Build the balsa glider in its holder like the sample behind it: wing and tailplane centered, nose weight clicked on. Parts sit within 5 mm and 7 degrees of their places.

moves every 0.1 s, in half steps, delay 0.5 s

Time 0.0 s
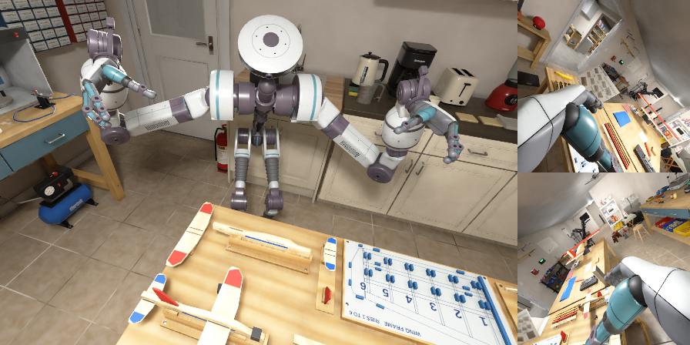C539 R416572399580543459450512414119t521486652i530630654m506630655e344644489 L617582394435527428424489564119t521513652i530370654m506370654e656673482

hold
B499503494
B495510480
B491519463
B488525451
B487527448
B488524454
B492517468
B497507486
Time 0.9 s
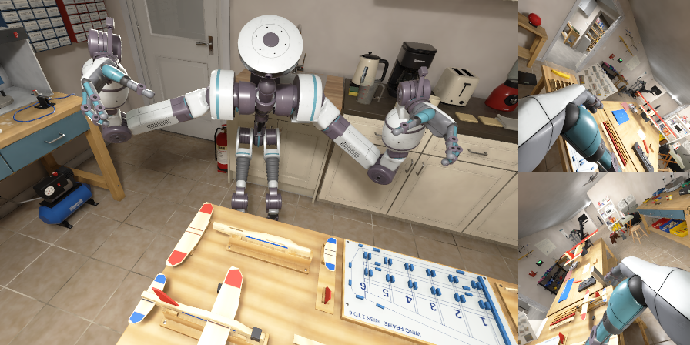C539 R414572401580543457448512416119t521486652i530630654m506630655e344644494 L615582392434527430426489566119t521513652i530370654m506370654e656673480

hold
hold
hold
hold
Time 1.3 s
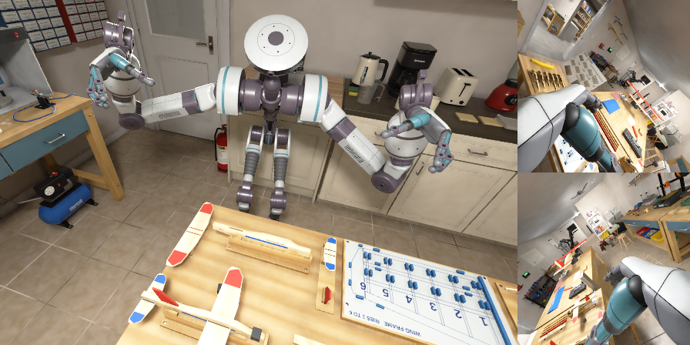C539 R405571425572543445435511425119t521486652i530630654m506630655e349644524 L602582383424527441437489577119t521513652i530370654m506370654e656673465

hold
hold
hold
hold
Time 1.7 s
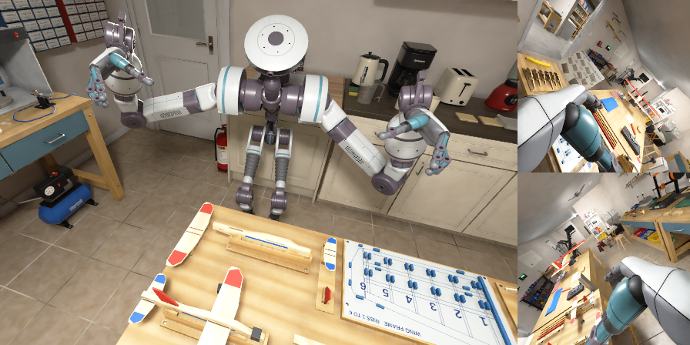C539 R403572426571543444434512426119t521486652i530630654m506630655e350644528 L600582382423527442438489578119t521513652i530370654m506370654e656674462

R500490502e499488508 L500490502e507488507
R502476502e497470516 L502476502e515470515
R502462504e498454518 L502462504e516454520
R500452504e496444518 L502452504e516446518
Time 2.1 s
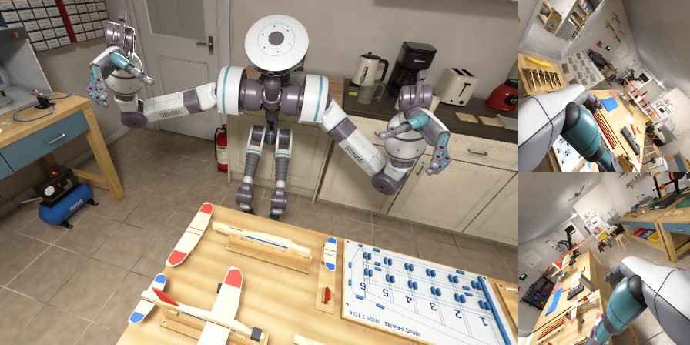C539 R404572426571543444434512425119t521486652i530630654m506630655e350644528 L600582382423527442438489578119t521513652i530370654m506370654e656673462

R500444502498500500500e494434520 L500444502e519436512
R500450500e496440518 L500450498e515444509
R500454500e497446514 L500454498498500500500e509450509
R500460500e499454508 L500460500e505458511
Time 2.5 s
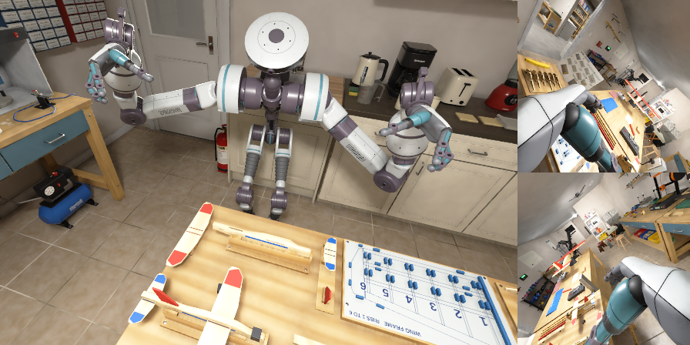C539 R404568426571543444434511425119t521486652i530630654m506630655e350641530 L600578382423527442438489578119t521513652i530370654m506370654e657670463

R500460500e499454508 L500460500e505456509
R500460500e499454508 L500460500e505456509
R498460500e499454508 L500460500e505456509
R498462498e499454508 L500462500e505456509
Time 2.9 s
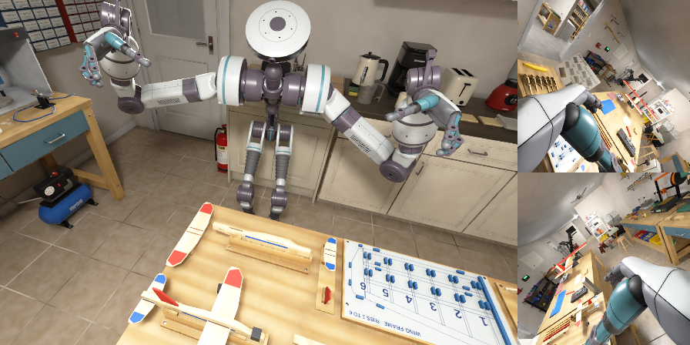C539 R404557427571542444434511425119t521486652i530630654m506630655e349628534 L601567383423527442438489578119t521513652i530370654m506370654e661657466

R500464498e499456508 L500464498e505456509
R500468498e501462506 L500470498e505460513
R500480498502500500500e504476502 L500482498502500500500e502472516
R500496498e502490500 L500496498e501486512
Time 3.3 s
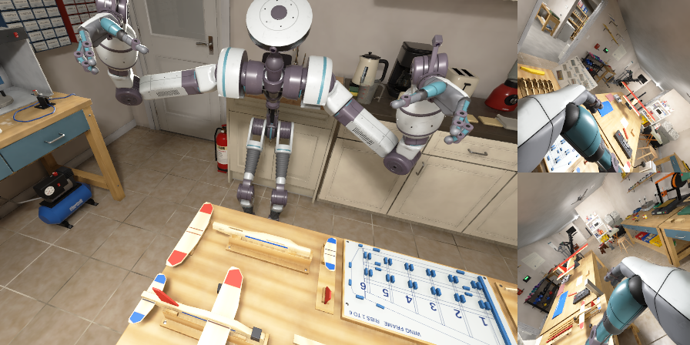C539 R404548427571542444434511425119t521486652i530630654m506630655e349618536 L600558383423526442438490578119t521513652i530370654m506370654e662648468

hold
R500502498
hold
hold
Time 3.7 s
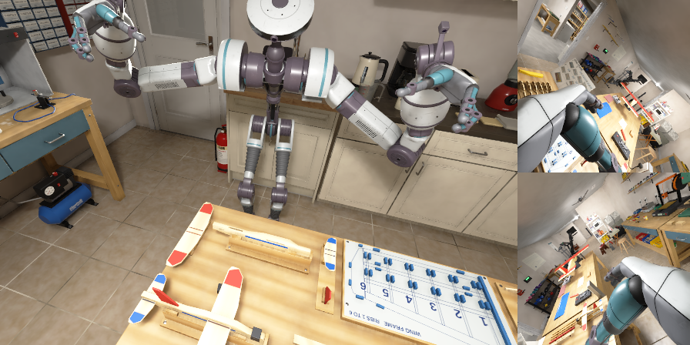C539 R404541426571542444434511425119t521486652i530630654m506630655e349609538 L600551383423526442438490578119t521513652i530370654m506370654e663639470

hold
Ri498500500m500488500
Ri495500500m500458491
Ri493500499m501433464
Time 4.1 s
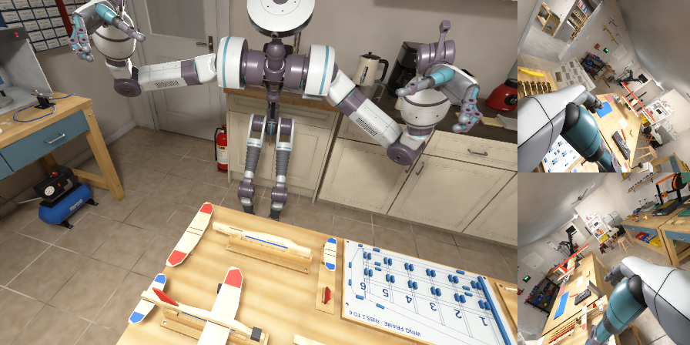C539 R404541426571543444435512425119t521486652i530630654m506630655e349608538 L600552382423527442438489578119t521513652i530370654m506370654e664638471

Ri494500499m503441446
Rm501469455
Rm500493476
Rm501497491
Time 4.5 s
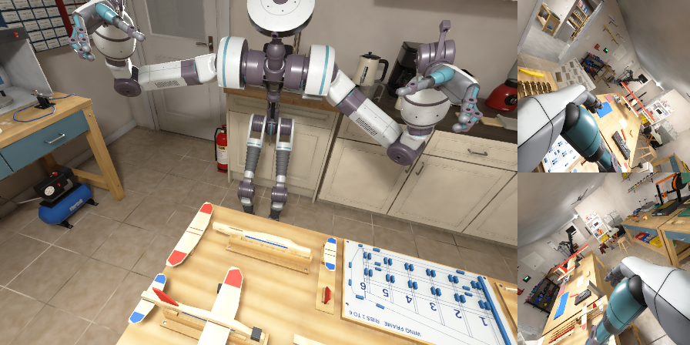C539 R404541426571543444434512425119t521486652i529630654m506623654e349607538 L600551382423527442438489578119t521513652i530370654m506370654e664637471

Rm501499494
Rm501499496
hold
hold
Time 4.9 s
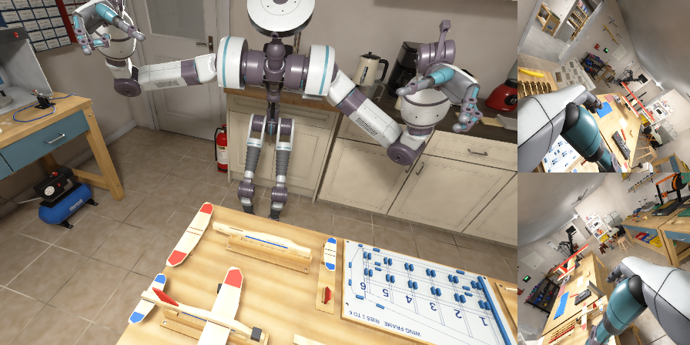C539 R404541426571543444434512425086t521486652i522629653m508556604e349607538 L600551382423527442438489578119t521513652i530370654m506370654e664637471

Lm500501500
Li498500500m500515501
Li495500500m500553484
Li493500499m502570455
Li494500499m503554446
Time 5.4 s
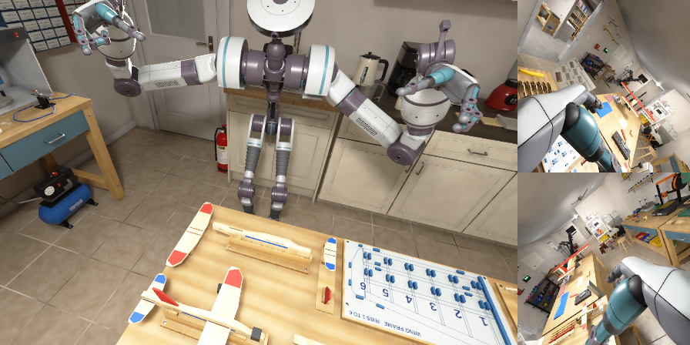C539 R404541426571543444434512425085t521486652i522629653m509554593e349607538 L600551382423527442438489578119t521513652i530370654m506370654e664637471

Lm502523460
hold
Lm500502492
Lm500500494
hold
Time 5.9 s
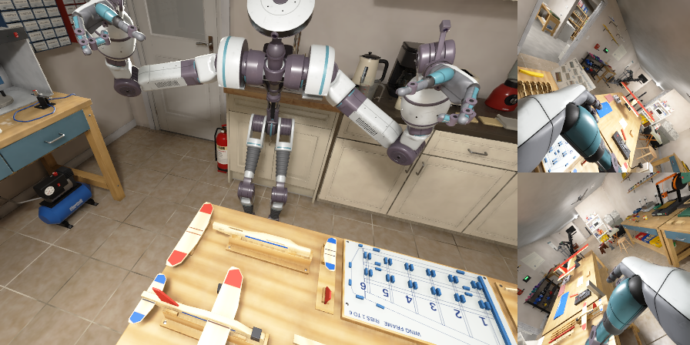C539 R404541426571543444434512425085t521486652i522629653m509554593e349607538 L600551382423527442438489578096t521514652i525371653m506423637e664637471

hold
R507508491498498504500t500501500i499492502 L490508495496502496500t500499500i500508502
R514518477497494510500t500505501i500488502 L477518490493508489500t500495501i500512502
R528532458494488518500t500508501i500486501 L459534482490514479500t500492501i500514501
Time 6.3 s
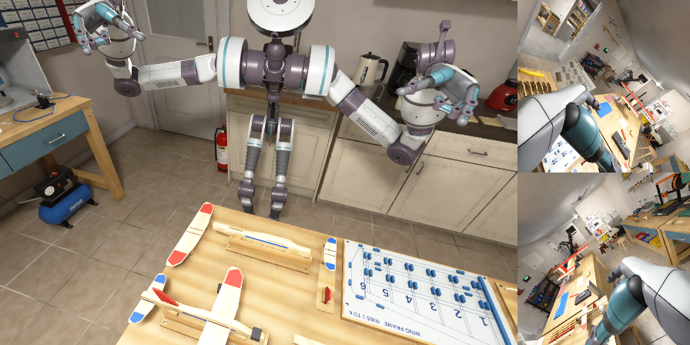C539 R404541426571543444434512425085t521486652i522629653m509554593e349607538 L600551382423527442438489578085t521514652i522371653m508446597e664637471

R537544443490484525500t500510501i500488500 L444546477485518472500t500490501i500512500
R549556430487480531500t500510500i500490500 L430558471481524466500t500490500i500510500
R555560423487476533500t500510500i500490499 L423564469477528462500t499490500i499510500
R548552434487480529500t499510500i500489493e491444505 L432554474479524466500t500490500i500511500
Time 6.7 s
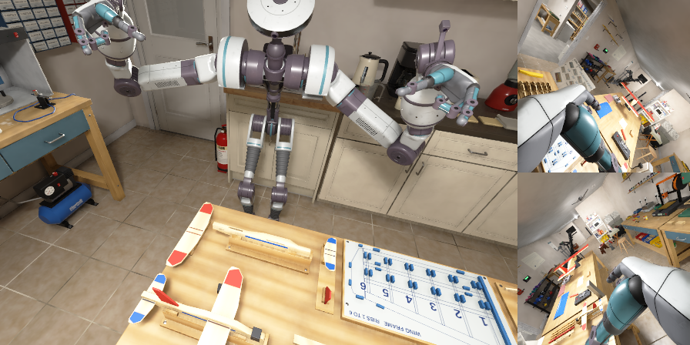C539 R404541425571543444435510425084t521486652i522628653m509554593e349607538 L600552382423527442438491578084t522514652i522372653m508446593e663638471

R535542449490486521500t499511500i501489487e498484480 L448544479484518474500t500489500i500511500
R530536457490486517500t500510497i501495491e505532448 L453538484488516479500t500489500i500511500
R530536455490486517500t501511491i501497492 L452538481486516479500t500488500i500511500
R542550438490482525500t502511484i501497494 L436550474483522470500t500489500i501511500
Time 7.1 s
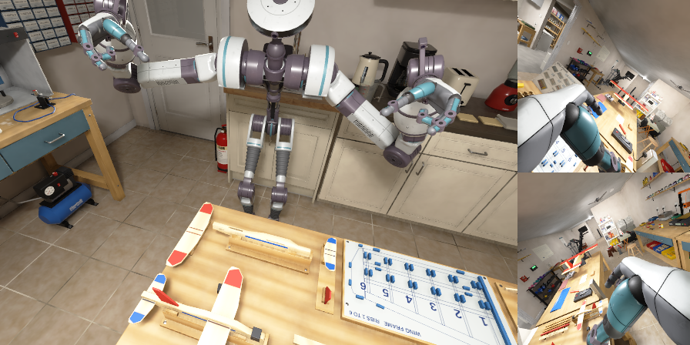C539 R412551414569552450444495418064t522498653i522610654m509554593e348603539 L588562378422537449449510586064t522502653i522390654m508446593e661642473

R555560423487478533500t502509492i500498499 L421562468477528462500t500489500i500504500
R564570414485476537500t500508502i502491495m500500497 L411570464476530458500t500490500i500504500
R564572414485474537500t500499500i501499498m499500500 L409574463476530458500t500501500i499500500
R562570417485474537500t500501496i500500501m500500501 L409572467474530455500t500497499i501508499m500500499
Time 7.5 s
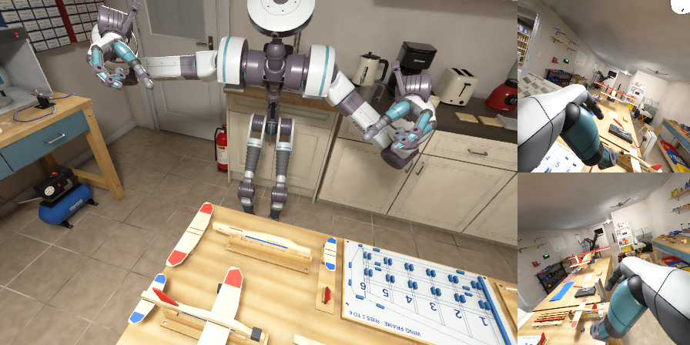C539 R420561403565561455457480412044t521511653i523596643m509554593e347597535 L576572373425548456467531589044t521489653i522403654m508446593e660645473

R562568419485474537500t500498492i499504500 L408572469474532455500t500501500i500501500m500500501
R562570419484476539500t501499495 L406572469476532458500t500495500i500501500
R562572415484476539500t501499497i500501498 L407572467476532458500
R562572415485474537500t501500498 L407572467474530455500t500495500
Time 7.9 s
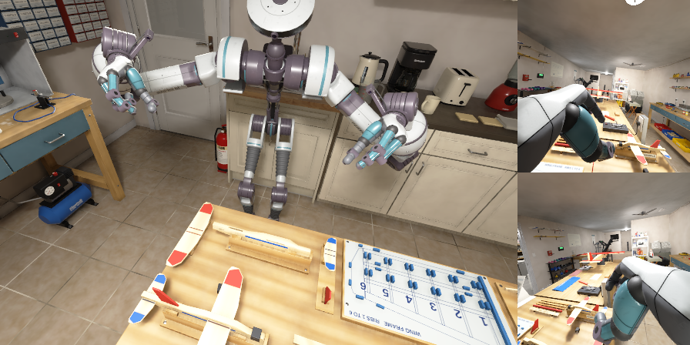C539 R431573388557571458478464409030t523523642i524592639m509554592e353611513 L560585367432562461494549587027t521476653i522411655m508446592e658644469

R562572417485474537500t500500499e557532425 L407572467474530455500t500491498i501510498m500500498
R560572419485476537500e559528427 L406574469476532456500t500501500i500500501m500499500
R560572419485476537500 L406574469476532456500t500499500i500501500
R560572417485474537500 L406574469476532458500t500503501i499495501
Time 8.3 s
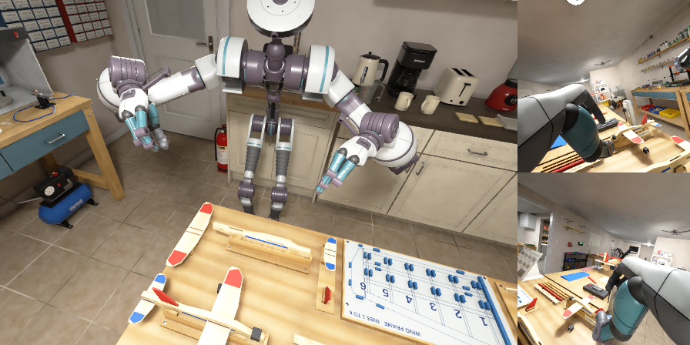C539 R442587372546580460504454411030t523523638i524592638m509554593e362620493 L543600361444574462527559576024t521475653i523415654m508446592e652642459

R560572417485474537500 L404574469474530457500
R560574419485474537500 L406574469474530455500
R560574421483476537500 L406574471476530456500
R553566429485478533500 L412574470478530458500
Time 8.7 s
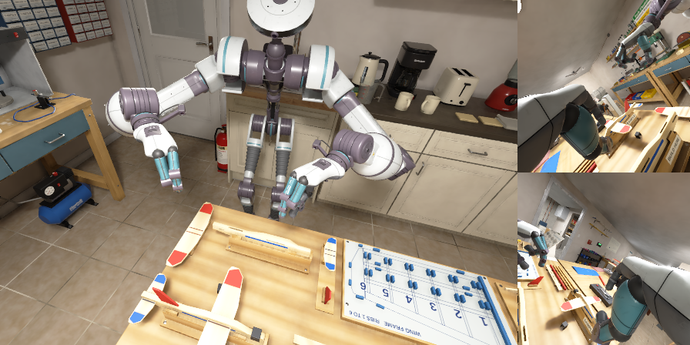C539 R455602354530586459534450421031t524523635i524593637m509554593e374626476 L524616353462582458561557556015t522468652i523419654m508446592e641640446

R546558438487480529500 L421572468477526462500
R530540455490486521500 L437560470483520470500
R519528472495492514500 L454550476488516479500
R505512486497496506500 L474532481493510487500
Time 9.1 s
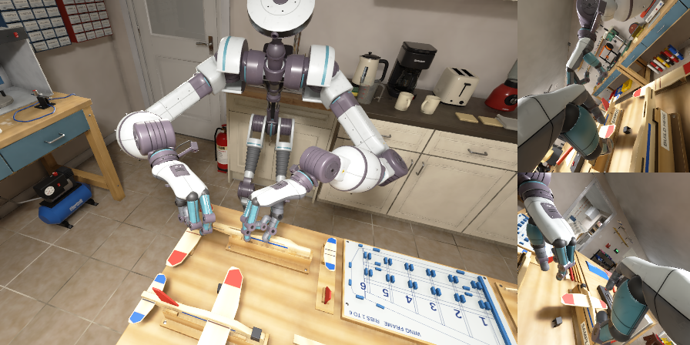C539 R470620334513587453565457438031t524523635i524593637m509554593e387627462 L503635345481583448589537526020t521470653i522414655m508445593e626638434

L487520489497504494500
R498500500 L499508494
L500502498
hold
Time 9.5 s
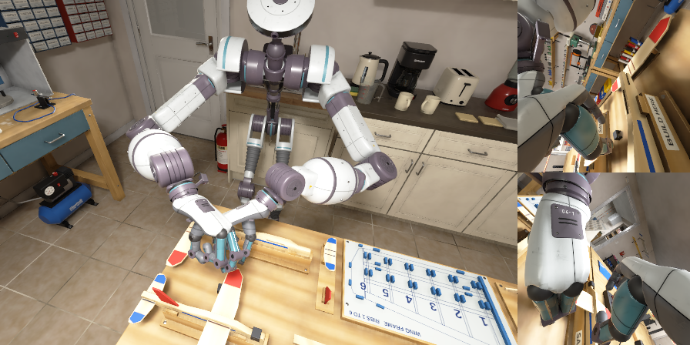C539 R480632321502584446582468452031t524523635i524593637m509554593e398627451 L487650338493579439599513505020t521470653i522414655m508445593e610636425

hold
L501506494
L501514486500502502500
L502522478
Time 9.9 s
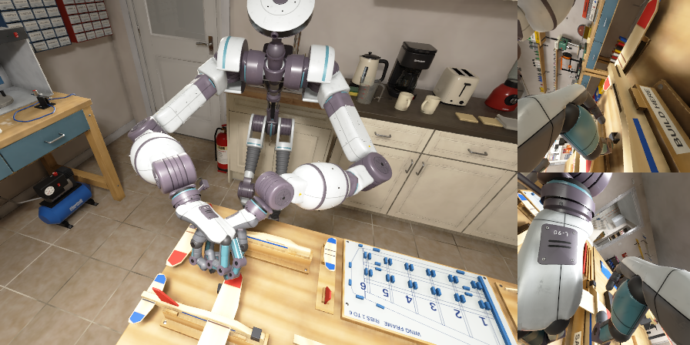C539 R480633319500584445583469454031t524523635i524593637m509554593e400627450 L483655335495577436600506500020t521470653i522414655m508445593e606635423

L501528472498502502500
L500528474
L500524478500502500500
L499516486500502500500
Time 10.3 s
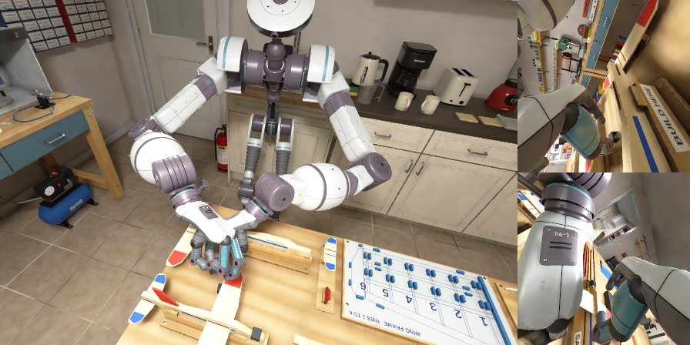C539 R480633319501584445583469454031t524523635i524593637m509554593e400627450 L483655334495577436600507500020t521470653i522414655m508445593e606635423

L499510490
hold
hold
hold
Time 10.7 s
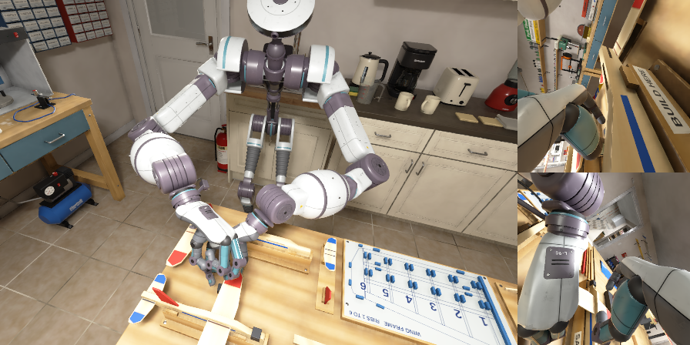C539 R480633319500584445583469454031t524523635i524593637m509554593e400627450 L483661329493576436600508499020t521470653i522414655m508445593e604637423

Lt500496500i500504500
L500502500t500495500i501505500
Lt500495500i501505500
Lt500496500i501505500
Lt500497500i500505500
Lt500497500i500505500
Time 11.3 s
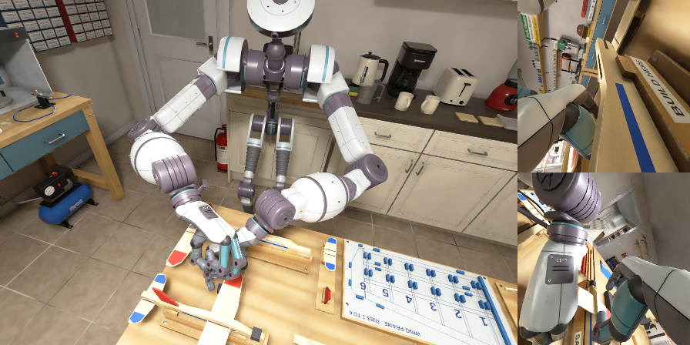C539 R480633319501584445583469454031t524523635i524593637m509554593e400627450 L483663327493576436600508498020t521470653i522414655m508445593e603637423

Lt499496500i500505500
Lt500496500i501505500
Lt500501500i500501500
Lt501495499i501506498m500501499
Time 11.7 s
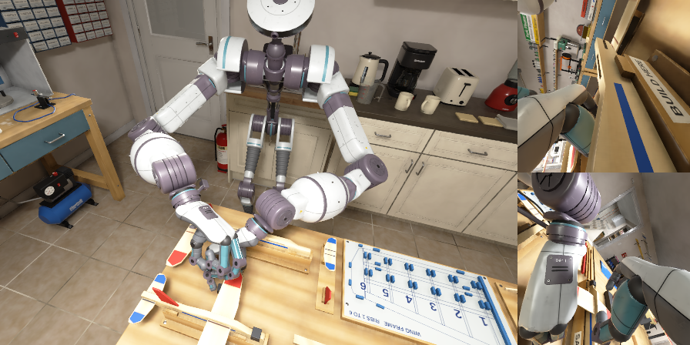C539 R480633319501584445583469454031t524523635i524593637m509554593e400627450 L483663327493576436600508498012t522465653i524420655m508445593e603637423

Lt501490497i501511496m500501496
Lt501486496i502513496
Li502512496m500500496
Lt501486496i502513496m500500496
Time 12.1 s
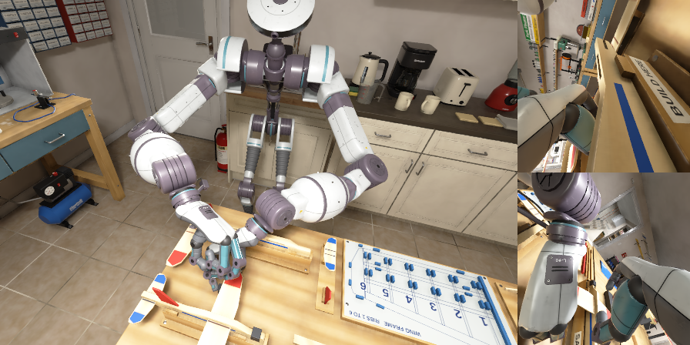C539 R480633319501584445583469454031t524523635i524593637m509554593e400627450 L483663327493576436600508498007t521462653i524425655m508445593e603637423

Lm500500496
Lm500500496
hold
L502498502t502487497m500500496
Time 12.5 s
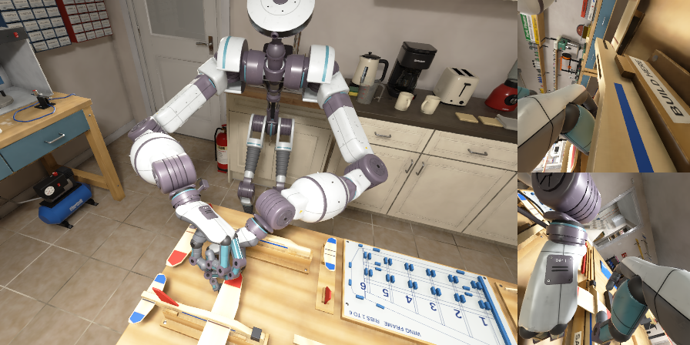C539 R480633319501584445583469454031t524523635i524593637m509554593e400627450 L483663327493576436600508498005t521462653i524427655m508446590e603637423

L501494506500498500500
L507484515500494500500m500500496
L514470527500486500500
L524454540500474500500m500499498
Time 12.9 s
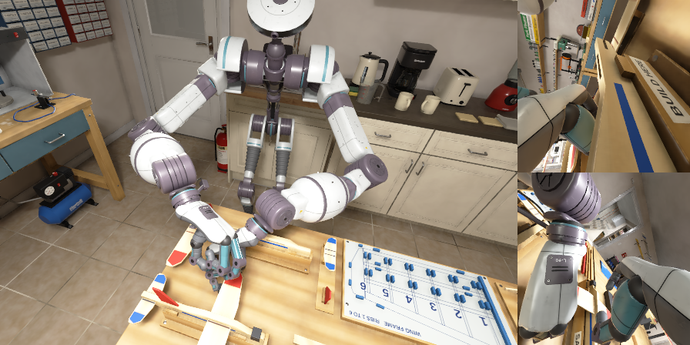C539 R480633319501584445583469454031t524523635i524593637m509554593e400627450 L483663327493576436600508498004t521461653i524426655m508446586e603637423

L533440555500462500500
L538430564498454500500
L544424568498448500500
L552426567500444500500e496496498
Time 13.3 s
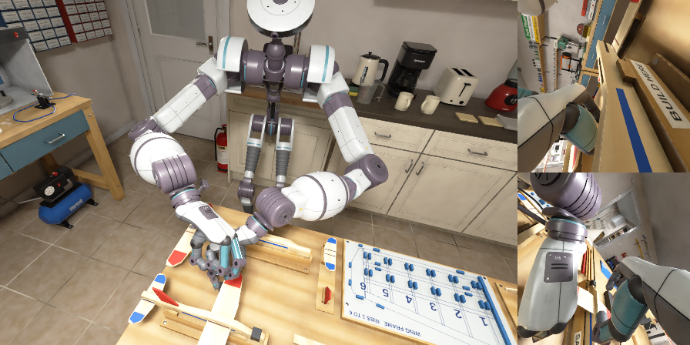C539 R480633319501584445583469454031t524523635i524593637m509554593e400627450 L483662328493576436600508499005t521461653i524426655m508446582e604637424

R500500500 L559430560500442498500
L570444545500442498500t503486496m500499499
L582460528500442498500
L596478509500442498500
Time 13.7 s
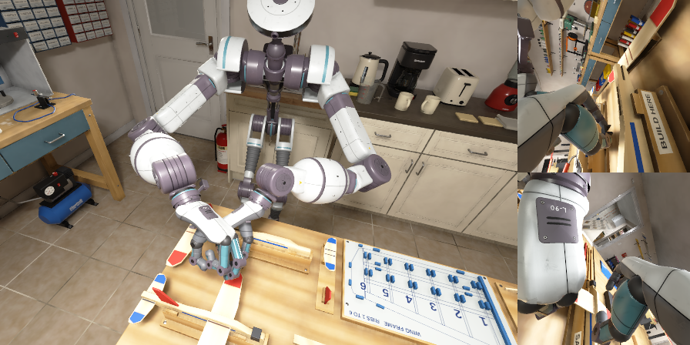C539 R480633319501584445583469454031t524523635i524593637m509554593e400627450 L491650339510576436597508524005t521461653i524426655m508445579e608639426

L605492494500444498500e514490499
L604506484502446498500
L593516477502448496500
L571526476500456496500
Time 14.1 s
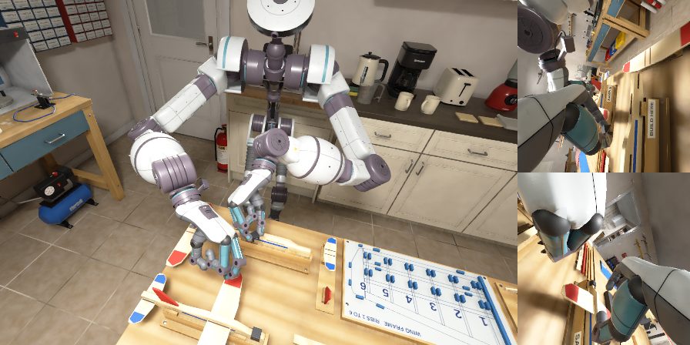C539 R480633319501584445583469454031t524523635i524593637m509554593e400627450 L505636352533576445579509560005t521461653i524426655m508444579e608639426

L546530476500468496500
L526528482500480498500
L511520491500490498500
L502512496500496498500
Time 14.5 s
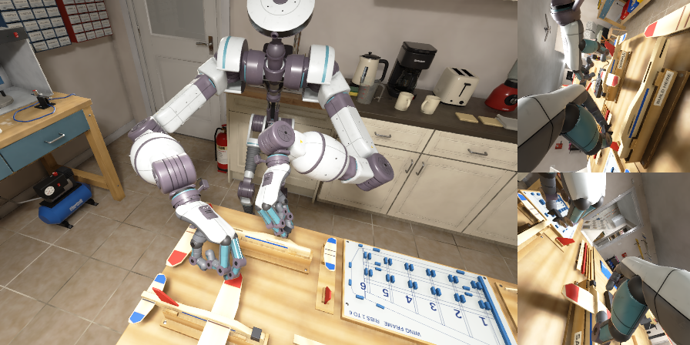C539 R480633319501584445583469454031t524523635i524593637m509554593e400627450 L527633353552577463549509587005t522461653i524426655m508444578e611638426

hold
L498502500
hold
hold
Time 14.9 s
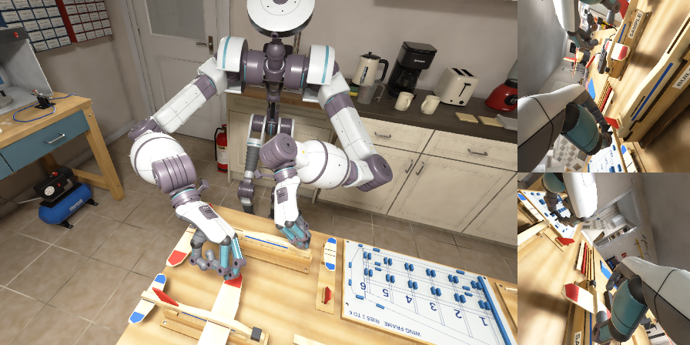C539 R480633319500584445583469454031t524523635i524593637m509554593e400627450 L538639349560577477527508596005t522461653i524426655m508444578e610640427

L500502500498500502500
L500504500
L500508502498498502500
L498510502498498504500
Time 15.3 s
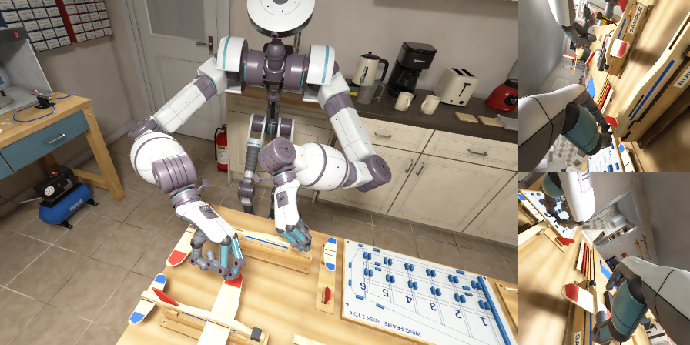C539 R480633319501584445583469454031t524523635i524593637m509554593e400627450 L539641348561576478525508597005t522461653i524426655m508444578e609640427

L498512502498498504500
L498512500
L500512500
L500512500e506498503
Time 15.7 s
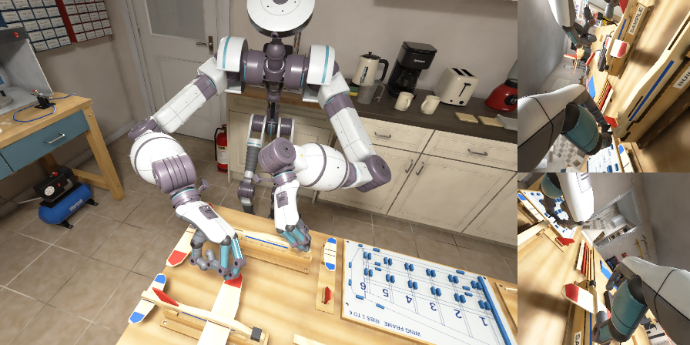C539 R480633319501584445583469454031t524523635i524593637m509554593e400627450 L539641348561576478525509597005t522461653i524426655m508444578e610641428

L500512500
L500510500
L500512502
L500510500
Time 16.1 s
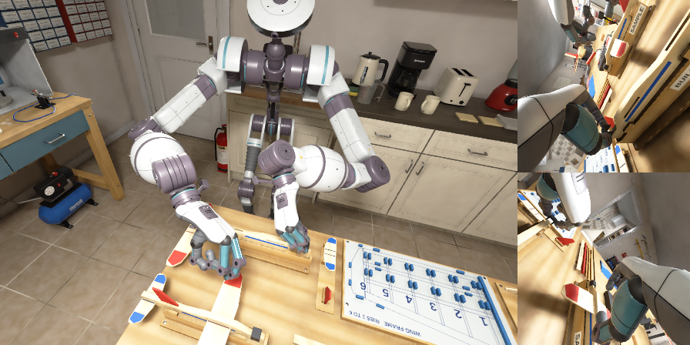C539 R480633319501584445583469454031t524523635i524593637m509554593e400627450 L538643349559577477523510597005t522461653i524426655m508444578e610643429

L500508500
hold
hold
L500506500t502483495i503516495m500501501
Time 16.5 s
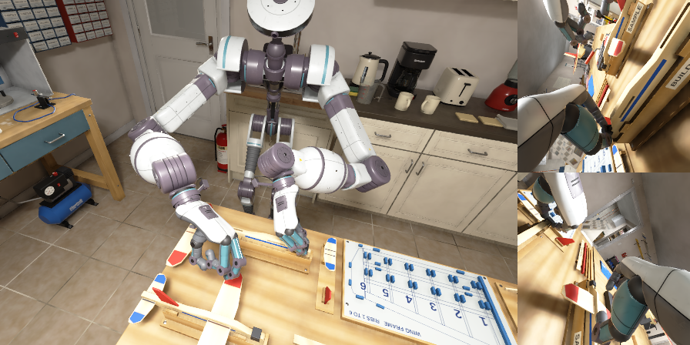C539 R480633319501584445583469454031t524523635i524593637m509554593e400627450 L538646349559577478523510597005t522461653i524426655m508444578e610643429

L500510500t503474491i504525490
L500516500t504471489i505528488
L500518500t505471489i505530487
L500522498
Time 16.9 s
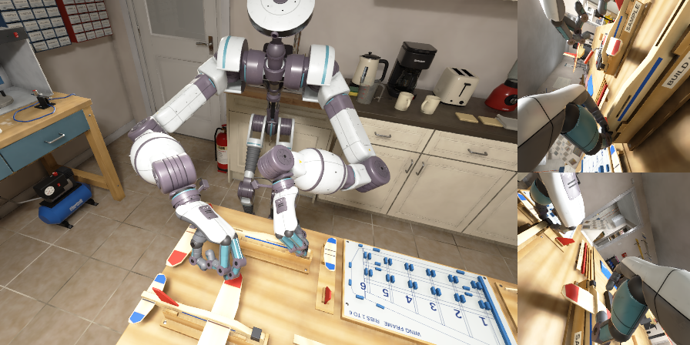C539 R480633319501584445583469454031t524523635i524593637m509554593e400627450 L538647349559577477523510597005t522461653i524426655m508444578e611643430

L500526498t504472490i503531487
hold
L500524498
hold
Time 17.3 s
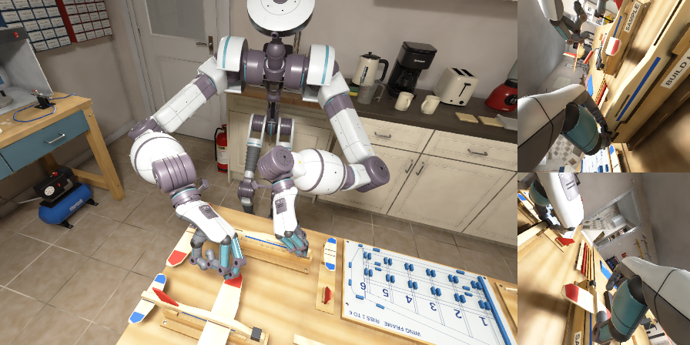C539 R480633319501584445583469454031t524523635i524593637m509554593e400627450 L538648349559577477523511597004t521460653i524426655m509445579e611644430

hold
L502512498t503486496i500516494
L502504498t500501500i500501500
L502502496i501500500
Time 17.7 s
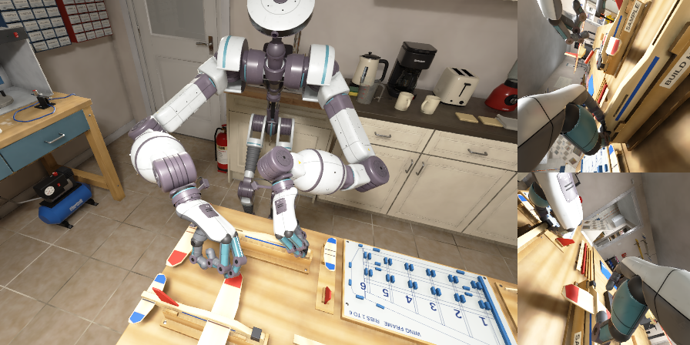C539 R480633319501583445583469454031t524523635i524593637m509554593e400627450 L538648349559577477523512597002t518458652i527426655m508445579e610644430

Lt500501500i501500500
Li500499500
Lt501500500
Lt501504500i500495500m500500501
Lt502510501i498490499m500501506
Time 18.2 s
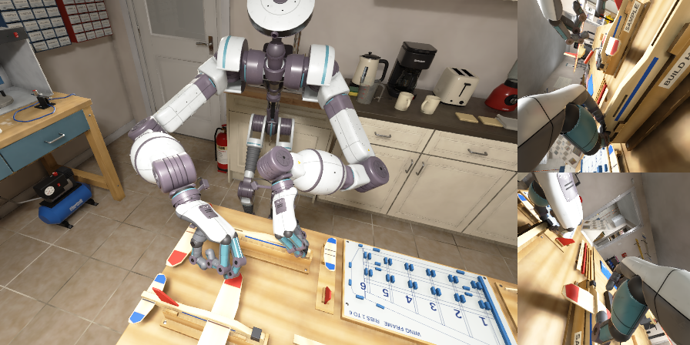C539 R480633319501584445583469454031t524523635i524593637m509554593e400627450 L538648349559577477523511597004t518459652i525425655m508445579e610644430

Lt503511501i497491499m500502509
Lt502506500i497495499m500501509
Lt501501500i498499500m500500507
Lt501498500i499501500m500499505
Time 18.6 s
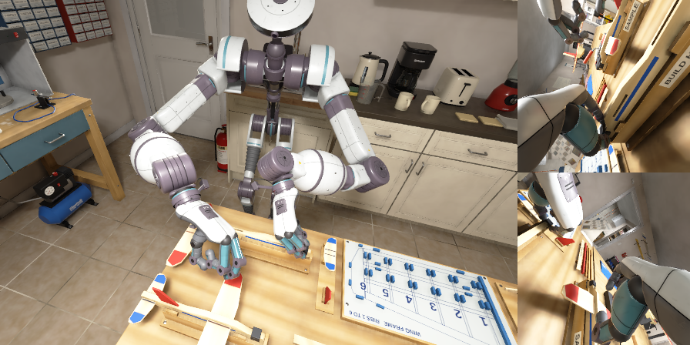C539 R480633319501584445583469454031t524523635i524593637m509554593e400627450 L538649349559577477523511597006t518461652i526423656m508445579e611644430

hold
hold
R497502512502500500500t499498503i499502503 L496494502
R491504527506498503500t498497506i499504507 L492488503500502500500
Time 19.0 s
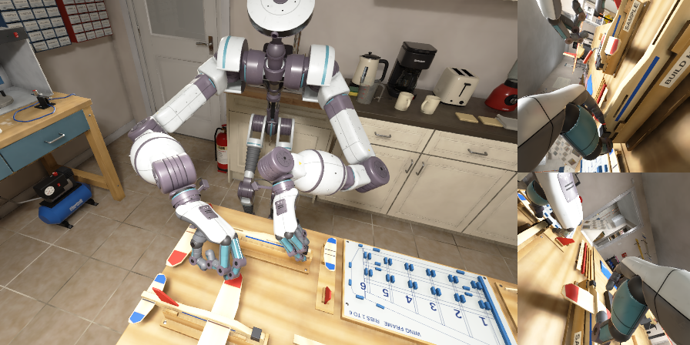C539 R480633319501584445583469454031t524523635i524593637m509554593e400627450 L538649349559577477523510597020t520471653i524414655m508447588e611644430

R483504549510494503500t498497505i499504506 L487482505500510500500
R480508566516490501500 L487478505500518502500
R474510586520488502500t499499501e450490538 L490472503502530504500
R471512600524488502500t500499501e444486543 L494470499504544504500
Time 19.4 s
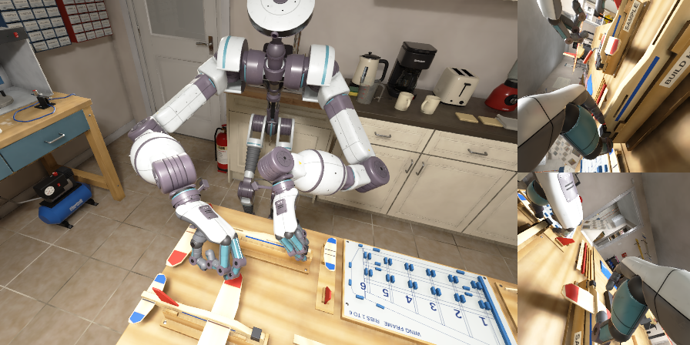C539 R480633319501584445583469454031t524523635i524593637m509554593e400627450 L538649349559577477523510597019t521469653i523414655m509446592e611644430

R468514607526488504500t501499501 L500472496504556504500e576476521
R468516609528486505500 L505478494503562506500e586474530
R468516609528486503500 L507482487505564507500e585472534
R468516609528486503500 L506488482505566507500
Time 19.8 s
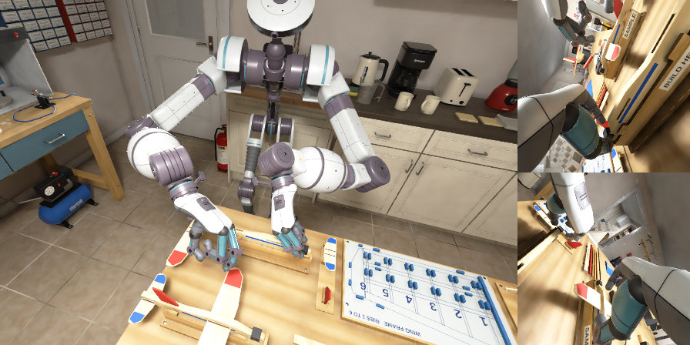C539 R477635328501587451585474455036t522519641i523598643m509554593e394626454 L536645349557577473530511595018t521469653i523414655m509446593e611643430

R466522607528486503500 L504492478505566509500
R468528603528486503500 L502496476507566509500
R473538594526486502500 L505496472507566509500
R476544580524488504500 L505496470505564509500
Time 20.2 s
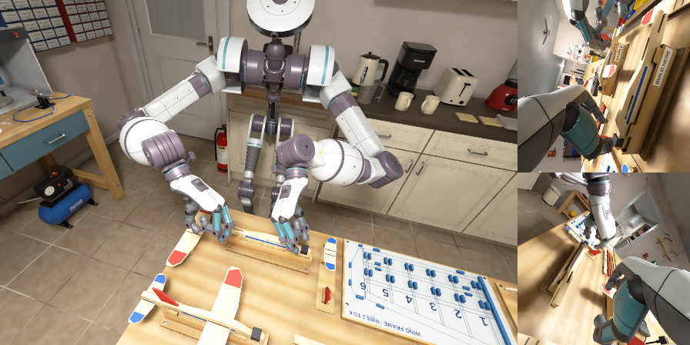C539 R472637348502593464589482459037t522519642i523598643m509554593e383624464 L534640348545579458558510581018t521469653i523415655m509446593e625639434

R480548560520490504500 L505496470503558508500
R486542543514494501500e488502521 L502496474503548506500
R494534524510496501500e493502513 L502498480504536504500
R497522510 L499496486504524504500
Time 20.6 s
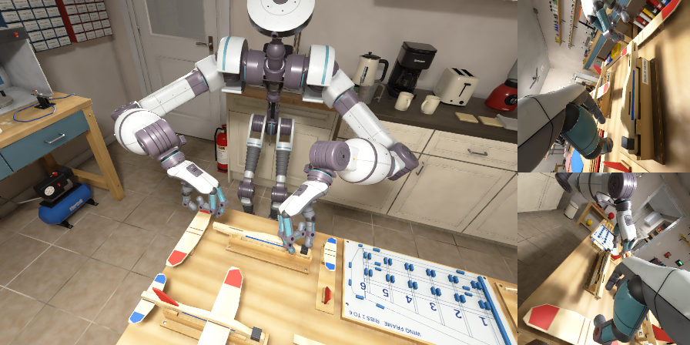C539 R465641372503598481593491465037t523518642i523598643m509554593e373623475 L534637344519582446588510546018t521469653i523415655m509446593e638632439

L501498494502512502500
R500504500
R500500500
hold
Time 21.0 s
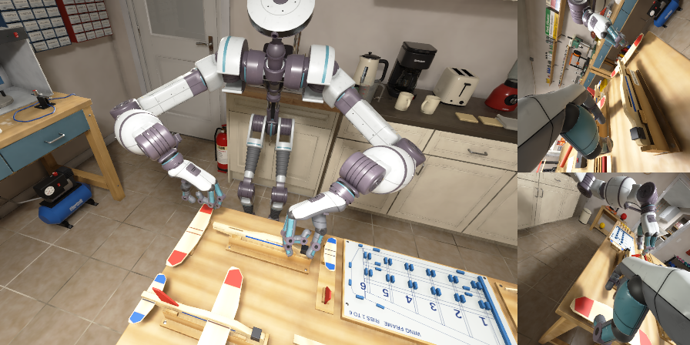C539 R460650388501600495596498472037t523518642i523598643m509554593e369624482 L533636339491583446599513504018t521469653i523415655m509446593e641628438

R500502500
R500508500
R500516500
R500528500502500498500
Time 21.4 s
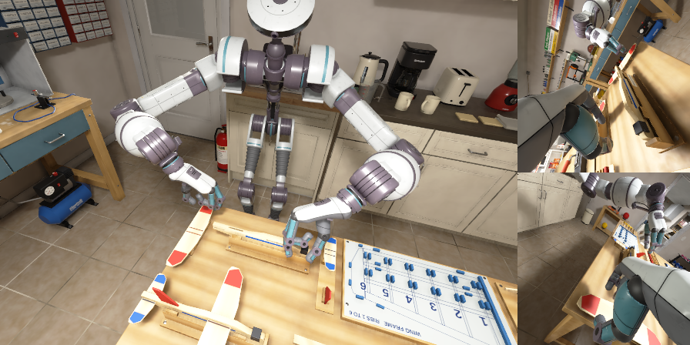C539 R460654390501600498596499473037t523518642i523598643m509554593e369624483 L533636336481584449598515489018t521469653i523415655m509446593e638628437

R500536500
R500536500
R500528500
R502520500
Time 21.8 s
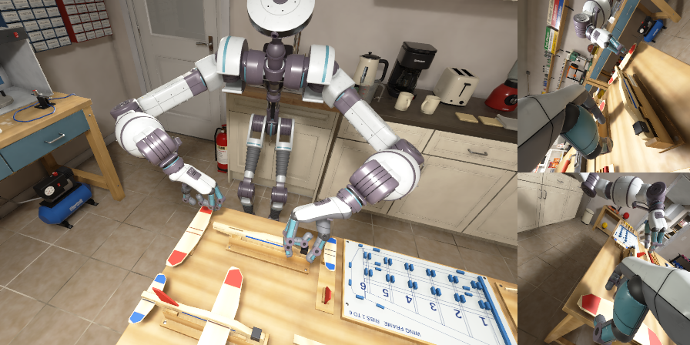C539 R460655390501600498596499473037t523518642i523598643m509554593e369624483 L533636336481584449598515489018t521469653i523415655m509446593e639628437

R502512500
R500506500
hold
hold
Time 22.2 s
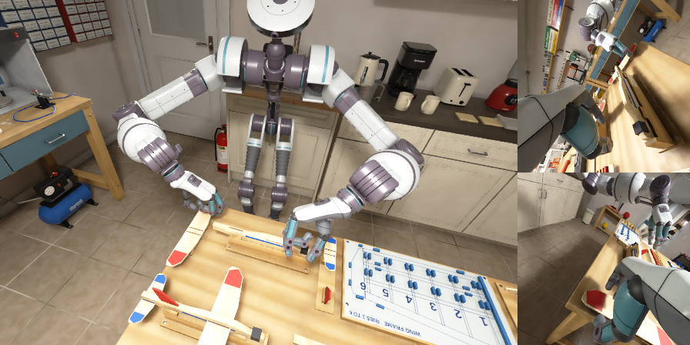C539 R460662390502600499596498473037t523518642i523598643m509554593e370627484 L533636336481584449598515489018t521469653i523415655m509446593e639628437

hold
R500498500
R500496498
hold
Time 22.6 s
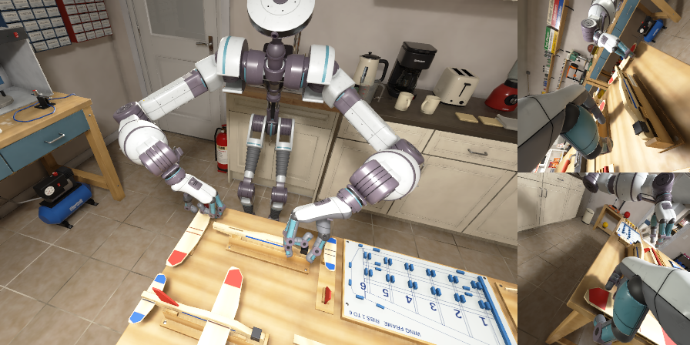C539 R460665391501600499596498473037t523518642i523598643m509554593e370629485 L533636336481584449598515489018t521469653i523415655m509446593e639628437

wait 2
Rt501504494i501496494
Rt502505492i502495492
Rt501505492i501495493
Rt501504496i501495497
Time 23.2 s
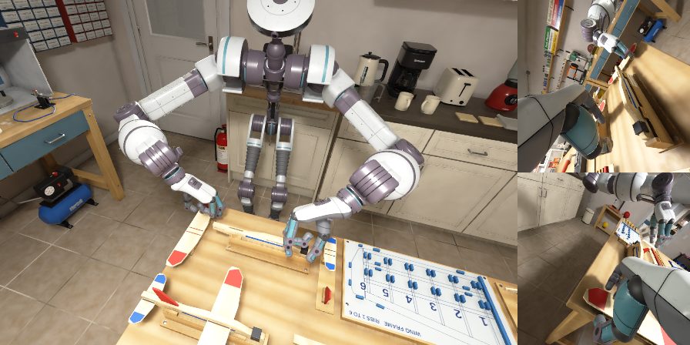C539 R460664390501600499596498473037t523518642i523598643m509554593e370628485 L533636337481584449598515489018t521469653i523415655m509446593e639628437

Ri500495499
Rt500503500i501495500
Ri501495500
Rt500499500i500498500
Rt501504498i501494498m500500498
Rt501509497i501490496m500499496
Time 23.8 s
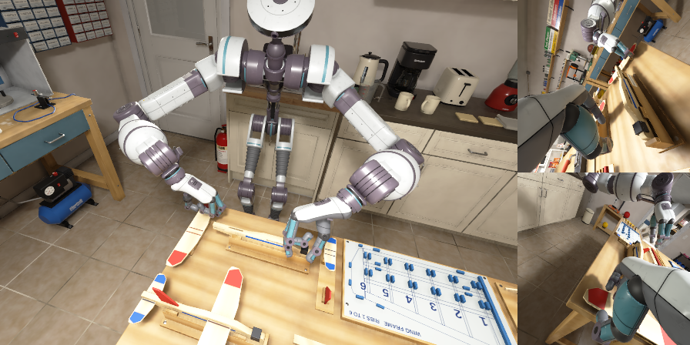C539 R460664390501600499596498473029t524524634i524592635m509554593e370628485 L533636337481584449598515489018t521469653i523415655m509446593e639628437

Rt501513496i502487495
Rm500500496
Rt500513496i502486495m500500496
Rm500500496
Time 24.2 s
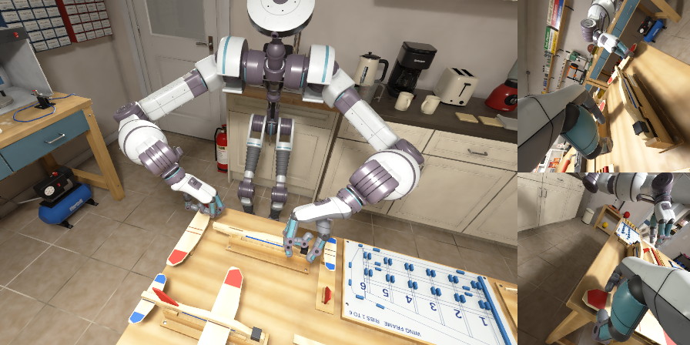C539 R460664390501600499596498473025t524525634i525588636m509554593e370628485 L533636337481584449598515489018t521469653i523415655m509446593e639628437

Rm500500496
hold
Rm500500496
R500500500
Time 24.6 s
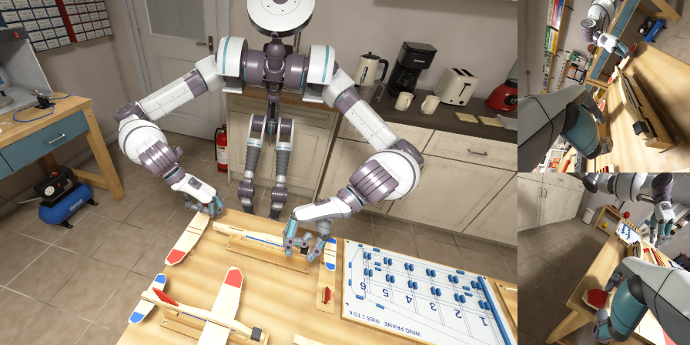C539 R460664390501600499596498473024t525526634i525588635m509554589e370628485 L533636337481584449598515489018t521469653i523415655m509446593e639628437

R500496500m500500496
R502484502
R506468505m500501498
R513448509
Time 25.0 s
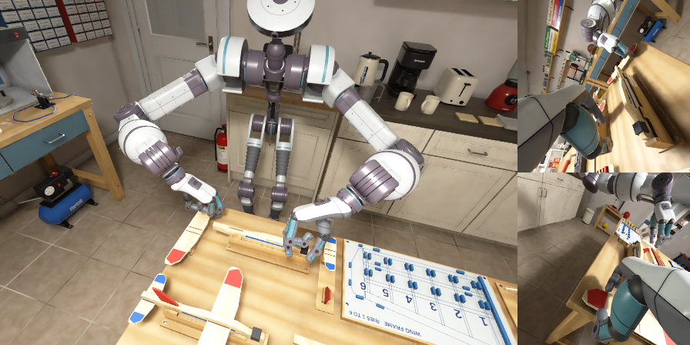C539 R460664390501600499596498473025t525526634i525588636m509554584e370628485 L533636337481584449598515489018t521469653i523415655m509446593e639628437

R523430514502500500500e498472482
R538424520 L500500500
R556432529
R577450537502498500500
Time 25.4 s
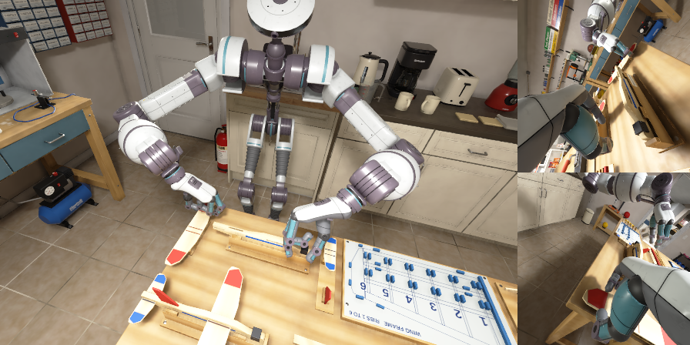C539 R460663390501600499596498473025t525526634i525588636m509554580e370628484 L533636336481584449598515489018t521469653i523415655m509446593e639628437

R595470541
R606488546502500500500
R612496549502500500500e541510454
R614498549e547510448
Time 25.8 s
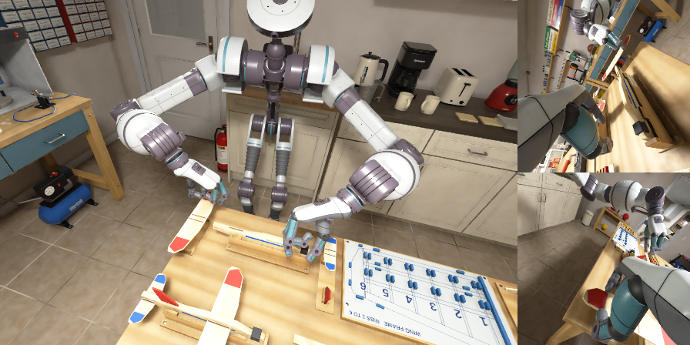C539 R465649393501600500596499473025t525526634i525588636m509555579e370623481 L533636336481584449598515489018t521469653i523415655m509446593e638628437

R616500549502500498500e553514447
R614506543
R613512533502498498500
R607522520
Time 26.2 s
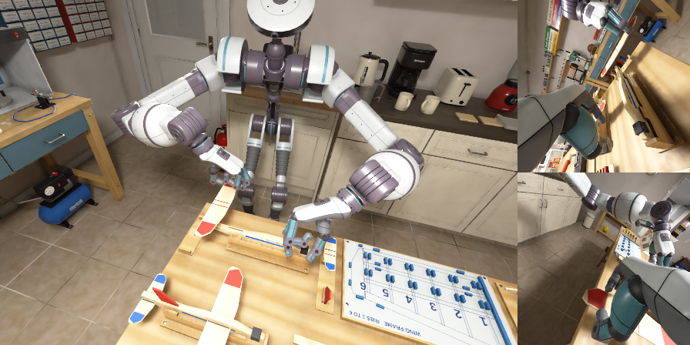C539 R484642402500600501596500473025t525526634i525588636m509555579e375624473 L533636336481584449598515489018t521469653i523415655m509446593e638628437

R598528503
R581530490
R560530484
R534522481500500500500
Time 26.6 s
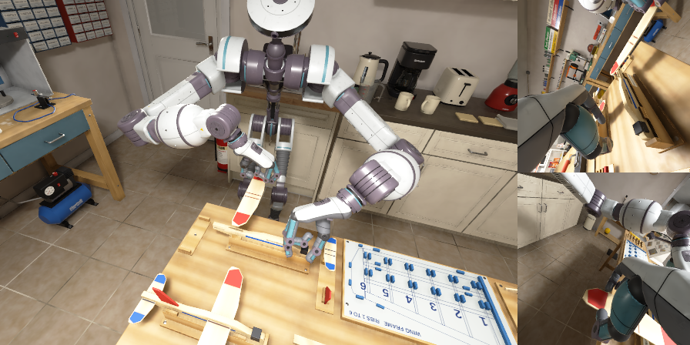C539 R508642412500600502596500473025t525526634i525588636m509555579e387626461 L533636336481584449598515489018t521469653i523415655m509446593e638627437

R513512485
R503502490
hold
hold
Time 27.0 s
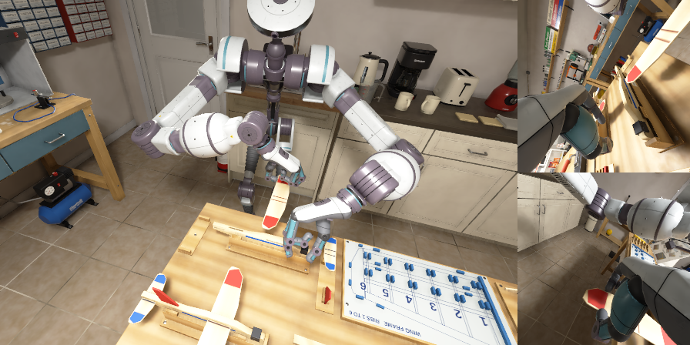C539 R529648414500600503597501474025t525526634i525588636m509555579e403632451 L533636336481584449598515489018t521469653i523415655m509446593e638627437

hold
R498500496
R497500492496500500500
R495498489
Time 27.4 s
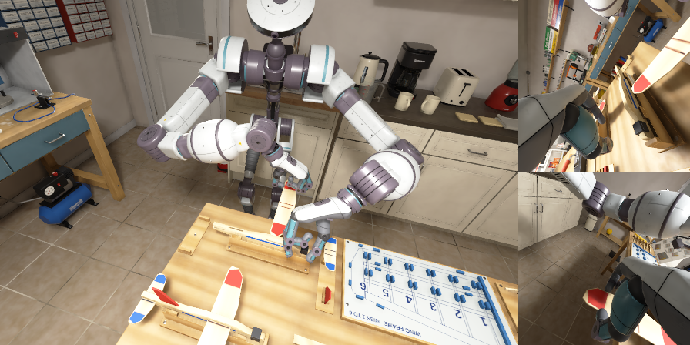C539 R534651411500600503597501474025t525526634i525588636m509555579e407633448 L533636336481584449598515489018t521469653i523415655m509446593e638627437

R495498489496502500500
hold
hold
hold
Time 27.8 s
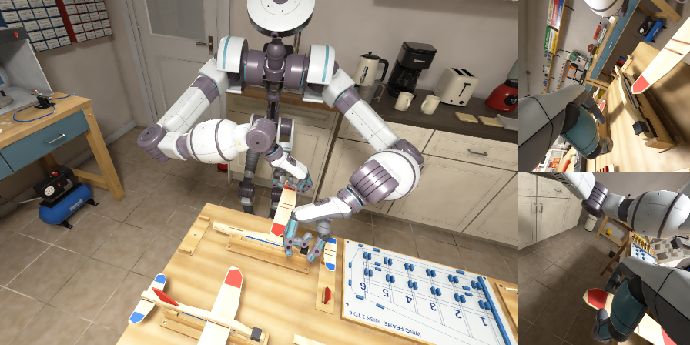C539 R534651410500600503597500474025t525526634i525588636m509555579e407633448 L533636336481584449598515489018t521469653i523415655m509446593e638628437

R500500498
R500500496t499513496m500501500
R501500492
R499500492
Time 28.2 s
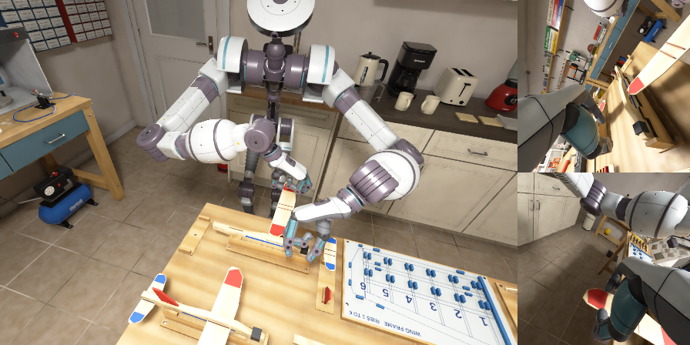C539 R533650408500600500596500473025t525526634i525588636m509555579e407633449 L533636336481584449598515489018t521469653i523415655m509446593e638628437

R499500494
R498500496
hold
hold
hold
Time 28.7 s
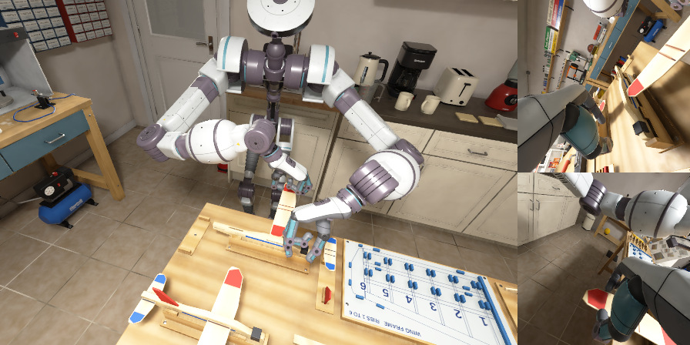C539 R533650407500600500596500473025t524526634i525588636m509556579e407633448 L533636336481584449598515489018t521469653i523415655m509446593e638628437

R498498498
R499496494502502500500
R497494488506502501500
R494492481506502499500e503488492
R491492471508502499500e501486492
R487492463508502499500
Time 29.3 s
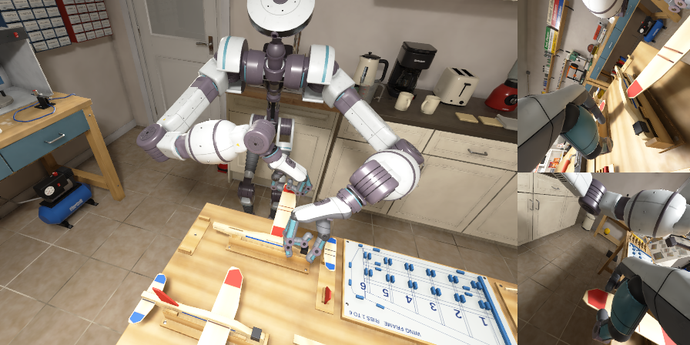C539 R533650406500600500596500473025t524526634i525588636m509556579e407633448 L533636336481584449598515489018t521469653i523415655m509446593e638628437

R488492457506502499500
R486496453504500498500
R485498448
R485502446
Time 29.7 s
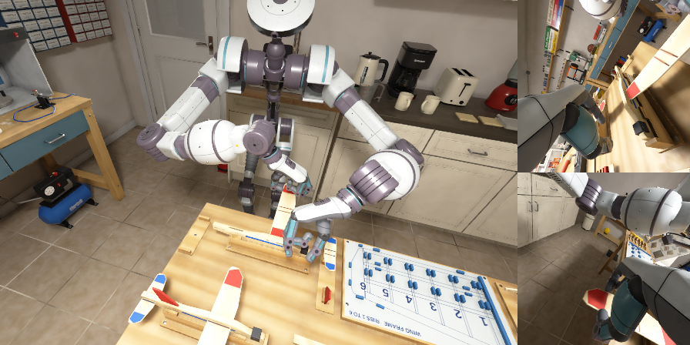C539 R532649404501600503596500472025t524526634i525588636m509556579e407631447 L533636336481584449598515489018t521469653i523415655m509446593e638628437

R485504446
R485504446
R487504451
R488504455
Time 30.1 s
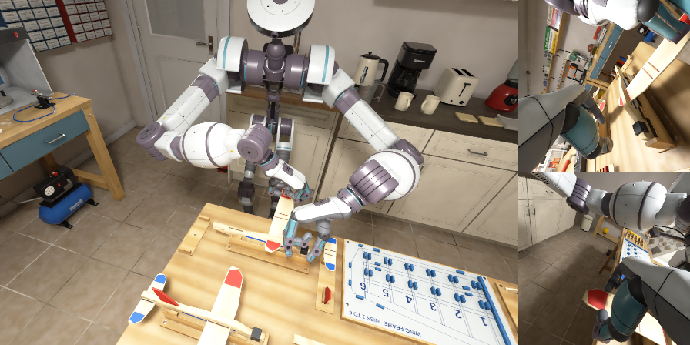C539 R530648395502600508596501471025t524526634i525588636m509556579e408629446 L533636336481584449598515489018t521469653i523415655m509446593e638628437

R489504465
R492504473496502502500
R497506486492500503500
R499506494490500503500
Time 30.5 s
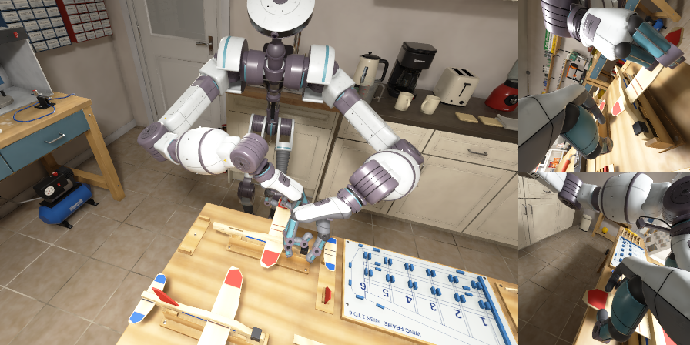C539 R527648385502600509596500472025t524526634i525588636m509556579e411628444 L533636336481584449598515489018t521469653i523415655m509446593e638628437

R500506500492500501500e490496503
R500504502494500501500
hold
R500500500
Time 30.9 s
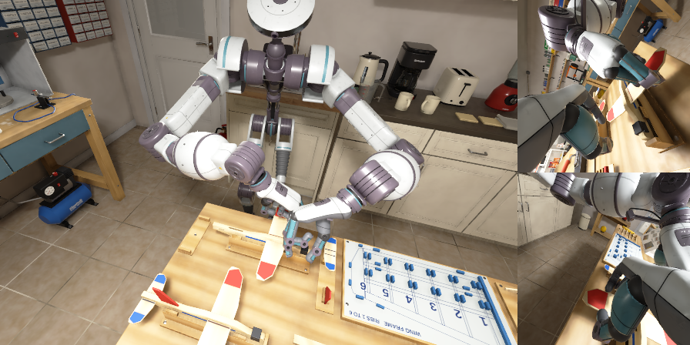C539 R524649376502600508596501471025t524526634i525588636m509556579e413628442 L533636336481584449598515489018t521469653i523415655m509446593e638628437

hold
hold
Rt500507498i501493498
Rt499500500i500499500
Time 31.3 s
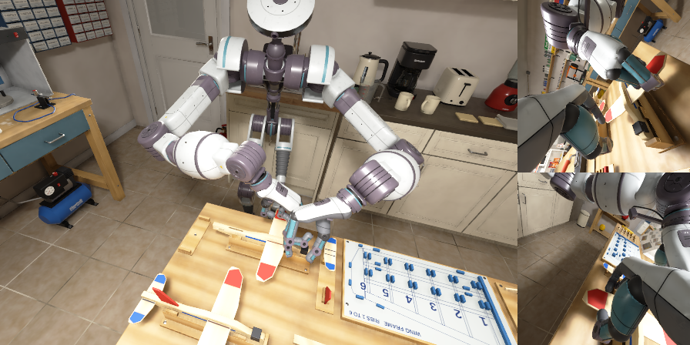C539 R524650375500600502596501471025t524526634i525588636m509556579e411627443 L533636337481584449598515489018t521469653i523415655m509446593e638628437

Rt500499500i500501500
hold
Rt501498500i500502500
Rt500496501i499505500m500499506
Rt500497502i499505502m500498509
Rt500498501m500498509
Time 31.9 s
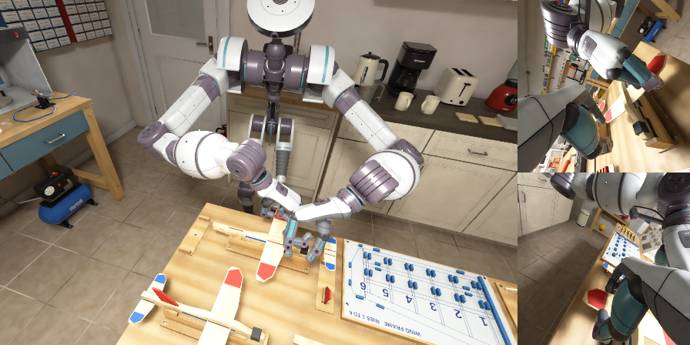C539 R524650375500600502596501471025t524526634i525588636m509556579e411627443 L533636336481584449598515489018t521469653i523415655m509446593e638628437

Rm500500507
Rm500501505
hold
Rm500500502
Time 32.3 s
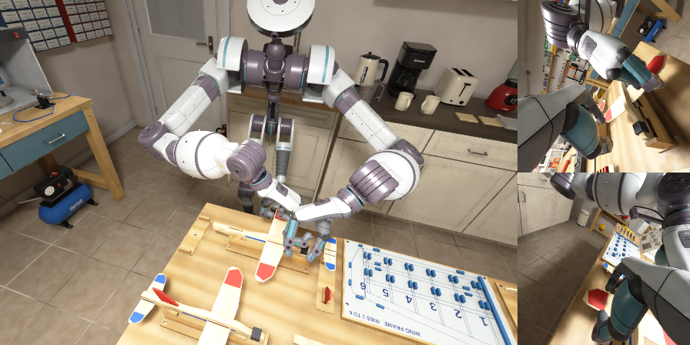C539 R524650375500600502596501471030t524523635i524591636m509555582e411627443 L533636336481584449598515489018t521469653i523415655m509446593e638628437

hold
hold
R500494500 L512498505504502498500t500504500i499496500
R496486498 L525498510511504495500
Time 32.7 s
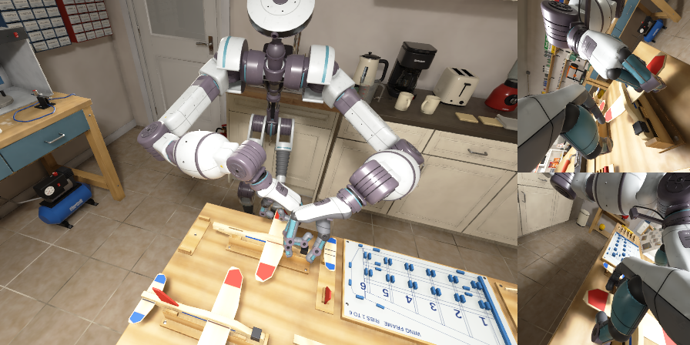C539 R524650375500600502596501471032t524522636i524594638m509554591e411627443 L533636336481584449598515489018t521469653i523415655m509446593e638628437

R484478495496502500500 L547494516521506492500t500504500
R467472489494504497500 L562496524529508489500
R444470481490506495500 L576500529536512485500
R422470473486508495500 L581512534542514482500
R399478462484512495500 L578528529542514482500e499470488
R387486459483512492500 L564542524538514483500
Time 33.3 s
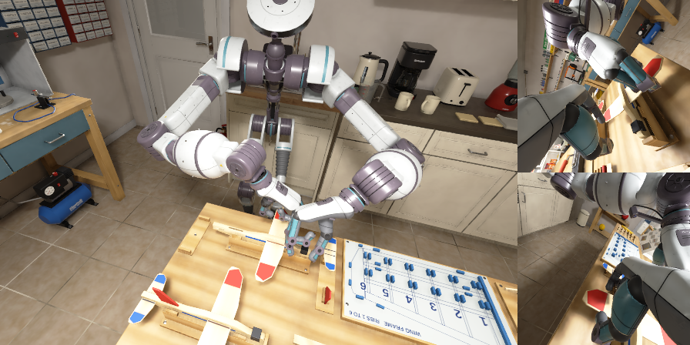C539 R524649375500600502596501471032t524522635i524594638m509554593e411626442 L535636338482586452598514488022t521472653i522412655m509446593e639627437

R383498459481514492500 L545550514531510487500
R383506459481514492500e434508562 L525552508523506490500
R384508457480514494500 L512540505513504493500
R382508457480512494500 L504524502
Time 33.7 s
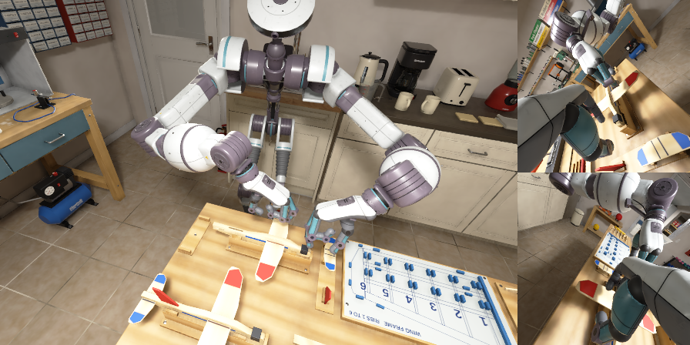C539 R515644371502600496595497468032t524522635i524594638m509554593e403625447 L549636344487595471598509484025t521473653i522411655m509446593e642621436

R383508459481512492500 L500510502
R383510459481514492500
R383512459480514494500e463508555 L500500500
R384512457478514494500e467508551
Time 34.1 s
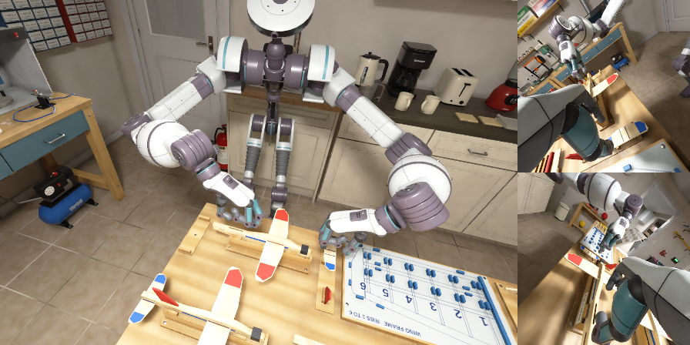C539 R492641362506598482591487460032t524522635i524594638m509554593e389626459 L561646349495600496597504477025t521473653i522411655m509446593e640619434

R384510457478514494500e474510546
R387514459480514494500e480514538
R399508462482512494500t500501500e487512531
R412510470484510495500e492512523
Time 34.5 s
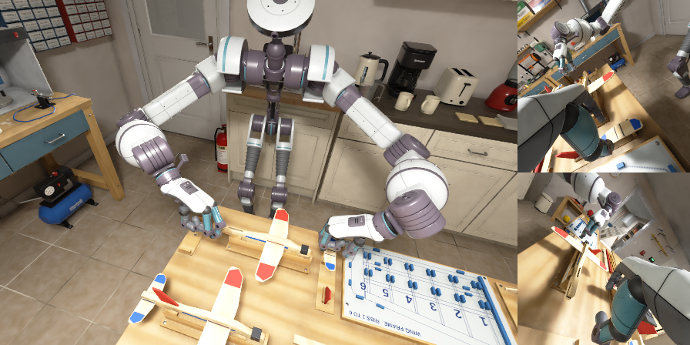C539 R463643351510594466585475454032t524522635i524594638m509554593e379628472 L562650350497600500597503476025t521473653i522411655m509446593e639620434

R438506478488508497500
R461506484492506497500
R483502492
hold
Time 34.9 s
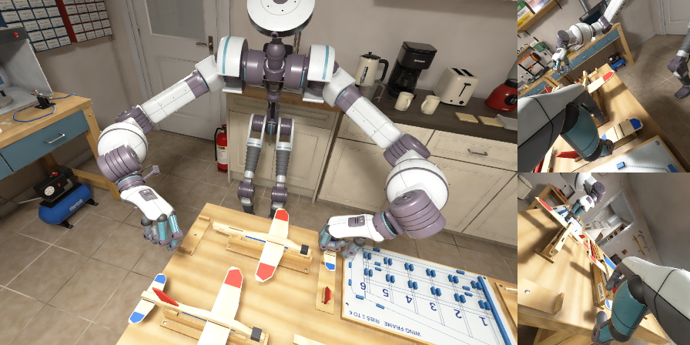C539 R439645342510587452579463450032t524522635i524594638m509554593e373630481 L562650350497600500597503476025t521473653i522411655m509446593e639620434

hold
hold
L500508500502500500500
L498516500
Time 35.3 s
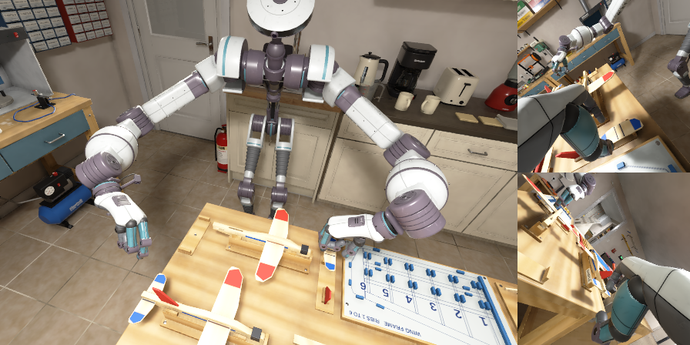C539 R425646337510583445575457449031t524523635i524594638m509554593e372633485 L562650350497600500597503476025t521473653i522411655m509446593e639620434

L498528500
L498536500
L498536500
L500530500
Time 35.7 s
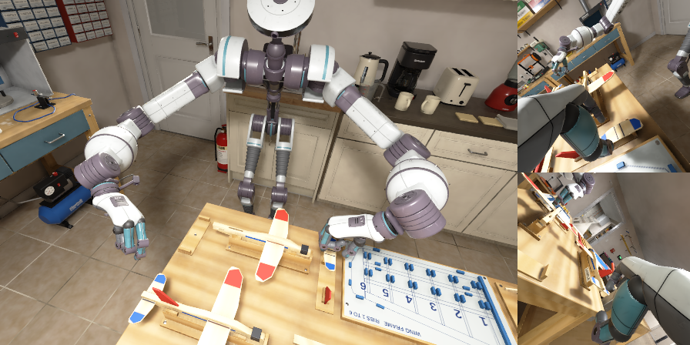C539 R424646336510582444574456449031t524523635i524594638m509554593e372633485 L562650350497600500597503476025t521473653i522411655m509446593e639620434

L500520500
L500512500
hold
L500502500
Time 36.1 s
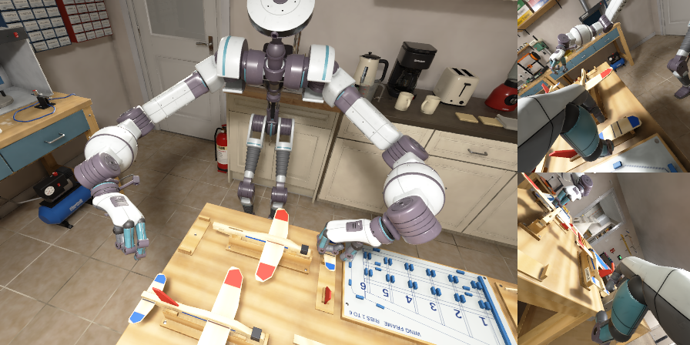C539 R424646336510582444574456449031t524523635i524594638m509554593e372633485 L561656350497600501597503476025t521473653i522411655m509446593e638622434

hold
hold
Lt500497500i500504500
Lt500495500i501506500
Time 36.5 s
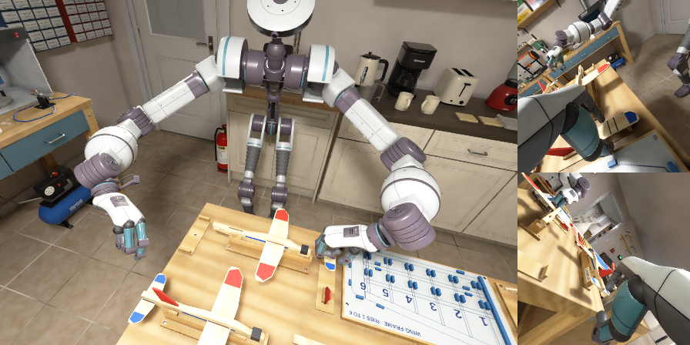C539 R424646336510582444574456449031t524523635i524594638m509554593e372633485 L561660350497600501597503476025t521473653i522411655m509446593e638625435

hold
Lt500496500i501506500
Lt500501500i500502499
Lt500498500i500504499m500500498
Lm500500496
Lt500496499
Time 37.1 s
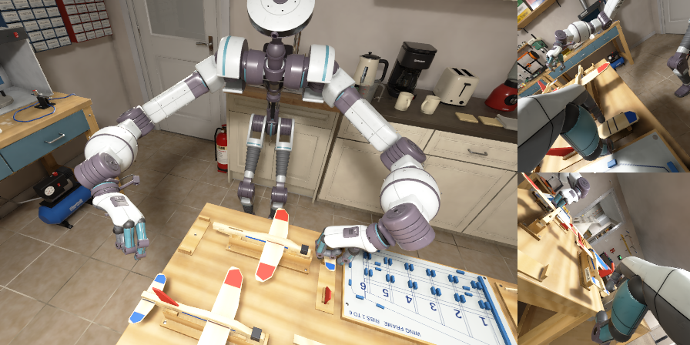C539 R424646336510582444574456449031t524523635i524594638m509554593e372633485 L561661350497600501597503476021t521471653i522414655m509446593e638625435

Li500504499m500500496
Lt501497499m500500497
Lm500500497
L500498500
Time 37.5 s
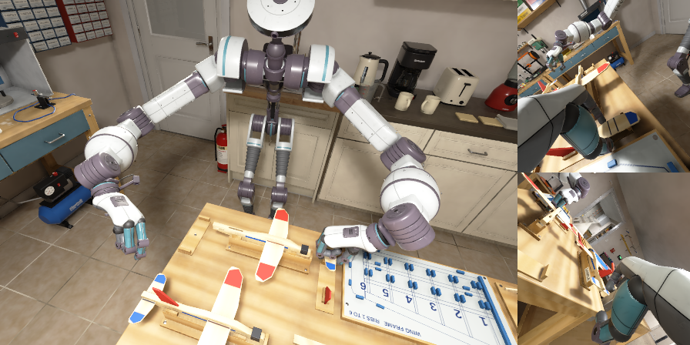C539 R424646336510582444574456449031t524523635i524594638m509554593e372633485 L561660350497600501597503476019t521470653i523416655m509445592e638625435

L500496500
L498488504500496500500
L493478511500490500500e517490508
L484468525500480500500
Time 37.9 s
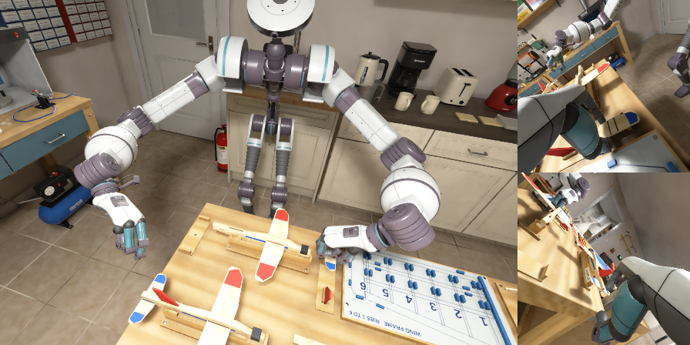C539 R424646336510582444574456449031t524523635i524594638m509554593e372633485 L561660350497600501597503476017t521469653i523416655m509445588e638625435

L474460540500468500500
L467456555500456500500
L460452565500448500500
L455450570500442502500
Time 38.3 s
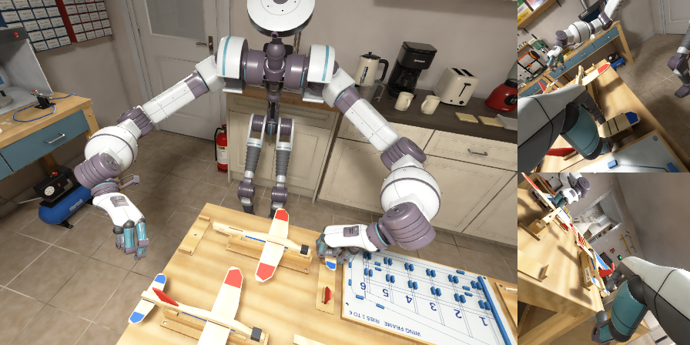C539 R424646336510582444574456449031t524523635i524594638m509554593e372633485 L561659350497600501597503477018t522469653i523417654m509445586e638624435

L451450572500440502500
L448456565500442502500
L441464553500442502500e512484505
L430474540500440502500
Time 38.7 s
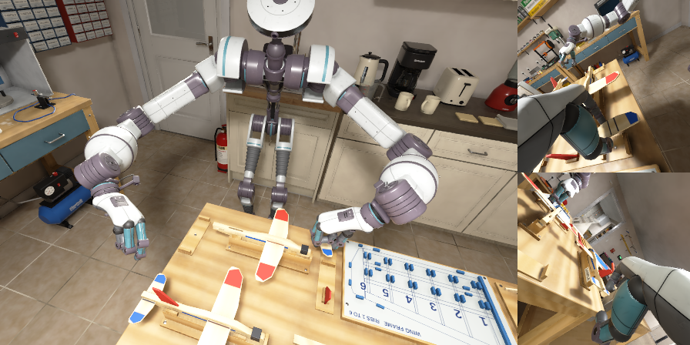C539 R424646336510582444574456449031t524523635i524594638m509554593e372633485 L556651358498600500600502499018t522469653i523417654m509445586e647622441

L417484524500440502500
L408492513500442500500
L403498505498442500500
L401498503498440500500
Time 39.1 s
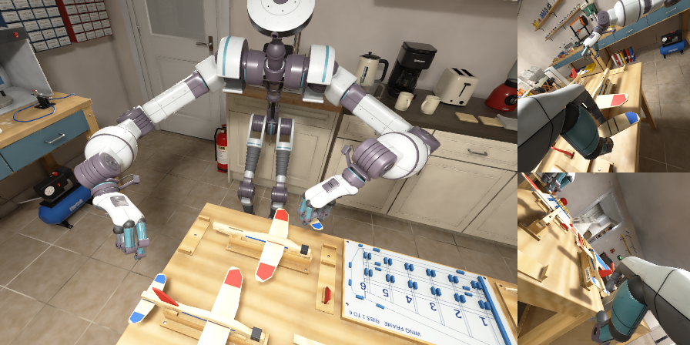C539 R424646336510582444574456449031t524523635i524594638m509554593e372633485 L546641372498600499591502541018t522469653i523417654m509445586e656619448

L403500503498440500500
L407500501498440498500e370512428
L413500502500442498500e367506435
L422500501500442498500e369498443
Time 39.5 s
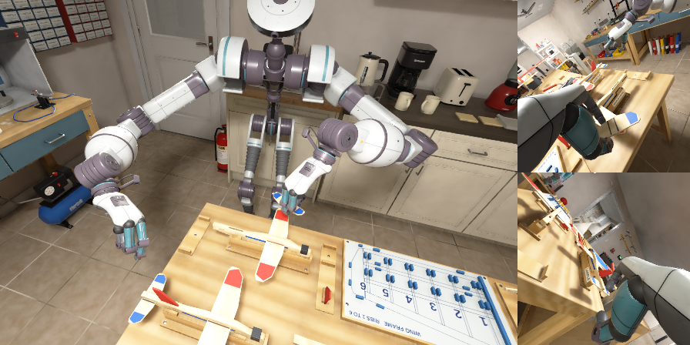C539 R424646336510582444574456449031t524523635i524594638m509554593e372633485 L532637378498600498569503572018t522469653i523417654m509445586e648620441

L428500501500440498500e378472446
L434500502498444496500e396440448
L444500501498452496500e416412452
R500500500 L450502501500456498500e432384455
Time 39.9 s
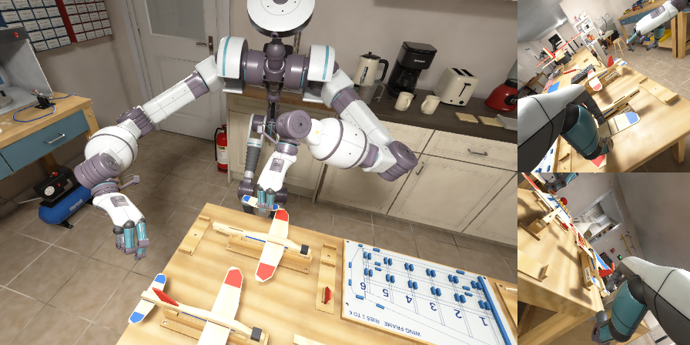C539 R424646336510582444574456449031t524523635i524594638m509554593e372633485 L509637379498600497527503596018t522469653i523417654m509445586e623625426

L450500501500454500500e425360461
L446496499500450500500e412352470
L442498499500446500500e397366482
L440504498500442500500e388392494
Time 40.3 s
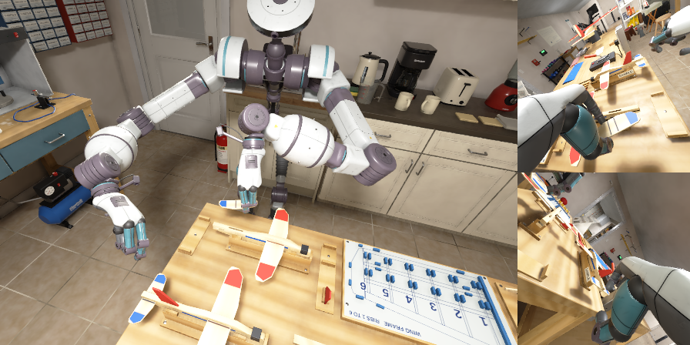C539 R424646336510582444574456449031t524523635i524594638m509554593e372633485 L494637379499600497484503599018t522469653i523417654m509445586e599619415

L444512495500442500500e385418503
L451524491500442500500e389444510
L459530488500444500500e400468513
L469540487500446500500e416496512
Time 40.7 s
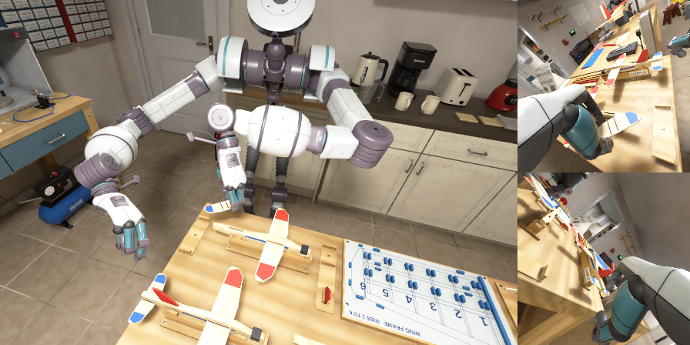C539 R424646336510582444574456449031t524523635i524594638m509554593e372633485 L482637379501600497452503588018t522469653i523417654m509445586e582592407

L479538486498454500500e439500512
L491532487498466500500e457494510
L499518490500480502500e475486506
L507510495500490502500e494488501
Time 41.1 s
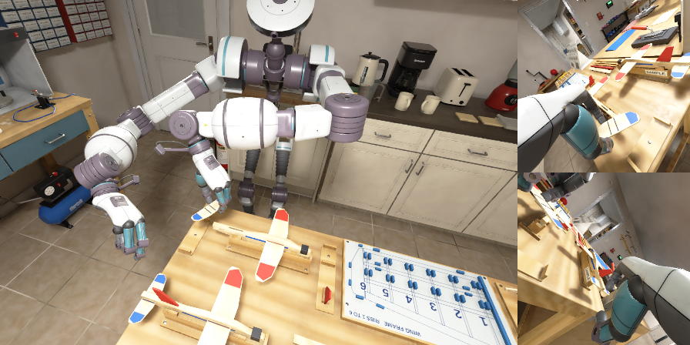C539 R424646336510582444574456449031t524523635i524594638m509554593e372633485 L470640379502600498420503559018t522469653i523417654m509445586e559574407

L506502497500496500500t499496500e498486502
hold
hold
hold
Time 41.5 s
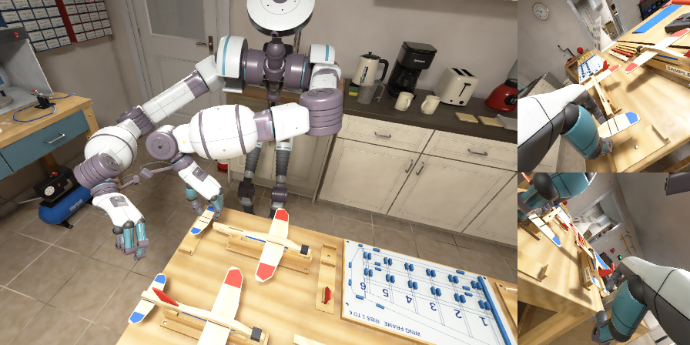C539 R424646336510582444574456449031t524523635i524594638m509554593e372632485 L466648376503600499405503531018t522469653i523417654m509445586e544572409

hold
L502500500500500502500
L502502500498498504500e508488501
L504504500497496506500e510480501
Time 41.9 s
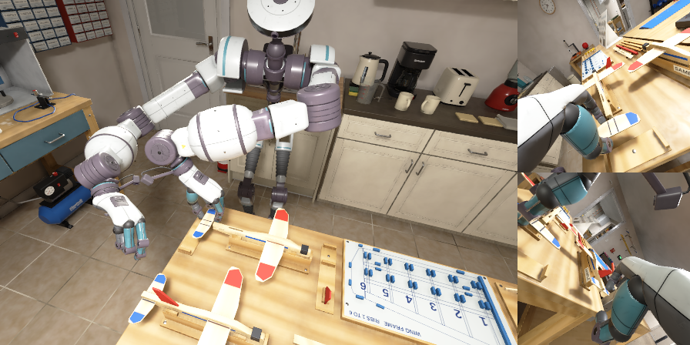C539 R424646336510582444574456449031t524523635i524594638m509554593e372633485 L466649375503600499403503524017t521469653i523417654m509445586e543570410

L506502499497494506500e506480501
L508504499500496504500e508482501
L509496495e508474503
L510500499e504478502
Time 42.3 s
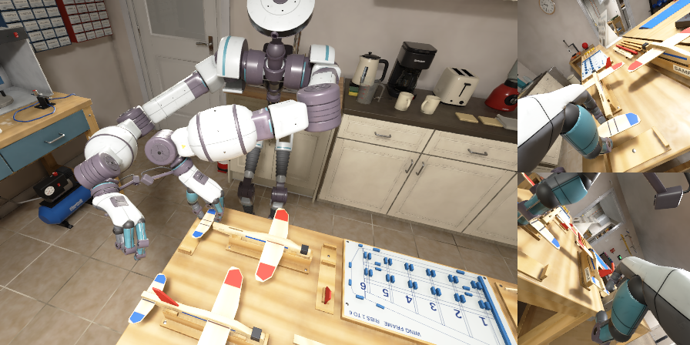C539 R424646336510582444574456449031t524523635i524594638m509554593e372633485 L466650375503600499403503524017t520469653i523417654m509445586e544570410

L510500497t501497499i500503500e502482502
Le502484504
L504500498
hold
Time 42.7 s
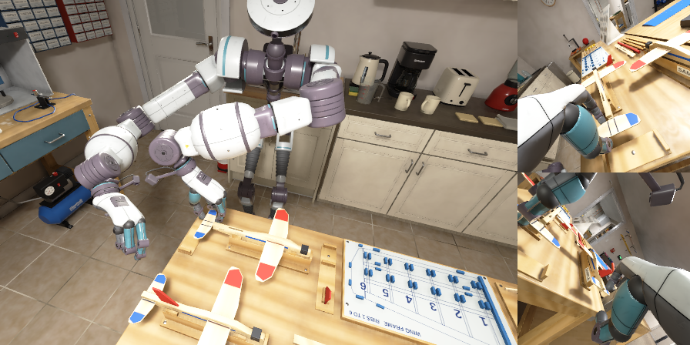C539 R424646336510582444574456449031t524523635i524594638m509554593e372633485 L467650375499600497402500521017t520469653i523417654m509445586e545566410

hold
hold
hold
hold
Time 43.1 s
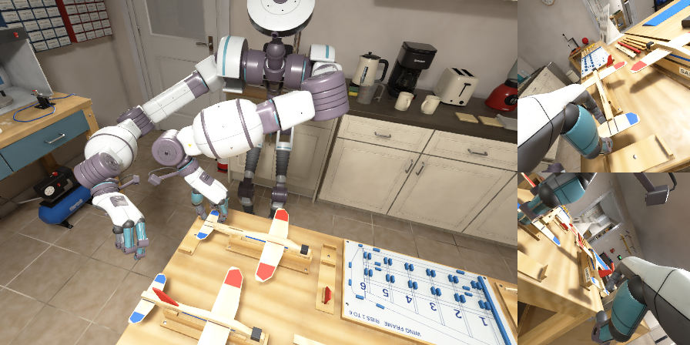C539 R424646336510582444574456449031t524523635i524594638m509554593e372633485 L469650374499600498402499521017t521469653i523416655m509445586e545562411

hold
hold
hold
hold
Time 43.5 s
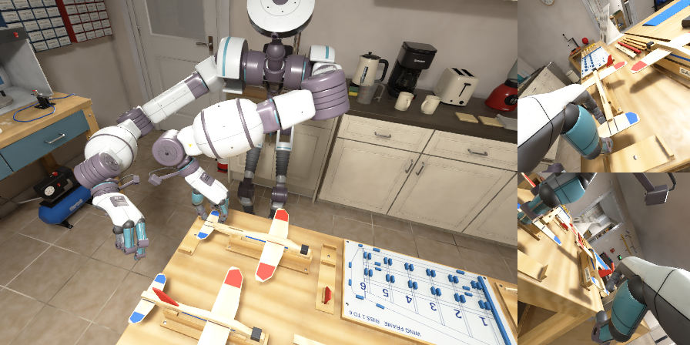C539 R424646336510582444574456449031t524523635i524594638m509554593e372633485 L469650374499600498402499521017t521469653i523416655m509445585e546562411

hold
hold
L502500498
L506500499
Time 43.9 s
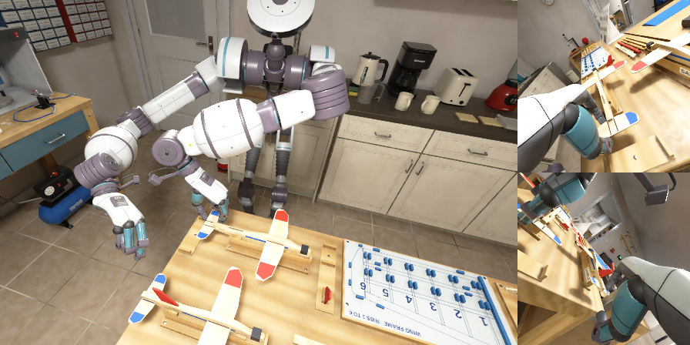C539 R424646336510582444574456449031t524523635i524594638m509554593e372633485 L469650374499600498402499521017t521469653i523416655m509445585e546562411

L510500497500500498500
L514500495502500498500
L517500494502500496500
L519500494
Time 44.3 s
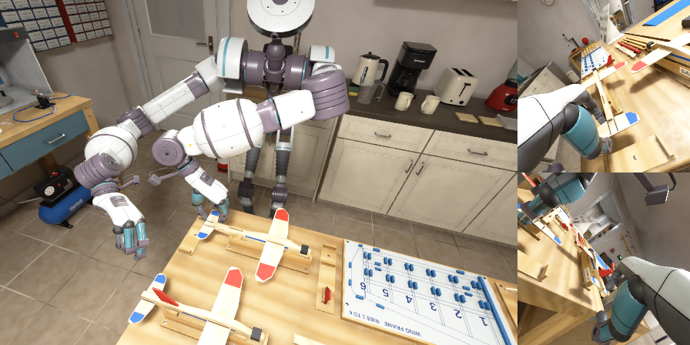C539 R424646336510582444574456449031t524523635i524594638m509554593e372633485 L469650374499600498402499521017t521469653i523416655m509445585e546562411

L518500496502500498500
L516498496502500498500
L513500495
L508500497500502498500
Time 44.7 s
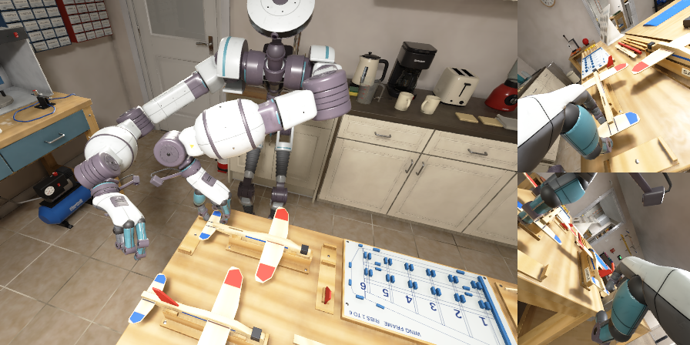C539 R424646336510582444574456449031t524523635i524594638m509554593e372633485 L471650374500600498402500521017t521469653i523416655m509445585e547562410

hold
hold
Lt502497500
hold
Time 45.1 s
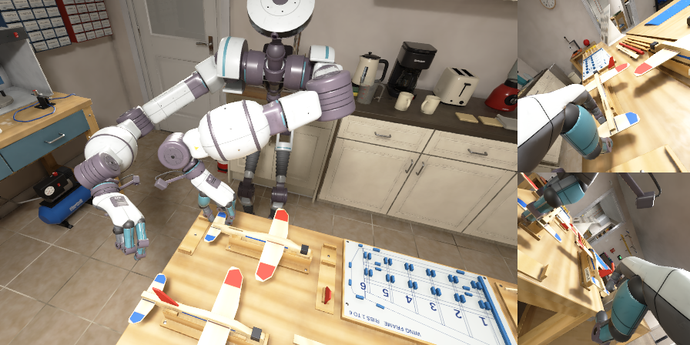C539 R424646336510582444574456449031t524523635i524594638m509554593e372633485 L475650373501600500402501521017t521469653i523416655m509445585e549561410

hold
hold
hold
hold
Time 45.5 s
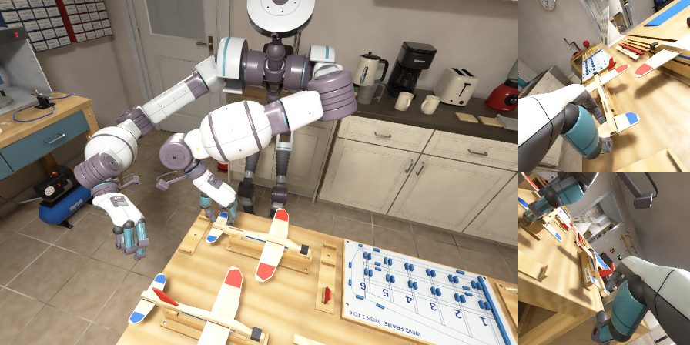C539 R424646336510582444574456449031t524523635i524594638m509554593e372633485 L476650372502600500402502522017t521469653i523416655m509445585e550561410

hold
hold
Lt500497499
Lt500499500i500501500
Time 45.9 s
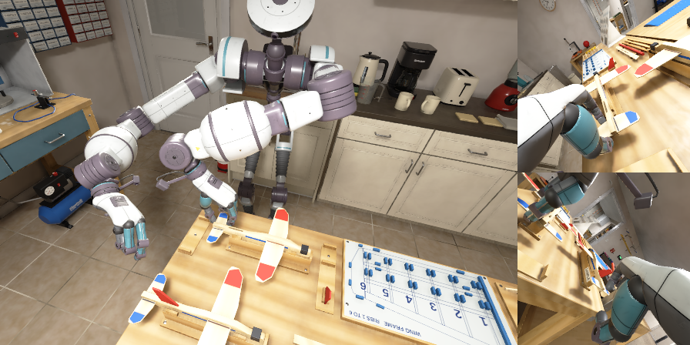C539 R424646336510582444574456449031t524523635i524594638m509554593e372633485 L476650372502600500402502522018t522469653i523416655m509445585e550561410

Lt500501500i500499500
hold
Lt500501500i500499500
Lt500501500i500499500
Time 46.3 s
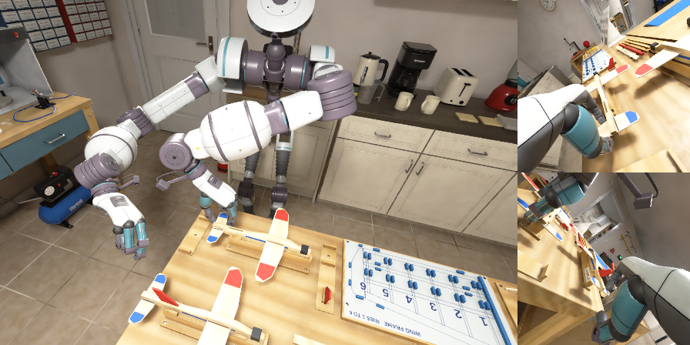C539 R424646336510582444574456449031t524523635i524594638m509554593e372633485 L476650372502600500402502522018t522469653i523416655m509445585e550561410

Lt500502500i499498500
Lt500506500i499494500m500500501
Lt500504500m500500503
Lm500501504
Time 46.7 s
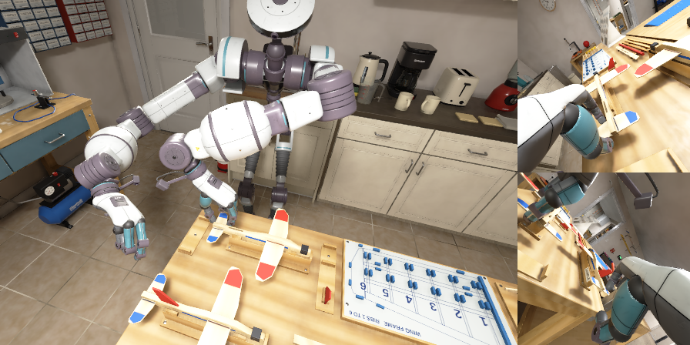C539 R424646336510582444574456449031t524523635i524594638m509554593e372633485 L476650372502600500402502522019t522470653i523415655m509445585e550561410

Lm500501504
Lm500500503
Lm500500503
Lm500499502
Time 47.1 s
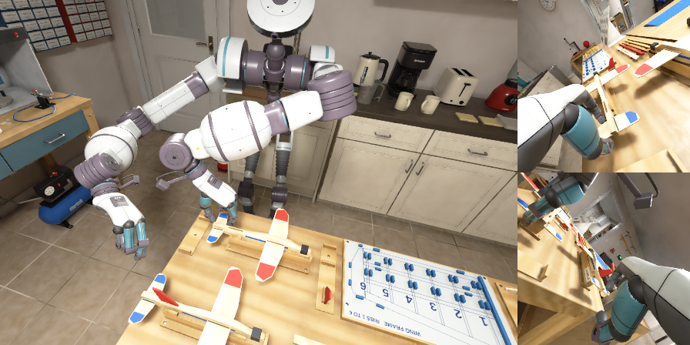C539 R424646336510582444574456449031t524523635i524594638m509554593e372633485 L476650372502600500402502522023t522472653i522413655m509445586e550561410

Lm500499502
hold
hold
hold
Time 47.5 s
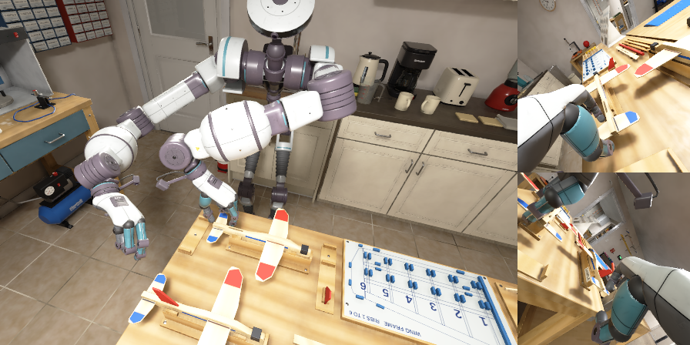C539 R424646336510582444574456449031t524523635i524594638m509554593e372633485 L476650372502600500402502522027t522475653i522409655m509446590e550561410

hold
hold
hold
hold
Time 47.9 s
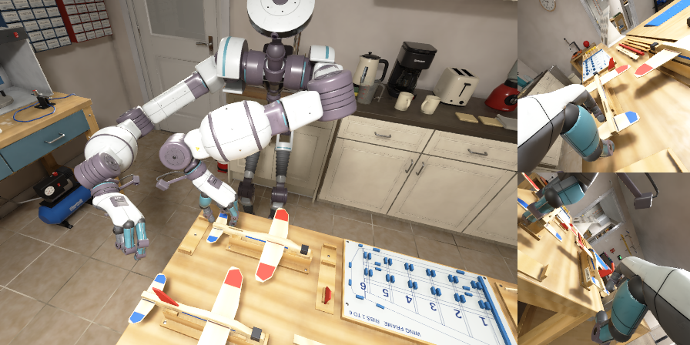C539 R424646336510582444574456449031t524523635i524594638m509554593e372633485 L476650372502600500402502522027t522475653i522409655m509446593e550561410

R502500500 Li500501500
R514500499498502500500 L500494500
R532500499496502500500 L502486498
R558498497492504499500 L511472495498498500500
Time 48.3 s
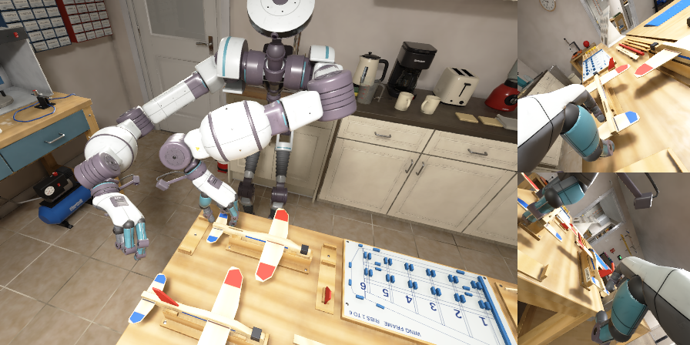C539 R424646336510582444574456449031t524523635i524594638m509554593e372633485 L476650372502600500402502522027t522475653i522409655m509445593e550561410

R581496496488508499500 L521460490496498500500e518468504
R605498496486510499500 L538450481492498501500
R617498497484510499500 L555448471488498503500
R613500497486508499500 L576456461486496505500
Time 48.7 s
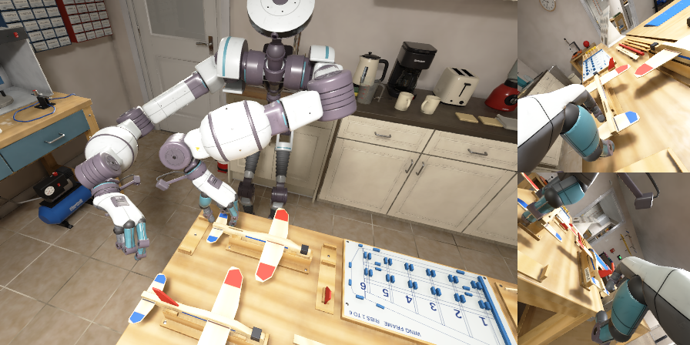C539 R425646336510582443574456449031t524523635i524594638m509554593e372633485 L476650372502600500402502522027t522475653i522409655m509445593e550561410

R595496495486508497500 L591466452484496504500e584466504
R567500496490506499500 L599478447482496502500e586472506
R542500498494504499500 L601490447482494502500e586484506
R518498500 L604498445482494504500e586488508
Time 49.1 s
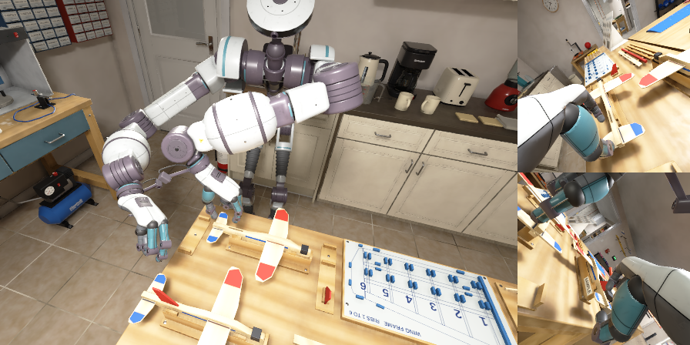C539 R438646335508578438571452449031t524523635i524594638m509554593e375637483 L479643370502600497402503521027t522475653i522409655m509445593e554555410

R506500501 L606502446482496502500
L606502446482496502500
L604502443480496502500e583504514
L604508445480496504500e577504515
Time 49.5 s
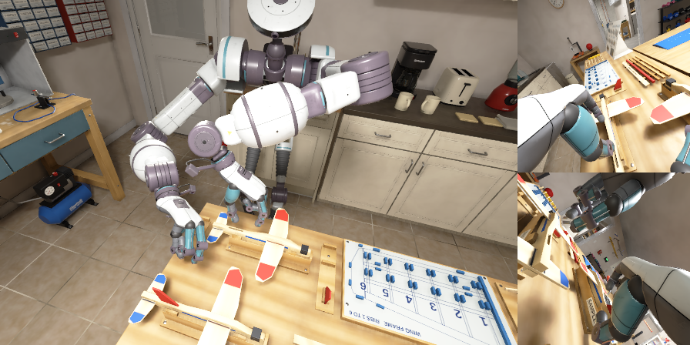C539 R461645334505572430567446449031t524523635i524594638m509554593e386648479 L499634360500599484402502518027t522475653i522409655m509445593e572548411

L599516449482496504500e571510515
L589530452484496502500t499499500
L577542455484496502500e558554503
L558546461486496503500e544556500
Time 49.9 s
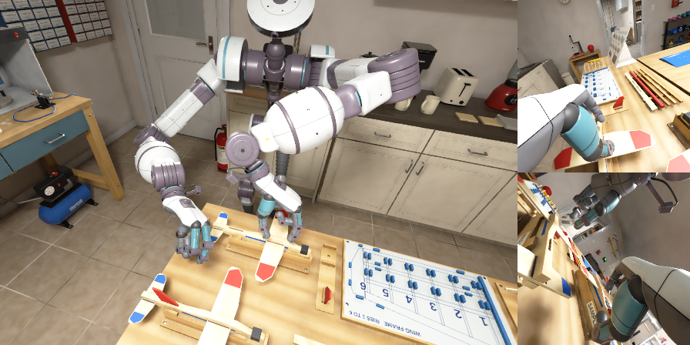C539 R463645334504571429567445449031t524523635i524594638m509554593e388650479 L518634349498596473401502514027t522475653i522409655m509445593e591547413

L541546470490498501500e534556499
L520532480e516548496
L507522489e510536497
hold
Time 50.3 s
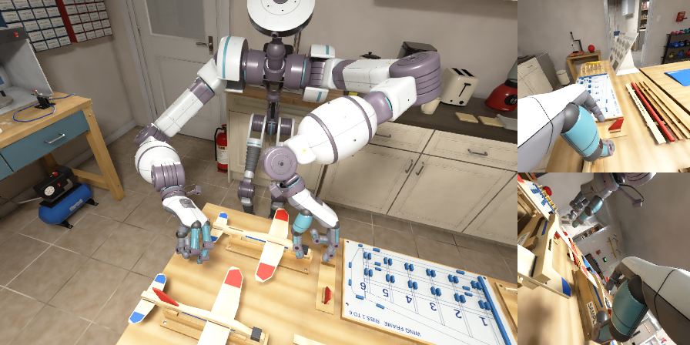C539 R463645334504571429567445449031t524523635i524594638m509554593e388650479 L542637335496591459401501511027t522475653i522409655m509445593e606550416

L500502498
hold
hold
L498506496498498500500t500499500i500504500
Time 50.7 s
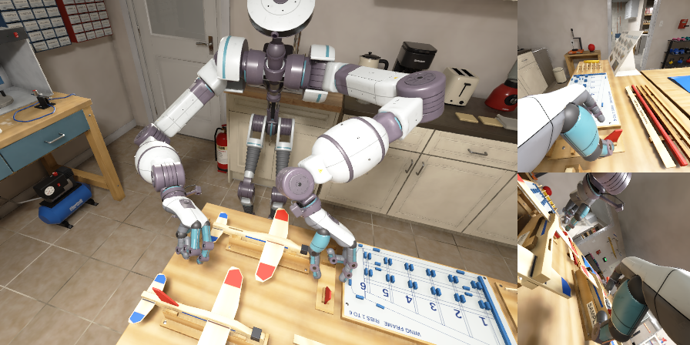C539 R463645333504571429567445449031t524523635i524594638m509554593e388650479 L552646328496588452400500509026t521474653i522409655m509445593e614562416

L499514492t500495500i501507500
L499524486i501507500
L500530480500498502500t500496500i501506500
L500532482t500496500
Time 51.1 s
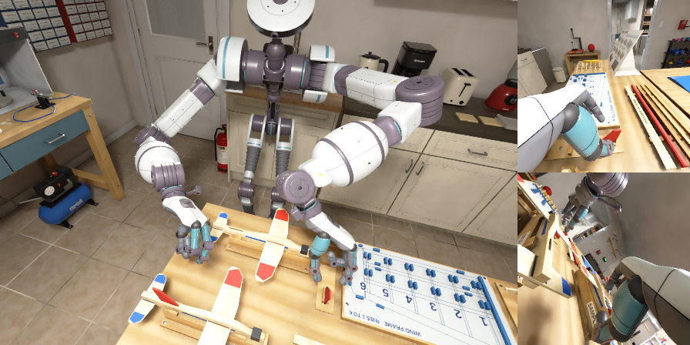C539 R463645334504571429567445449031t524523635i524594638m509554593e388650479 L552647327496588452400501509026t521474653i522409655m509445593e614564415

L499526486t500496500
L499518490t500498499i500504499m500500499
L499510494t500498500i500500499m500501500
L498504496
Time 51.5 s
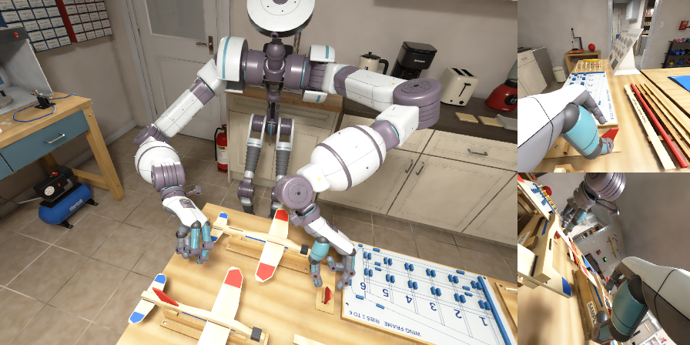C539 R463645334504571429567445449031t524523635i524594638m509554593e388650479 L552649326497587451400501508020t521470653i523415655m509445593e613566414

Li500498500m500500501
hold
hold
Lt500497500i500501500
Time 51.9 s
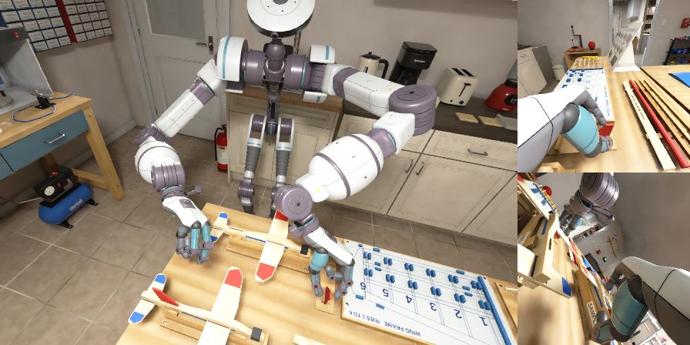C539 R463645333504571430567445449031t524523635i524594638m509554593e388650479 L552656322496587451400500507013t521466653i523420655m509445592e611570413

Lt500495500i500503500
Lt500495500
Lt500495500i500503500
Lt500496500i501503500
Lt500496500i501503501
Lt499496500i500503501
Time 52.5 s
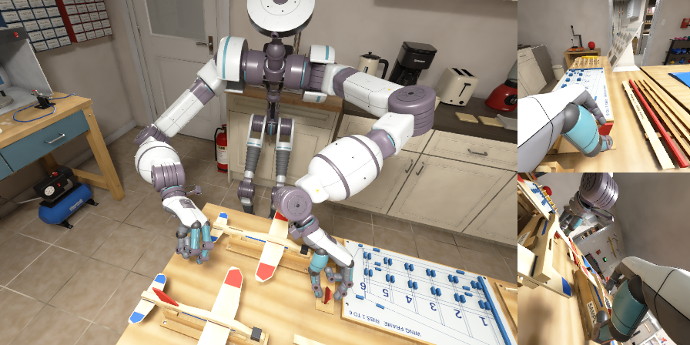C539 R463645334504571429567445449031t524523635i524594638m509554593e388650479 L551656322496587451400500507012t522465653i523419654m509446593e610570413

Lt500496500i500504500
Lt500496500i501507500
Lt500495500i501506500
Lt500496500i501506500
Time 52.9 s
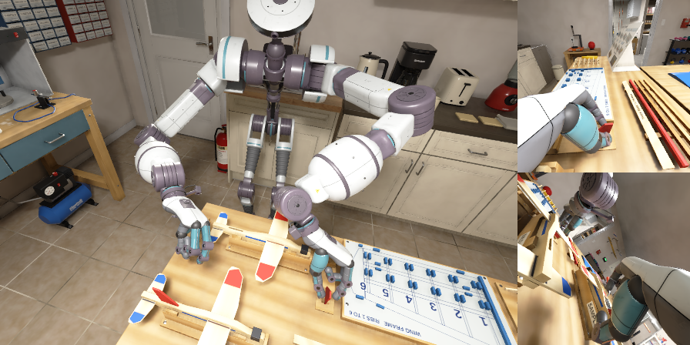C539 R463645334504571429567445449031t524523635i524594638m509554593e388650479 L551656322496587451400500507005t522459653i523422654m509446593e610570413

Li500505500
Lt500496498i500507498m500500498
Lt501490496i502511495m500501496
Lt502486495i503514494
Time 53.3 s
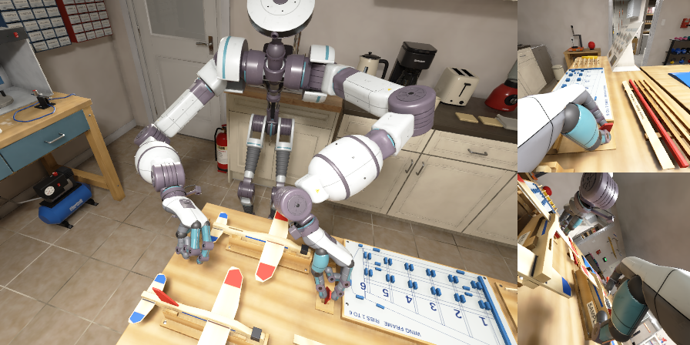C539 R463645334504571429567445449031t524523635i524594638m509554593e388650479 L551656322496587451400500507000t522454653i524427655m509446593e610570413

Lm500500496
Lm500500496
L500498500m500500496
L500494500m500500496
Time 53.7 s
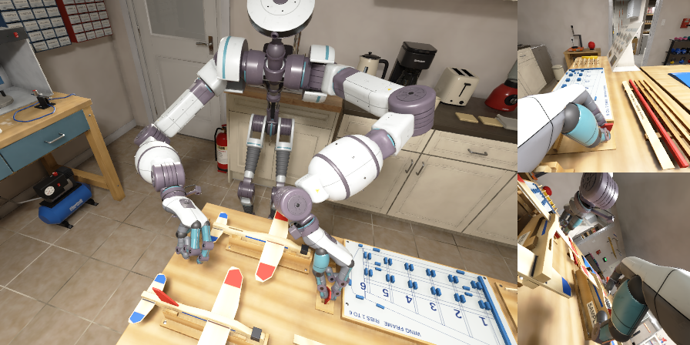C539 R463645334504571429567445449031t524523635i524594638m509554593e388650479 L551656322496587451400500507000t521452654i524431656m509446593e610570413

L500488500e502490502
L500482500m500500496e500484502
L496474504500504500500e506482505
L487468511500512500500m500500496e513478507
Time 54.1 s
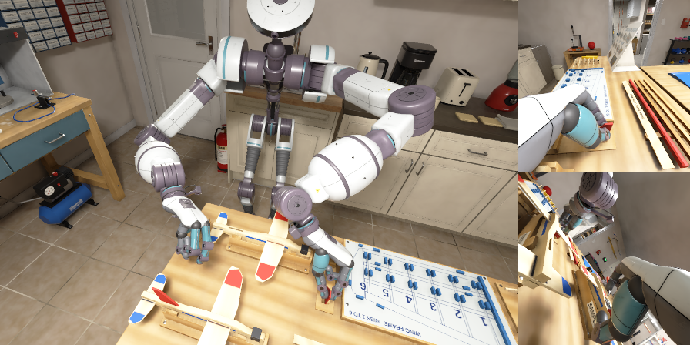C539 R463645334504571429567445449031t524523635i524594638m509554593e388650479 L551656322496587451400500507000t522451653i526432655m509446588e610570413

L474458520500522500500e519470512
L461454528500534500500e527464517
L446448535500544500500m500498499
L436450544502552500500
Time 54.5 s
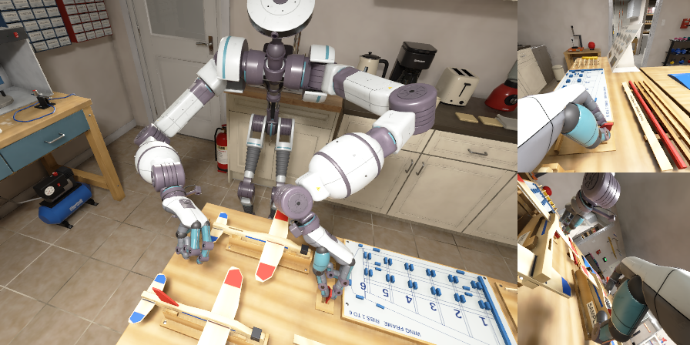C539 R463645333504571429567445449031t524523635i524594638m509554593e388650479 L551653322496587451400500507000t522451653i526432655m509446583e610568413

L427454547502556500500e538470524
L423462549502558502500e532474521
L421470551502558502500e528480519
L419476551502558502500e527486517
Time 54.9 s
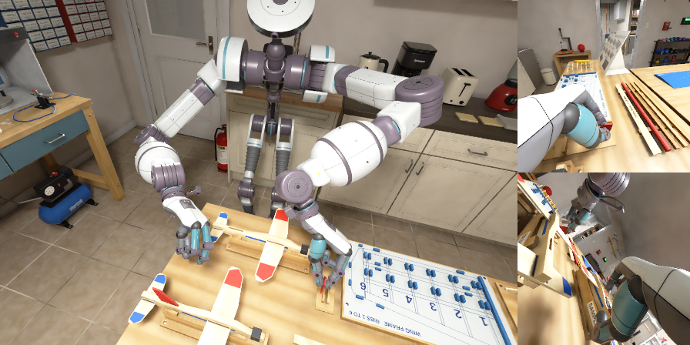C539 R463645333504571430567445449031t524523635i524594638m509554593e388651478 L547647325491587452402500519000t522451653i526432655m509446580e614562416

L417480550502560502500e521490514
L417480550500560502500e517492512
L415486552500558502500e511494507
L413490550502558502500e504496502
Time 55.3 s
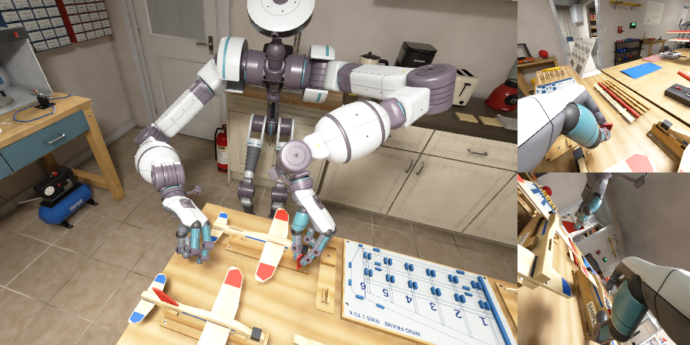C539 R463645334504571429567445449031t524523635i524594638m509554593e388650479 L530635336472587460419500559000t522451653i526432655m509444579e621556420

L415502548502558502500e498502498
L421516545502554502500e493508493
L434522538502544502500e485514489
L451524528502534502500e485516489
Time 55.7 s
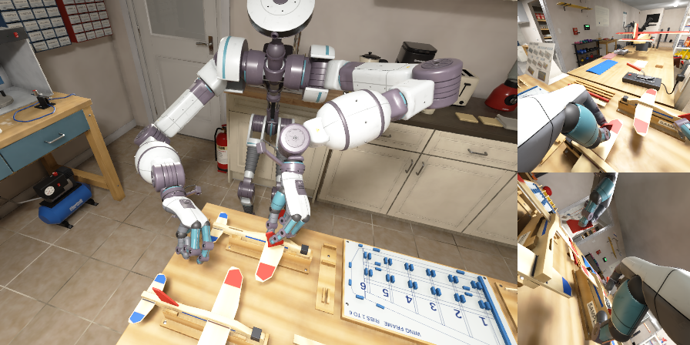C539 R463645334504571430567445449031t524523635i524594638m509554593e388650479 L512630347458587476451500587000t522451653i526432655m509444579e625553423

L468520517502522502500e491514491
L485518509502512502500e496508496
L496510502
L500506500
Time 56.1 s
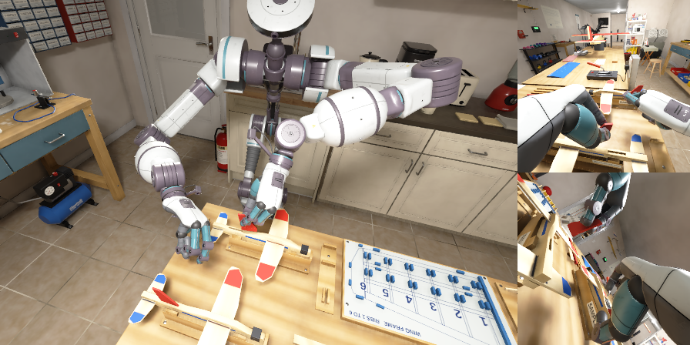C539 R463645334504571429567445449031t524523635i524594638m509554593e388650479 L496629358452588492485500599000t522451653i526432655m509444579e623552422

hold
hold
hold
L500502500500498500500
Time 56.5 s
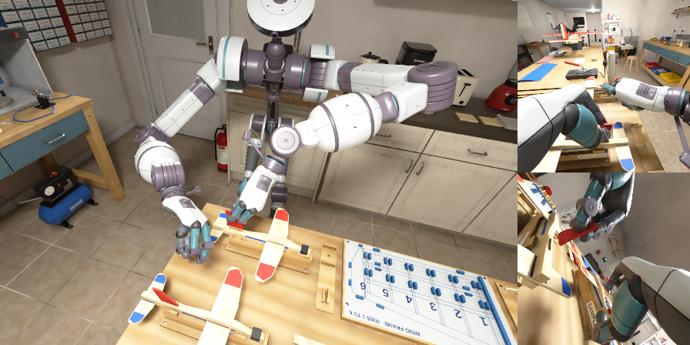C539 R463645333504571429567445449031t524523635i524594638m509554593e388650479 L486634364451587504508500600000t522451653i526432655m509444579e621554420

L500504502500496498500
L498506502500496498500
L498508502500496498500
L498510502
L500510502500498498500t502487495
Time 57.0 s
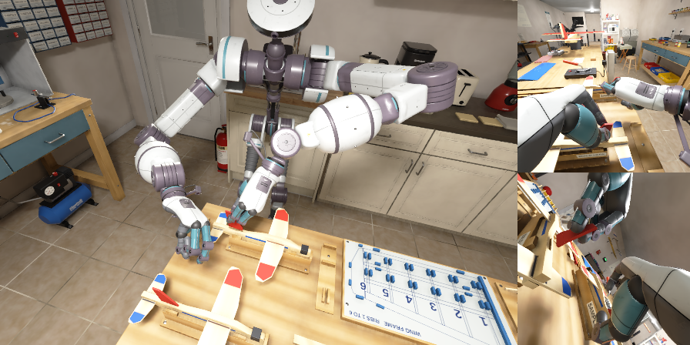C539 R463645334504571429567445449031t524523635i524594638m509554593e388650479 L486635364451587504508500600000t522451653i526432655m509444579e621555420

L500510500
L500510500
L500512500
L500512500
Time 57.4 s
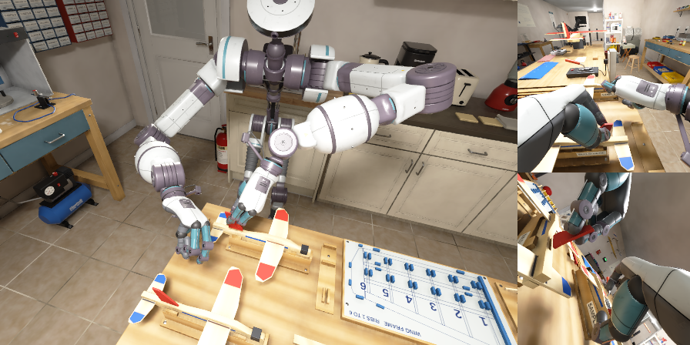C539 R463645334504571429567445449031t524523635i524594638m509554593e388650479 L486636364452588503505499600000t522451653i526432655m509444579e620555420

L500510500
L500508500
hold
L500502500
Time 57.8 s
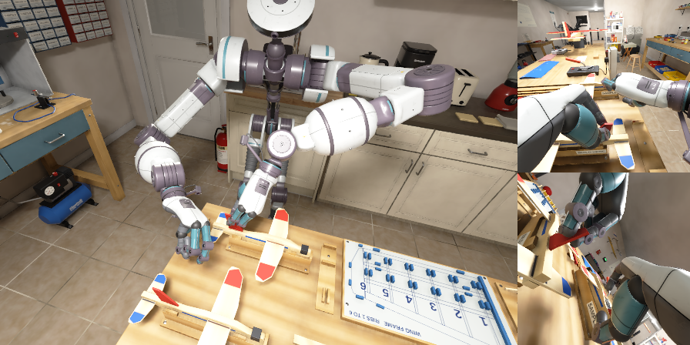C539 R463645334504571429567445449031t524523635i524594638m509554593e388650479 L486638364453588503504499600000t522450652i526432655m509444579e619556419

hold
hold
Lt501494498i500507498
Lt500501500i500501500
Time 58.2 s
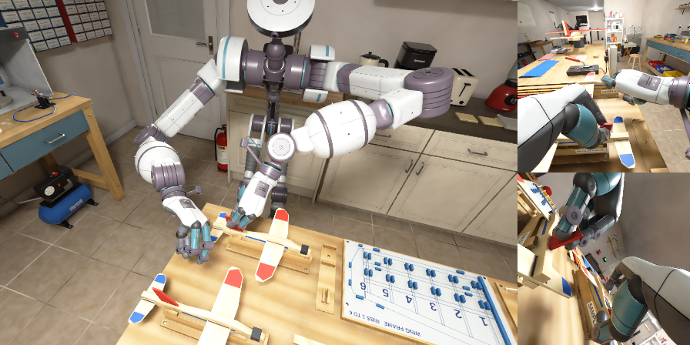C539 R463645334504571429567445449031t524523635i524594638m509554593e388650479 L486640364453588503504499600000t522450652i526432655m509444579e619558419

Li500499500
hold
Lt501500500i500499500
Lt500501500i500499500
Lt500505500i500495500m500500501
Lt500510500i499491499m500501506
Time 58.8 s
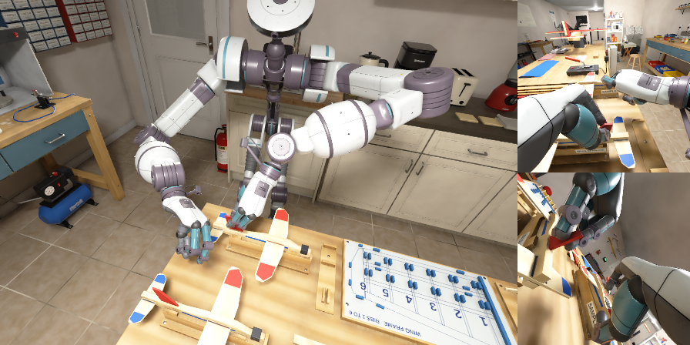C539 R463645334504571429567445449031t524523635i524594638m509554593e388650479 L486640364453588503504499600000t522452653i525431655m509444579e619558419

Lt500508500i499493499m500502509
Li499497500m500502509
Lm500500507
Li499500500m500500503
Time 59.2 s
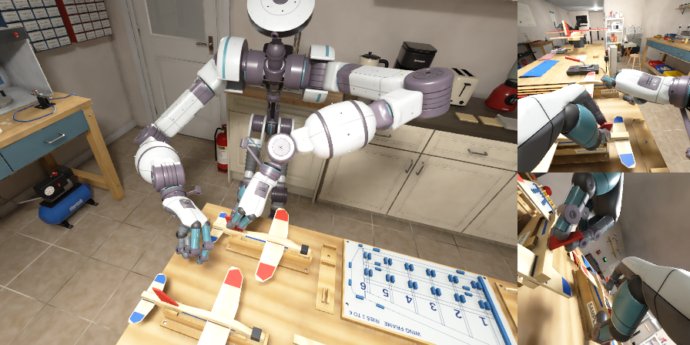C539 R463645333504571429567445449031t524523635i524594638m509554593e388650479 L486640364453588503504499600000t522453653i525429655m509444579e619558418

Li499500500m500500503
Lm500500502
hold
hold
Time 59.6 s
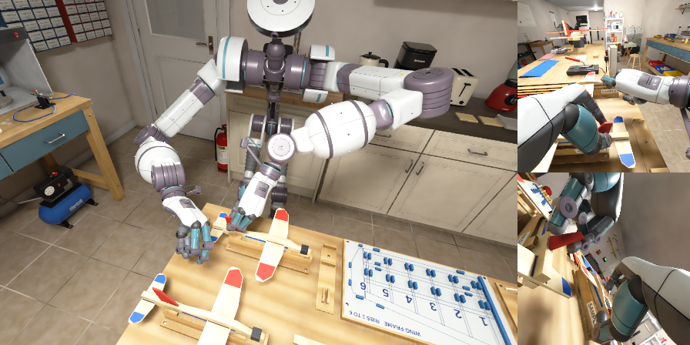C539 R463645334504571429567445449031t524523635i524594638m509554593e388650479 L486640364453588503504499600007t522461653i524422655m509446588e619558418

R499490508 L502496500t499504501i499496500
R496480518 L506490501t499508501i499492500
R491462531 L512478501t500511501i499489500e509482509
R488448543 L516468505t500512500i499489500e517476514
R487432555 L521454512i499492500e524468520
R486428561500500500500 L528444521e532462527
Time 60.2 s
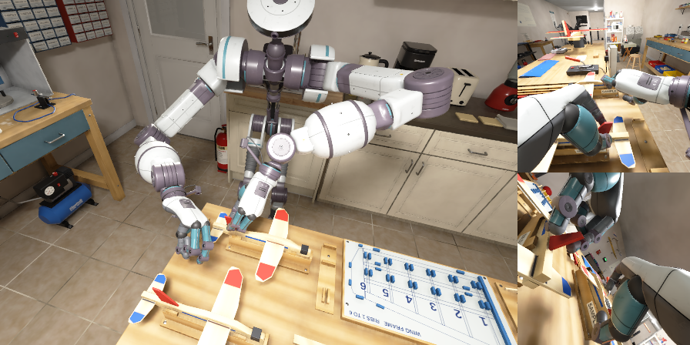C539 R463645334504571430567445449031t524523635i524594638m509554593e388650479 L486640364453588503504499600007t522462653i523422655m509446592e619558418

R487428557 L533432529
R489440549 L533426535t500501500
R493458535 L531434535502500500500e537464536
R494474522 L525446529e529470531
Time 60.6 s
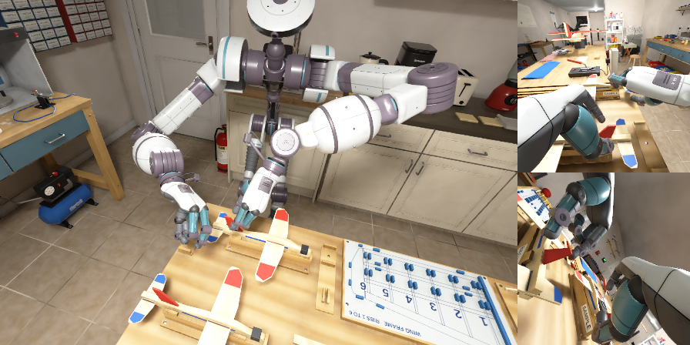C539 R461636341504571429567445449031t524523635i524594638m509554593e384648482 L489635365453588503504499600026t521474654i522410655m509446592e621555420

R495488510 L518462520e522476524
R498496502 L511476513e515486515
L505488507
hold
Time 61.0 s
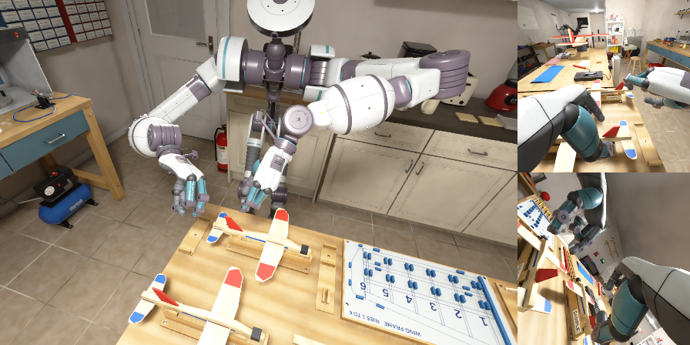C539 R459623352504570429567445449031t524523635i524594638m509554593e377643487 L495622370452588502504500600030t521477653i522407655m509446592e629548427

hold
hold
hold
hold
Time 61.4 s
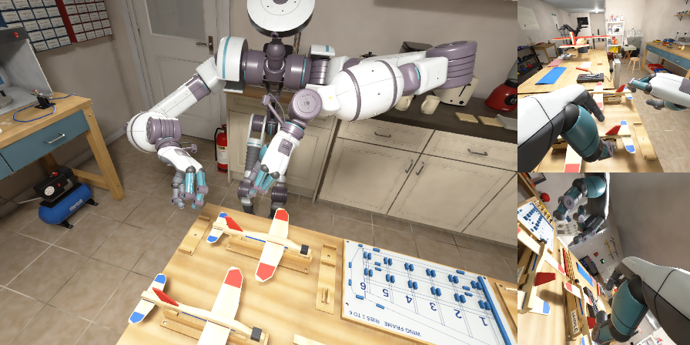C539 R458619355504571429567445449031t524523635i524594638m509554593e375642488 L499613376452588503504499600030t521477653i522407655m509446592e635543432

hold
hold
hold
hold
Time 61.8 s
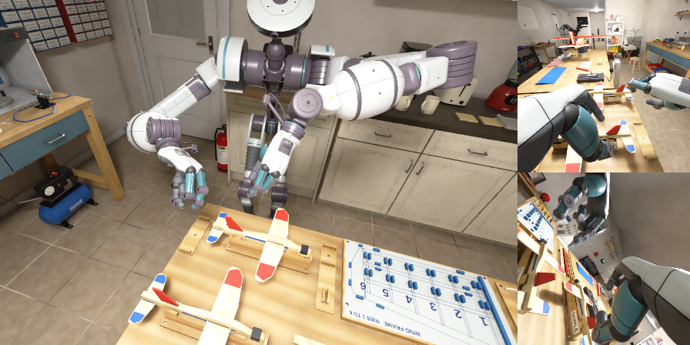C539 R458619355504571429567445449031t524523635i524594638m509554593e375642488 L499613376452588503504499600030t521477653i522407655m509446592e635543433

hold
hold
hold
hold
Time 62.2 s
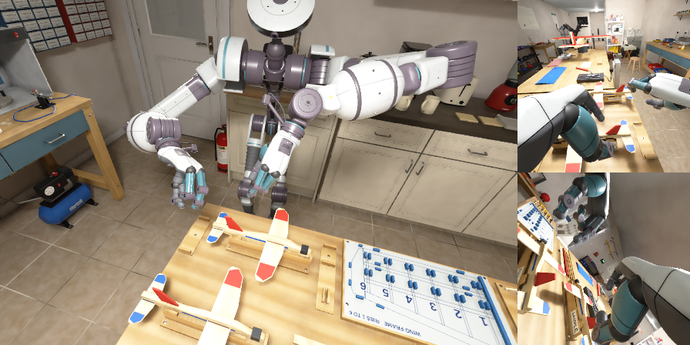C539 R458619355504571429567445449031t524523635i524594638m509554593e375642488 L499613376452588503504499600030t521477653i522407655m509446592e635543432

done
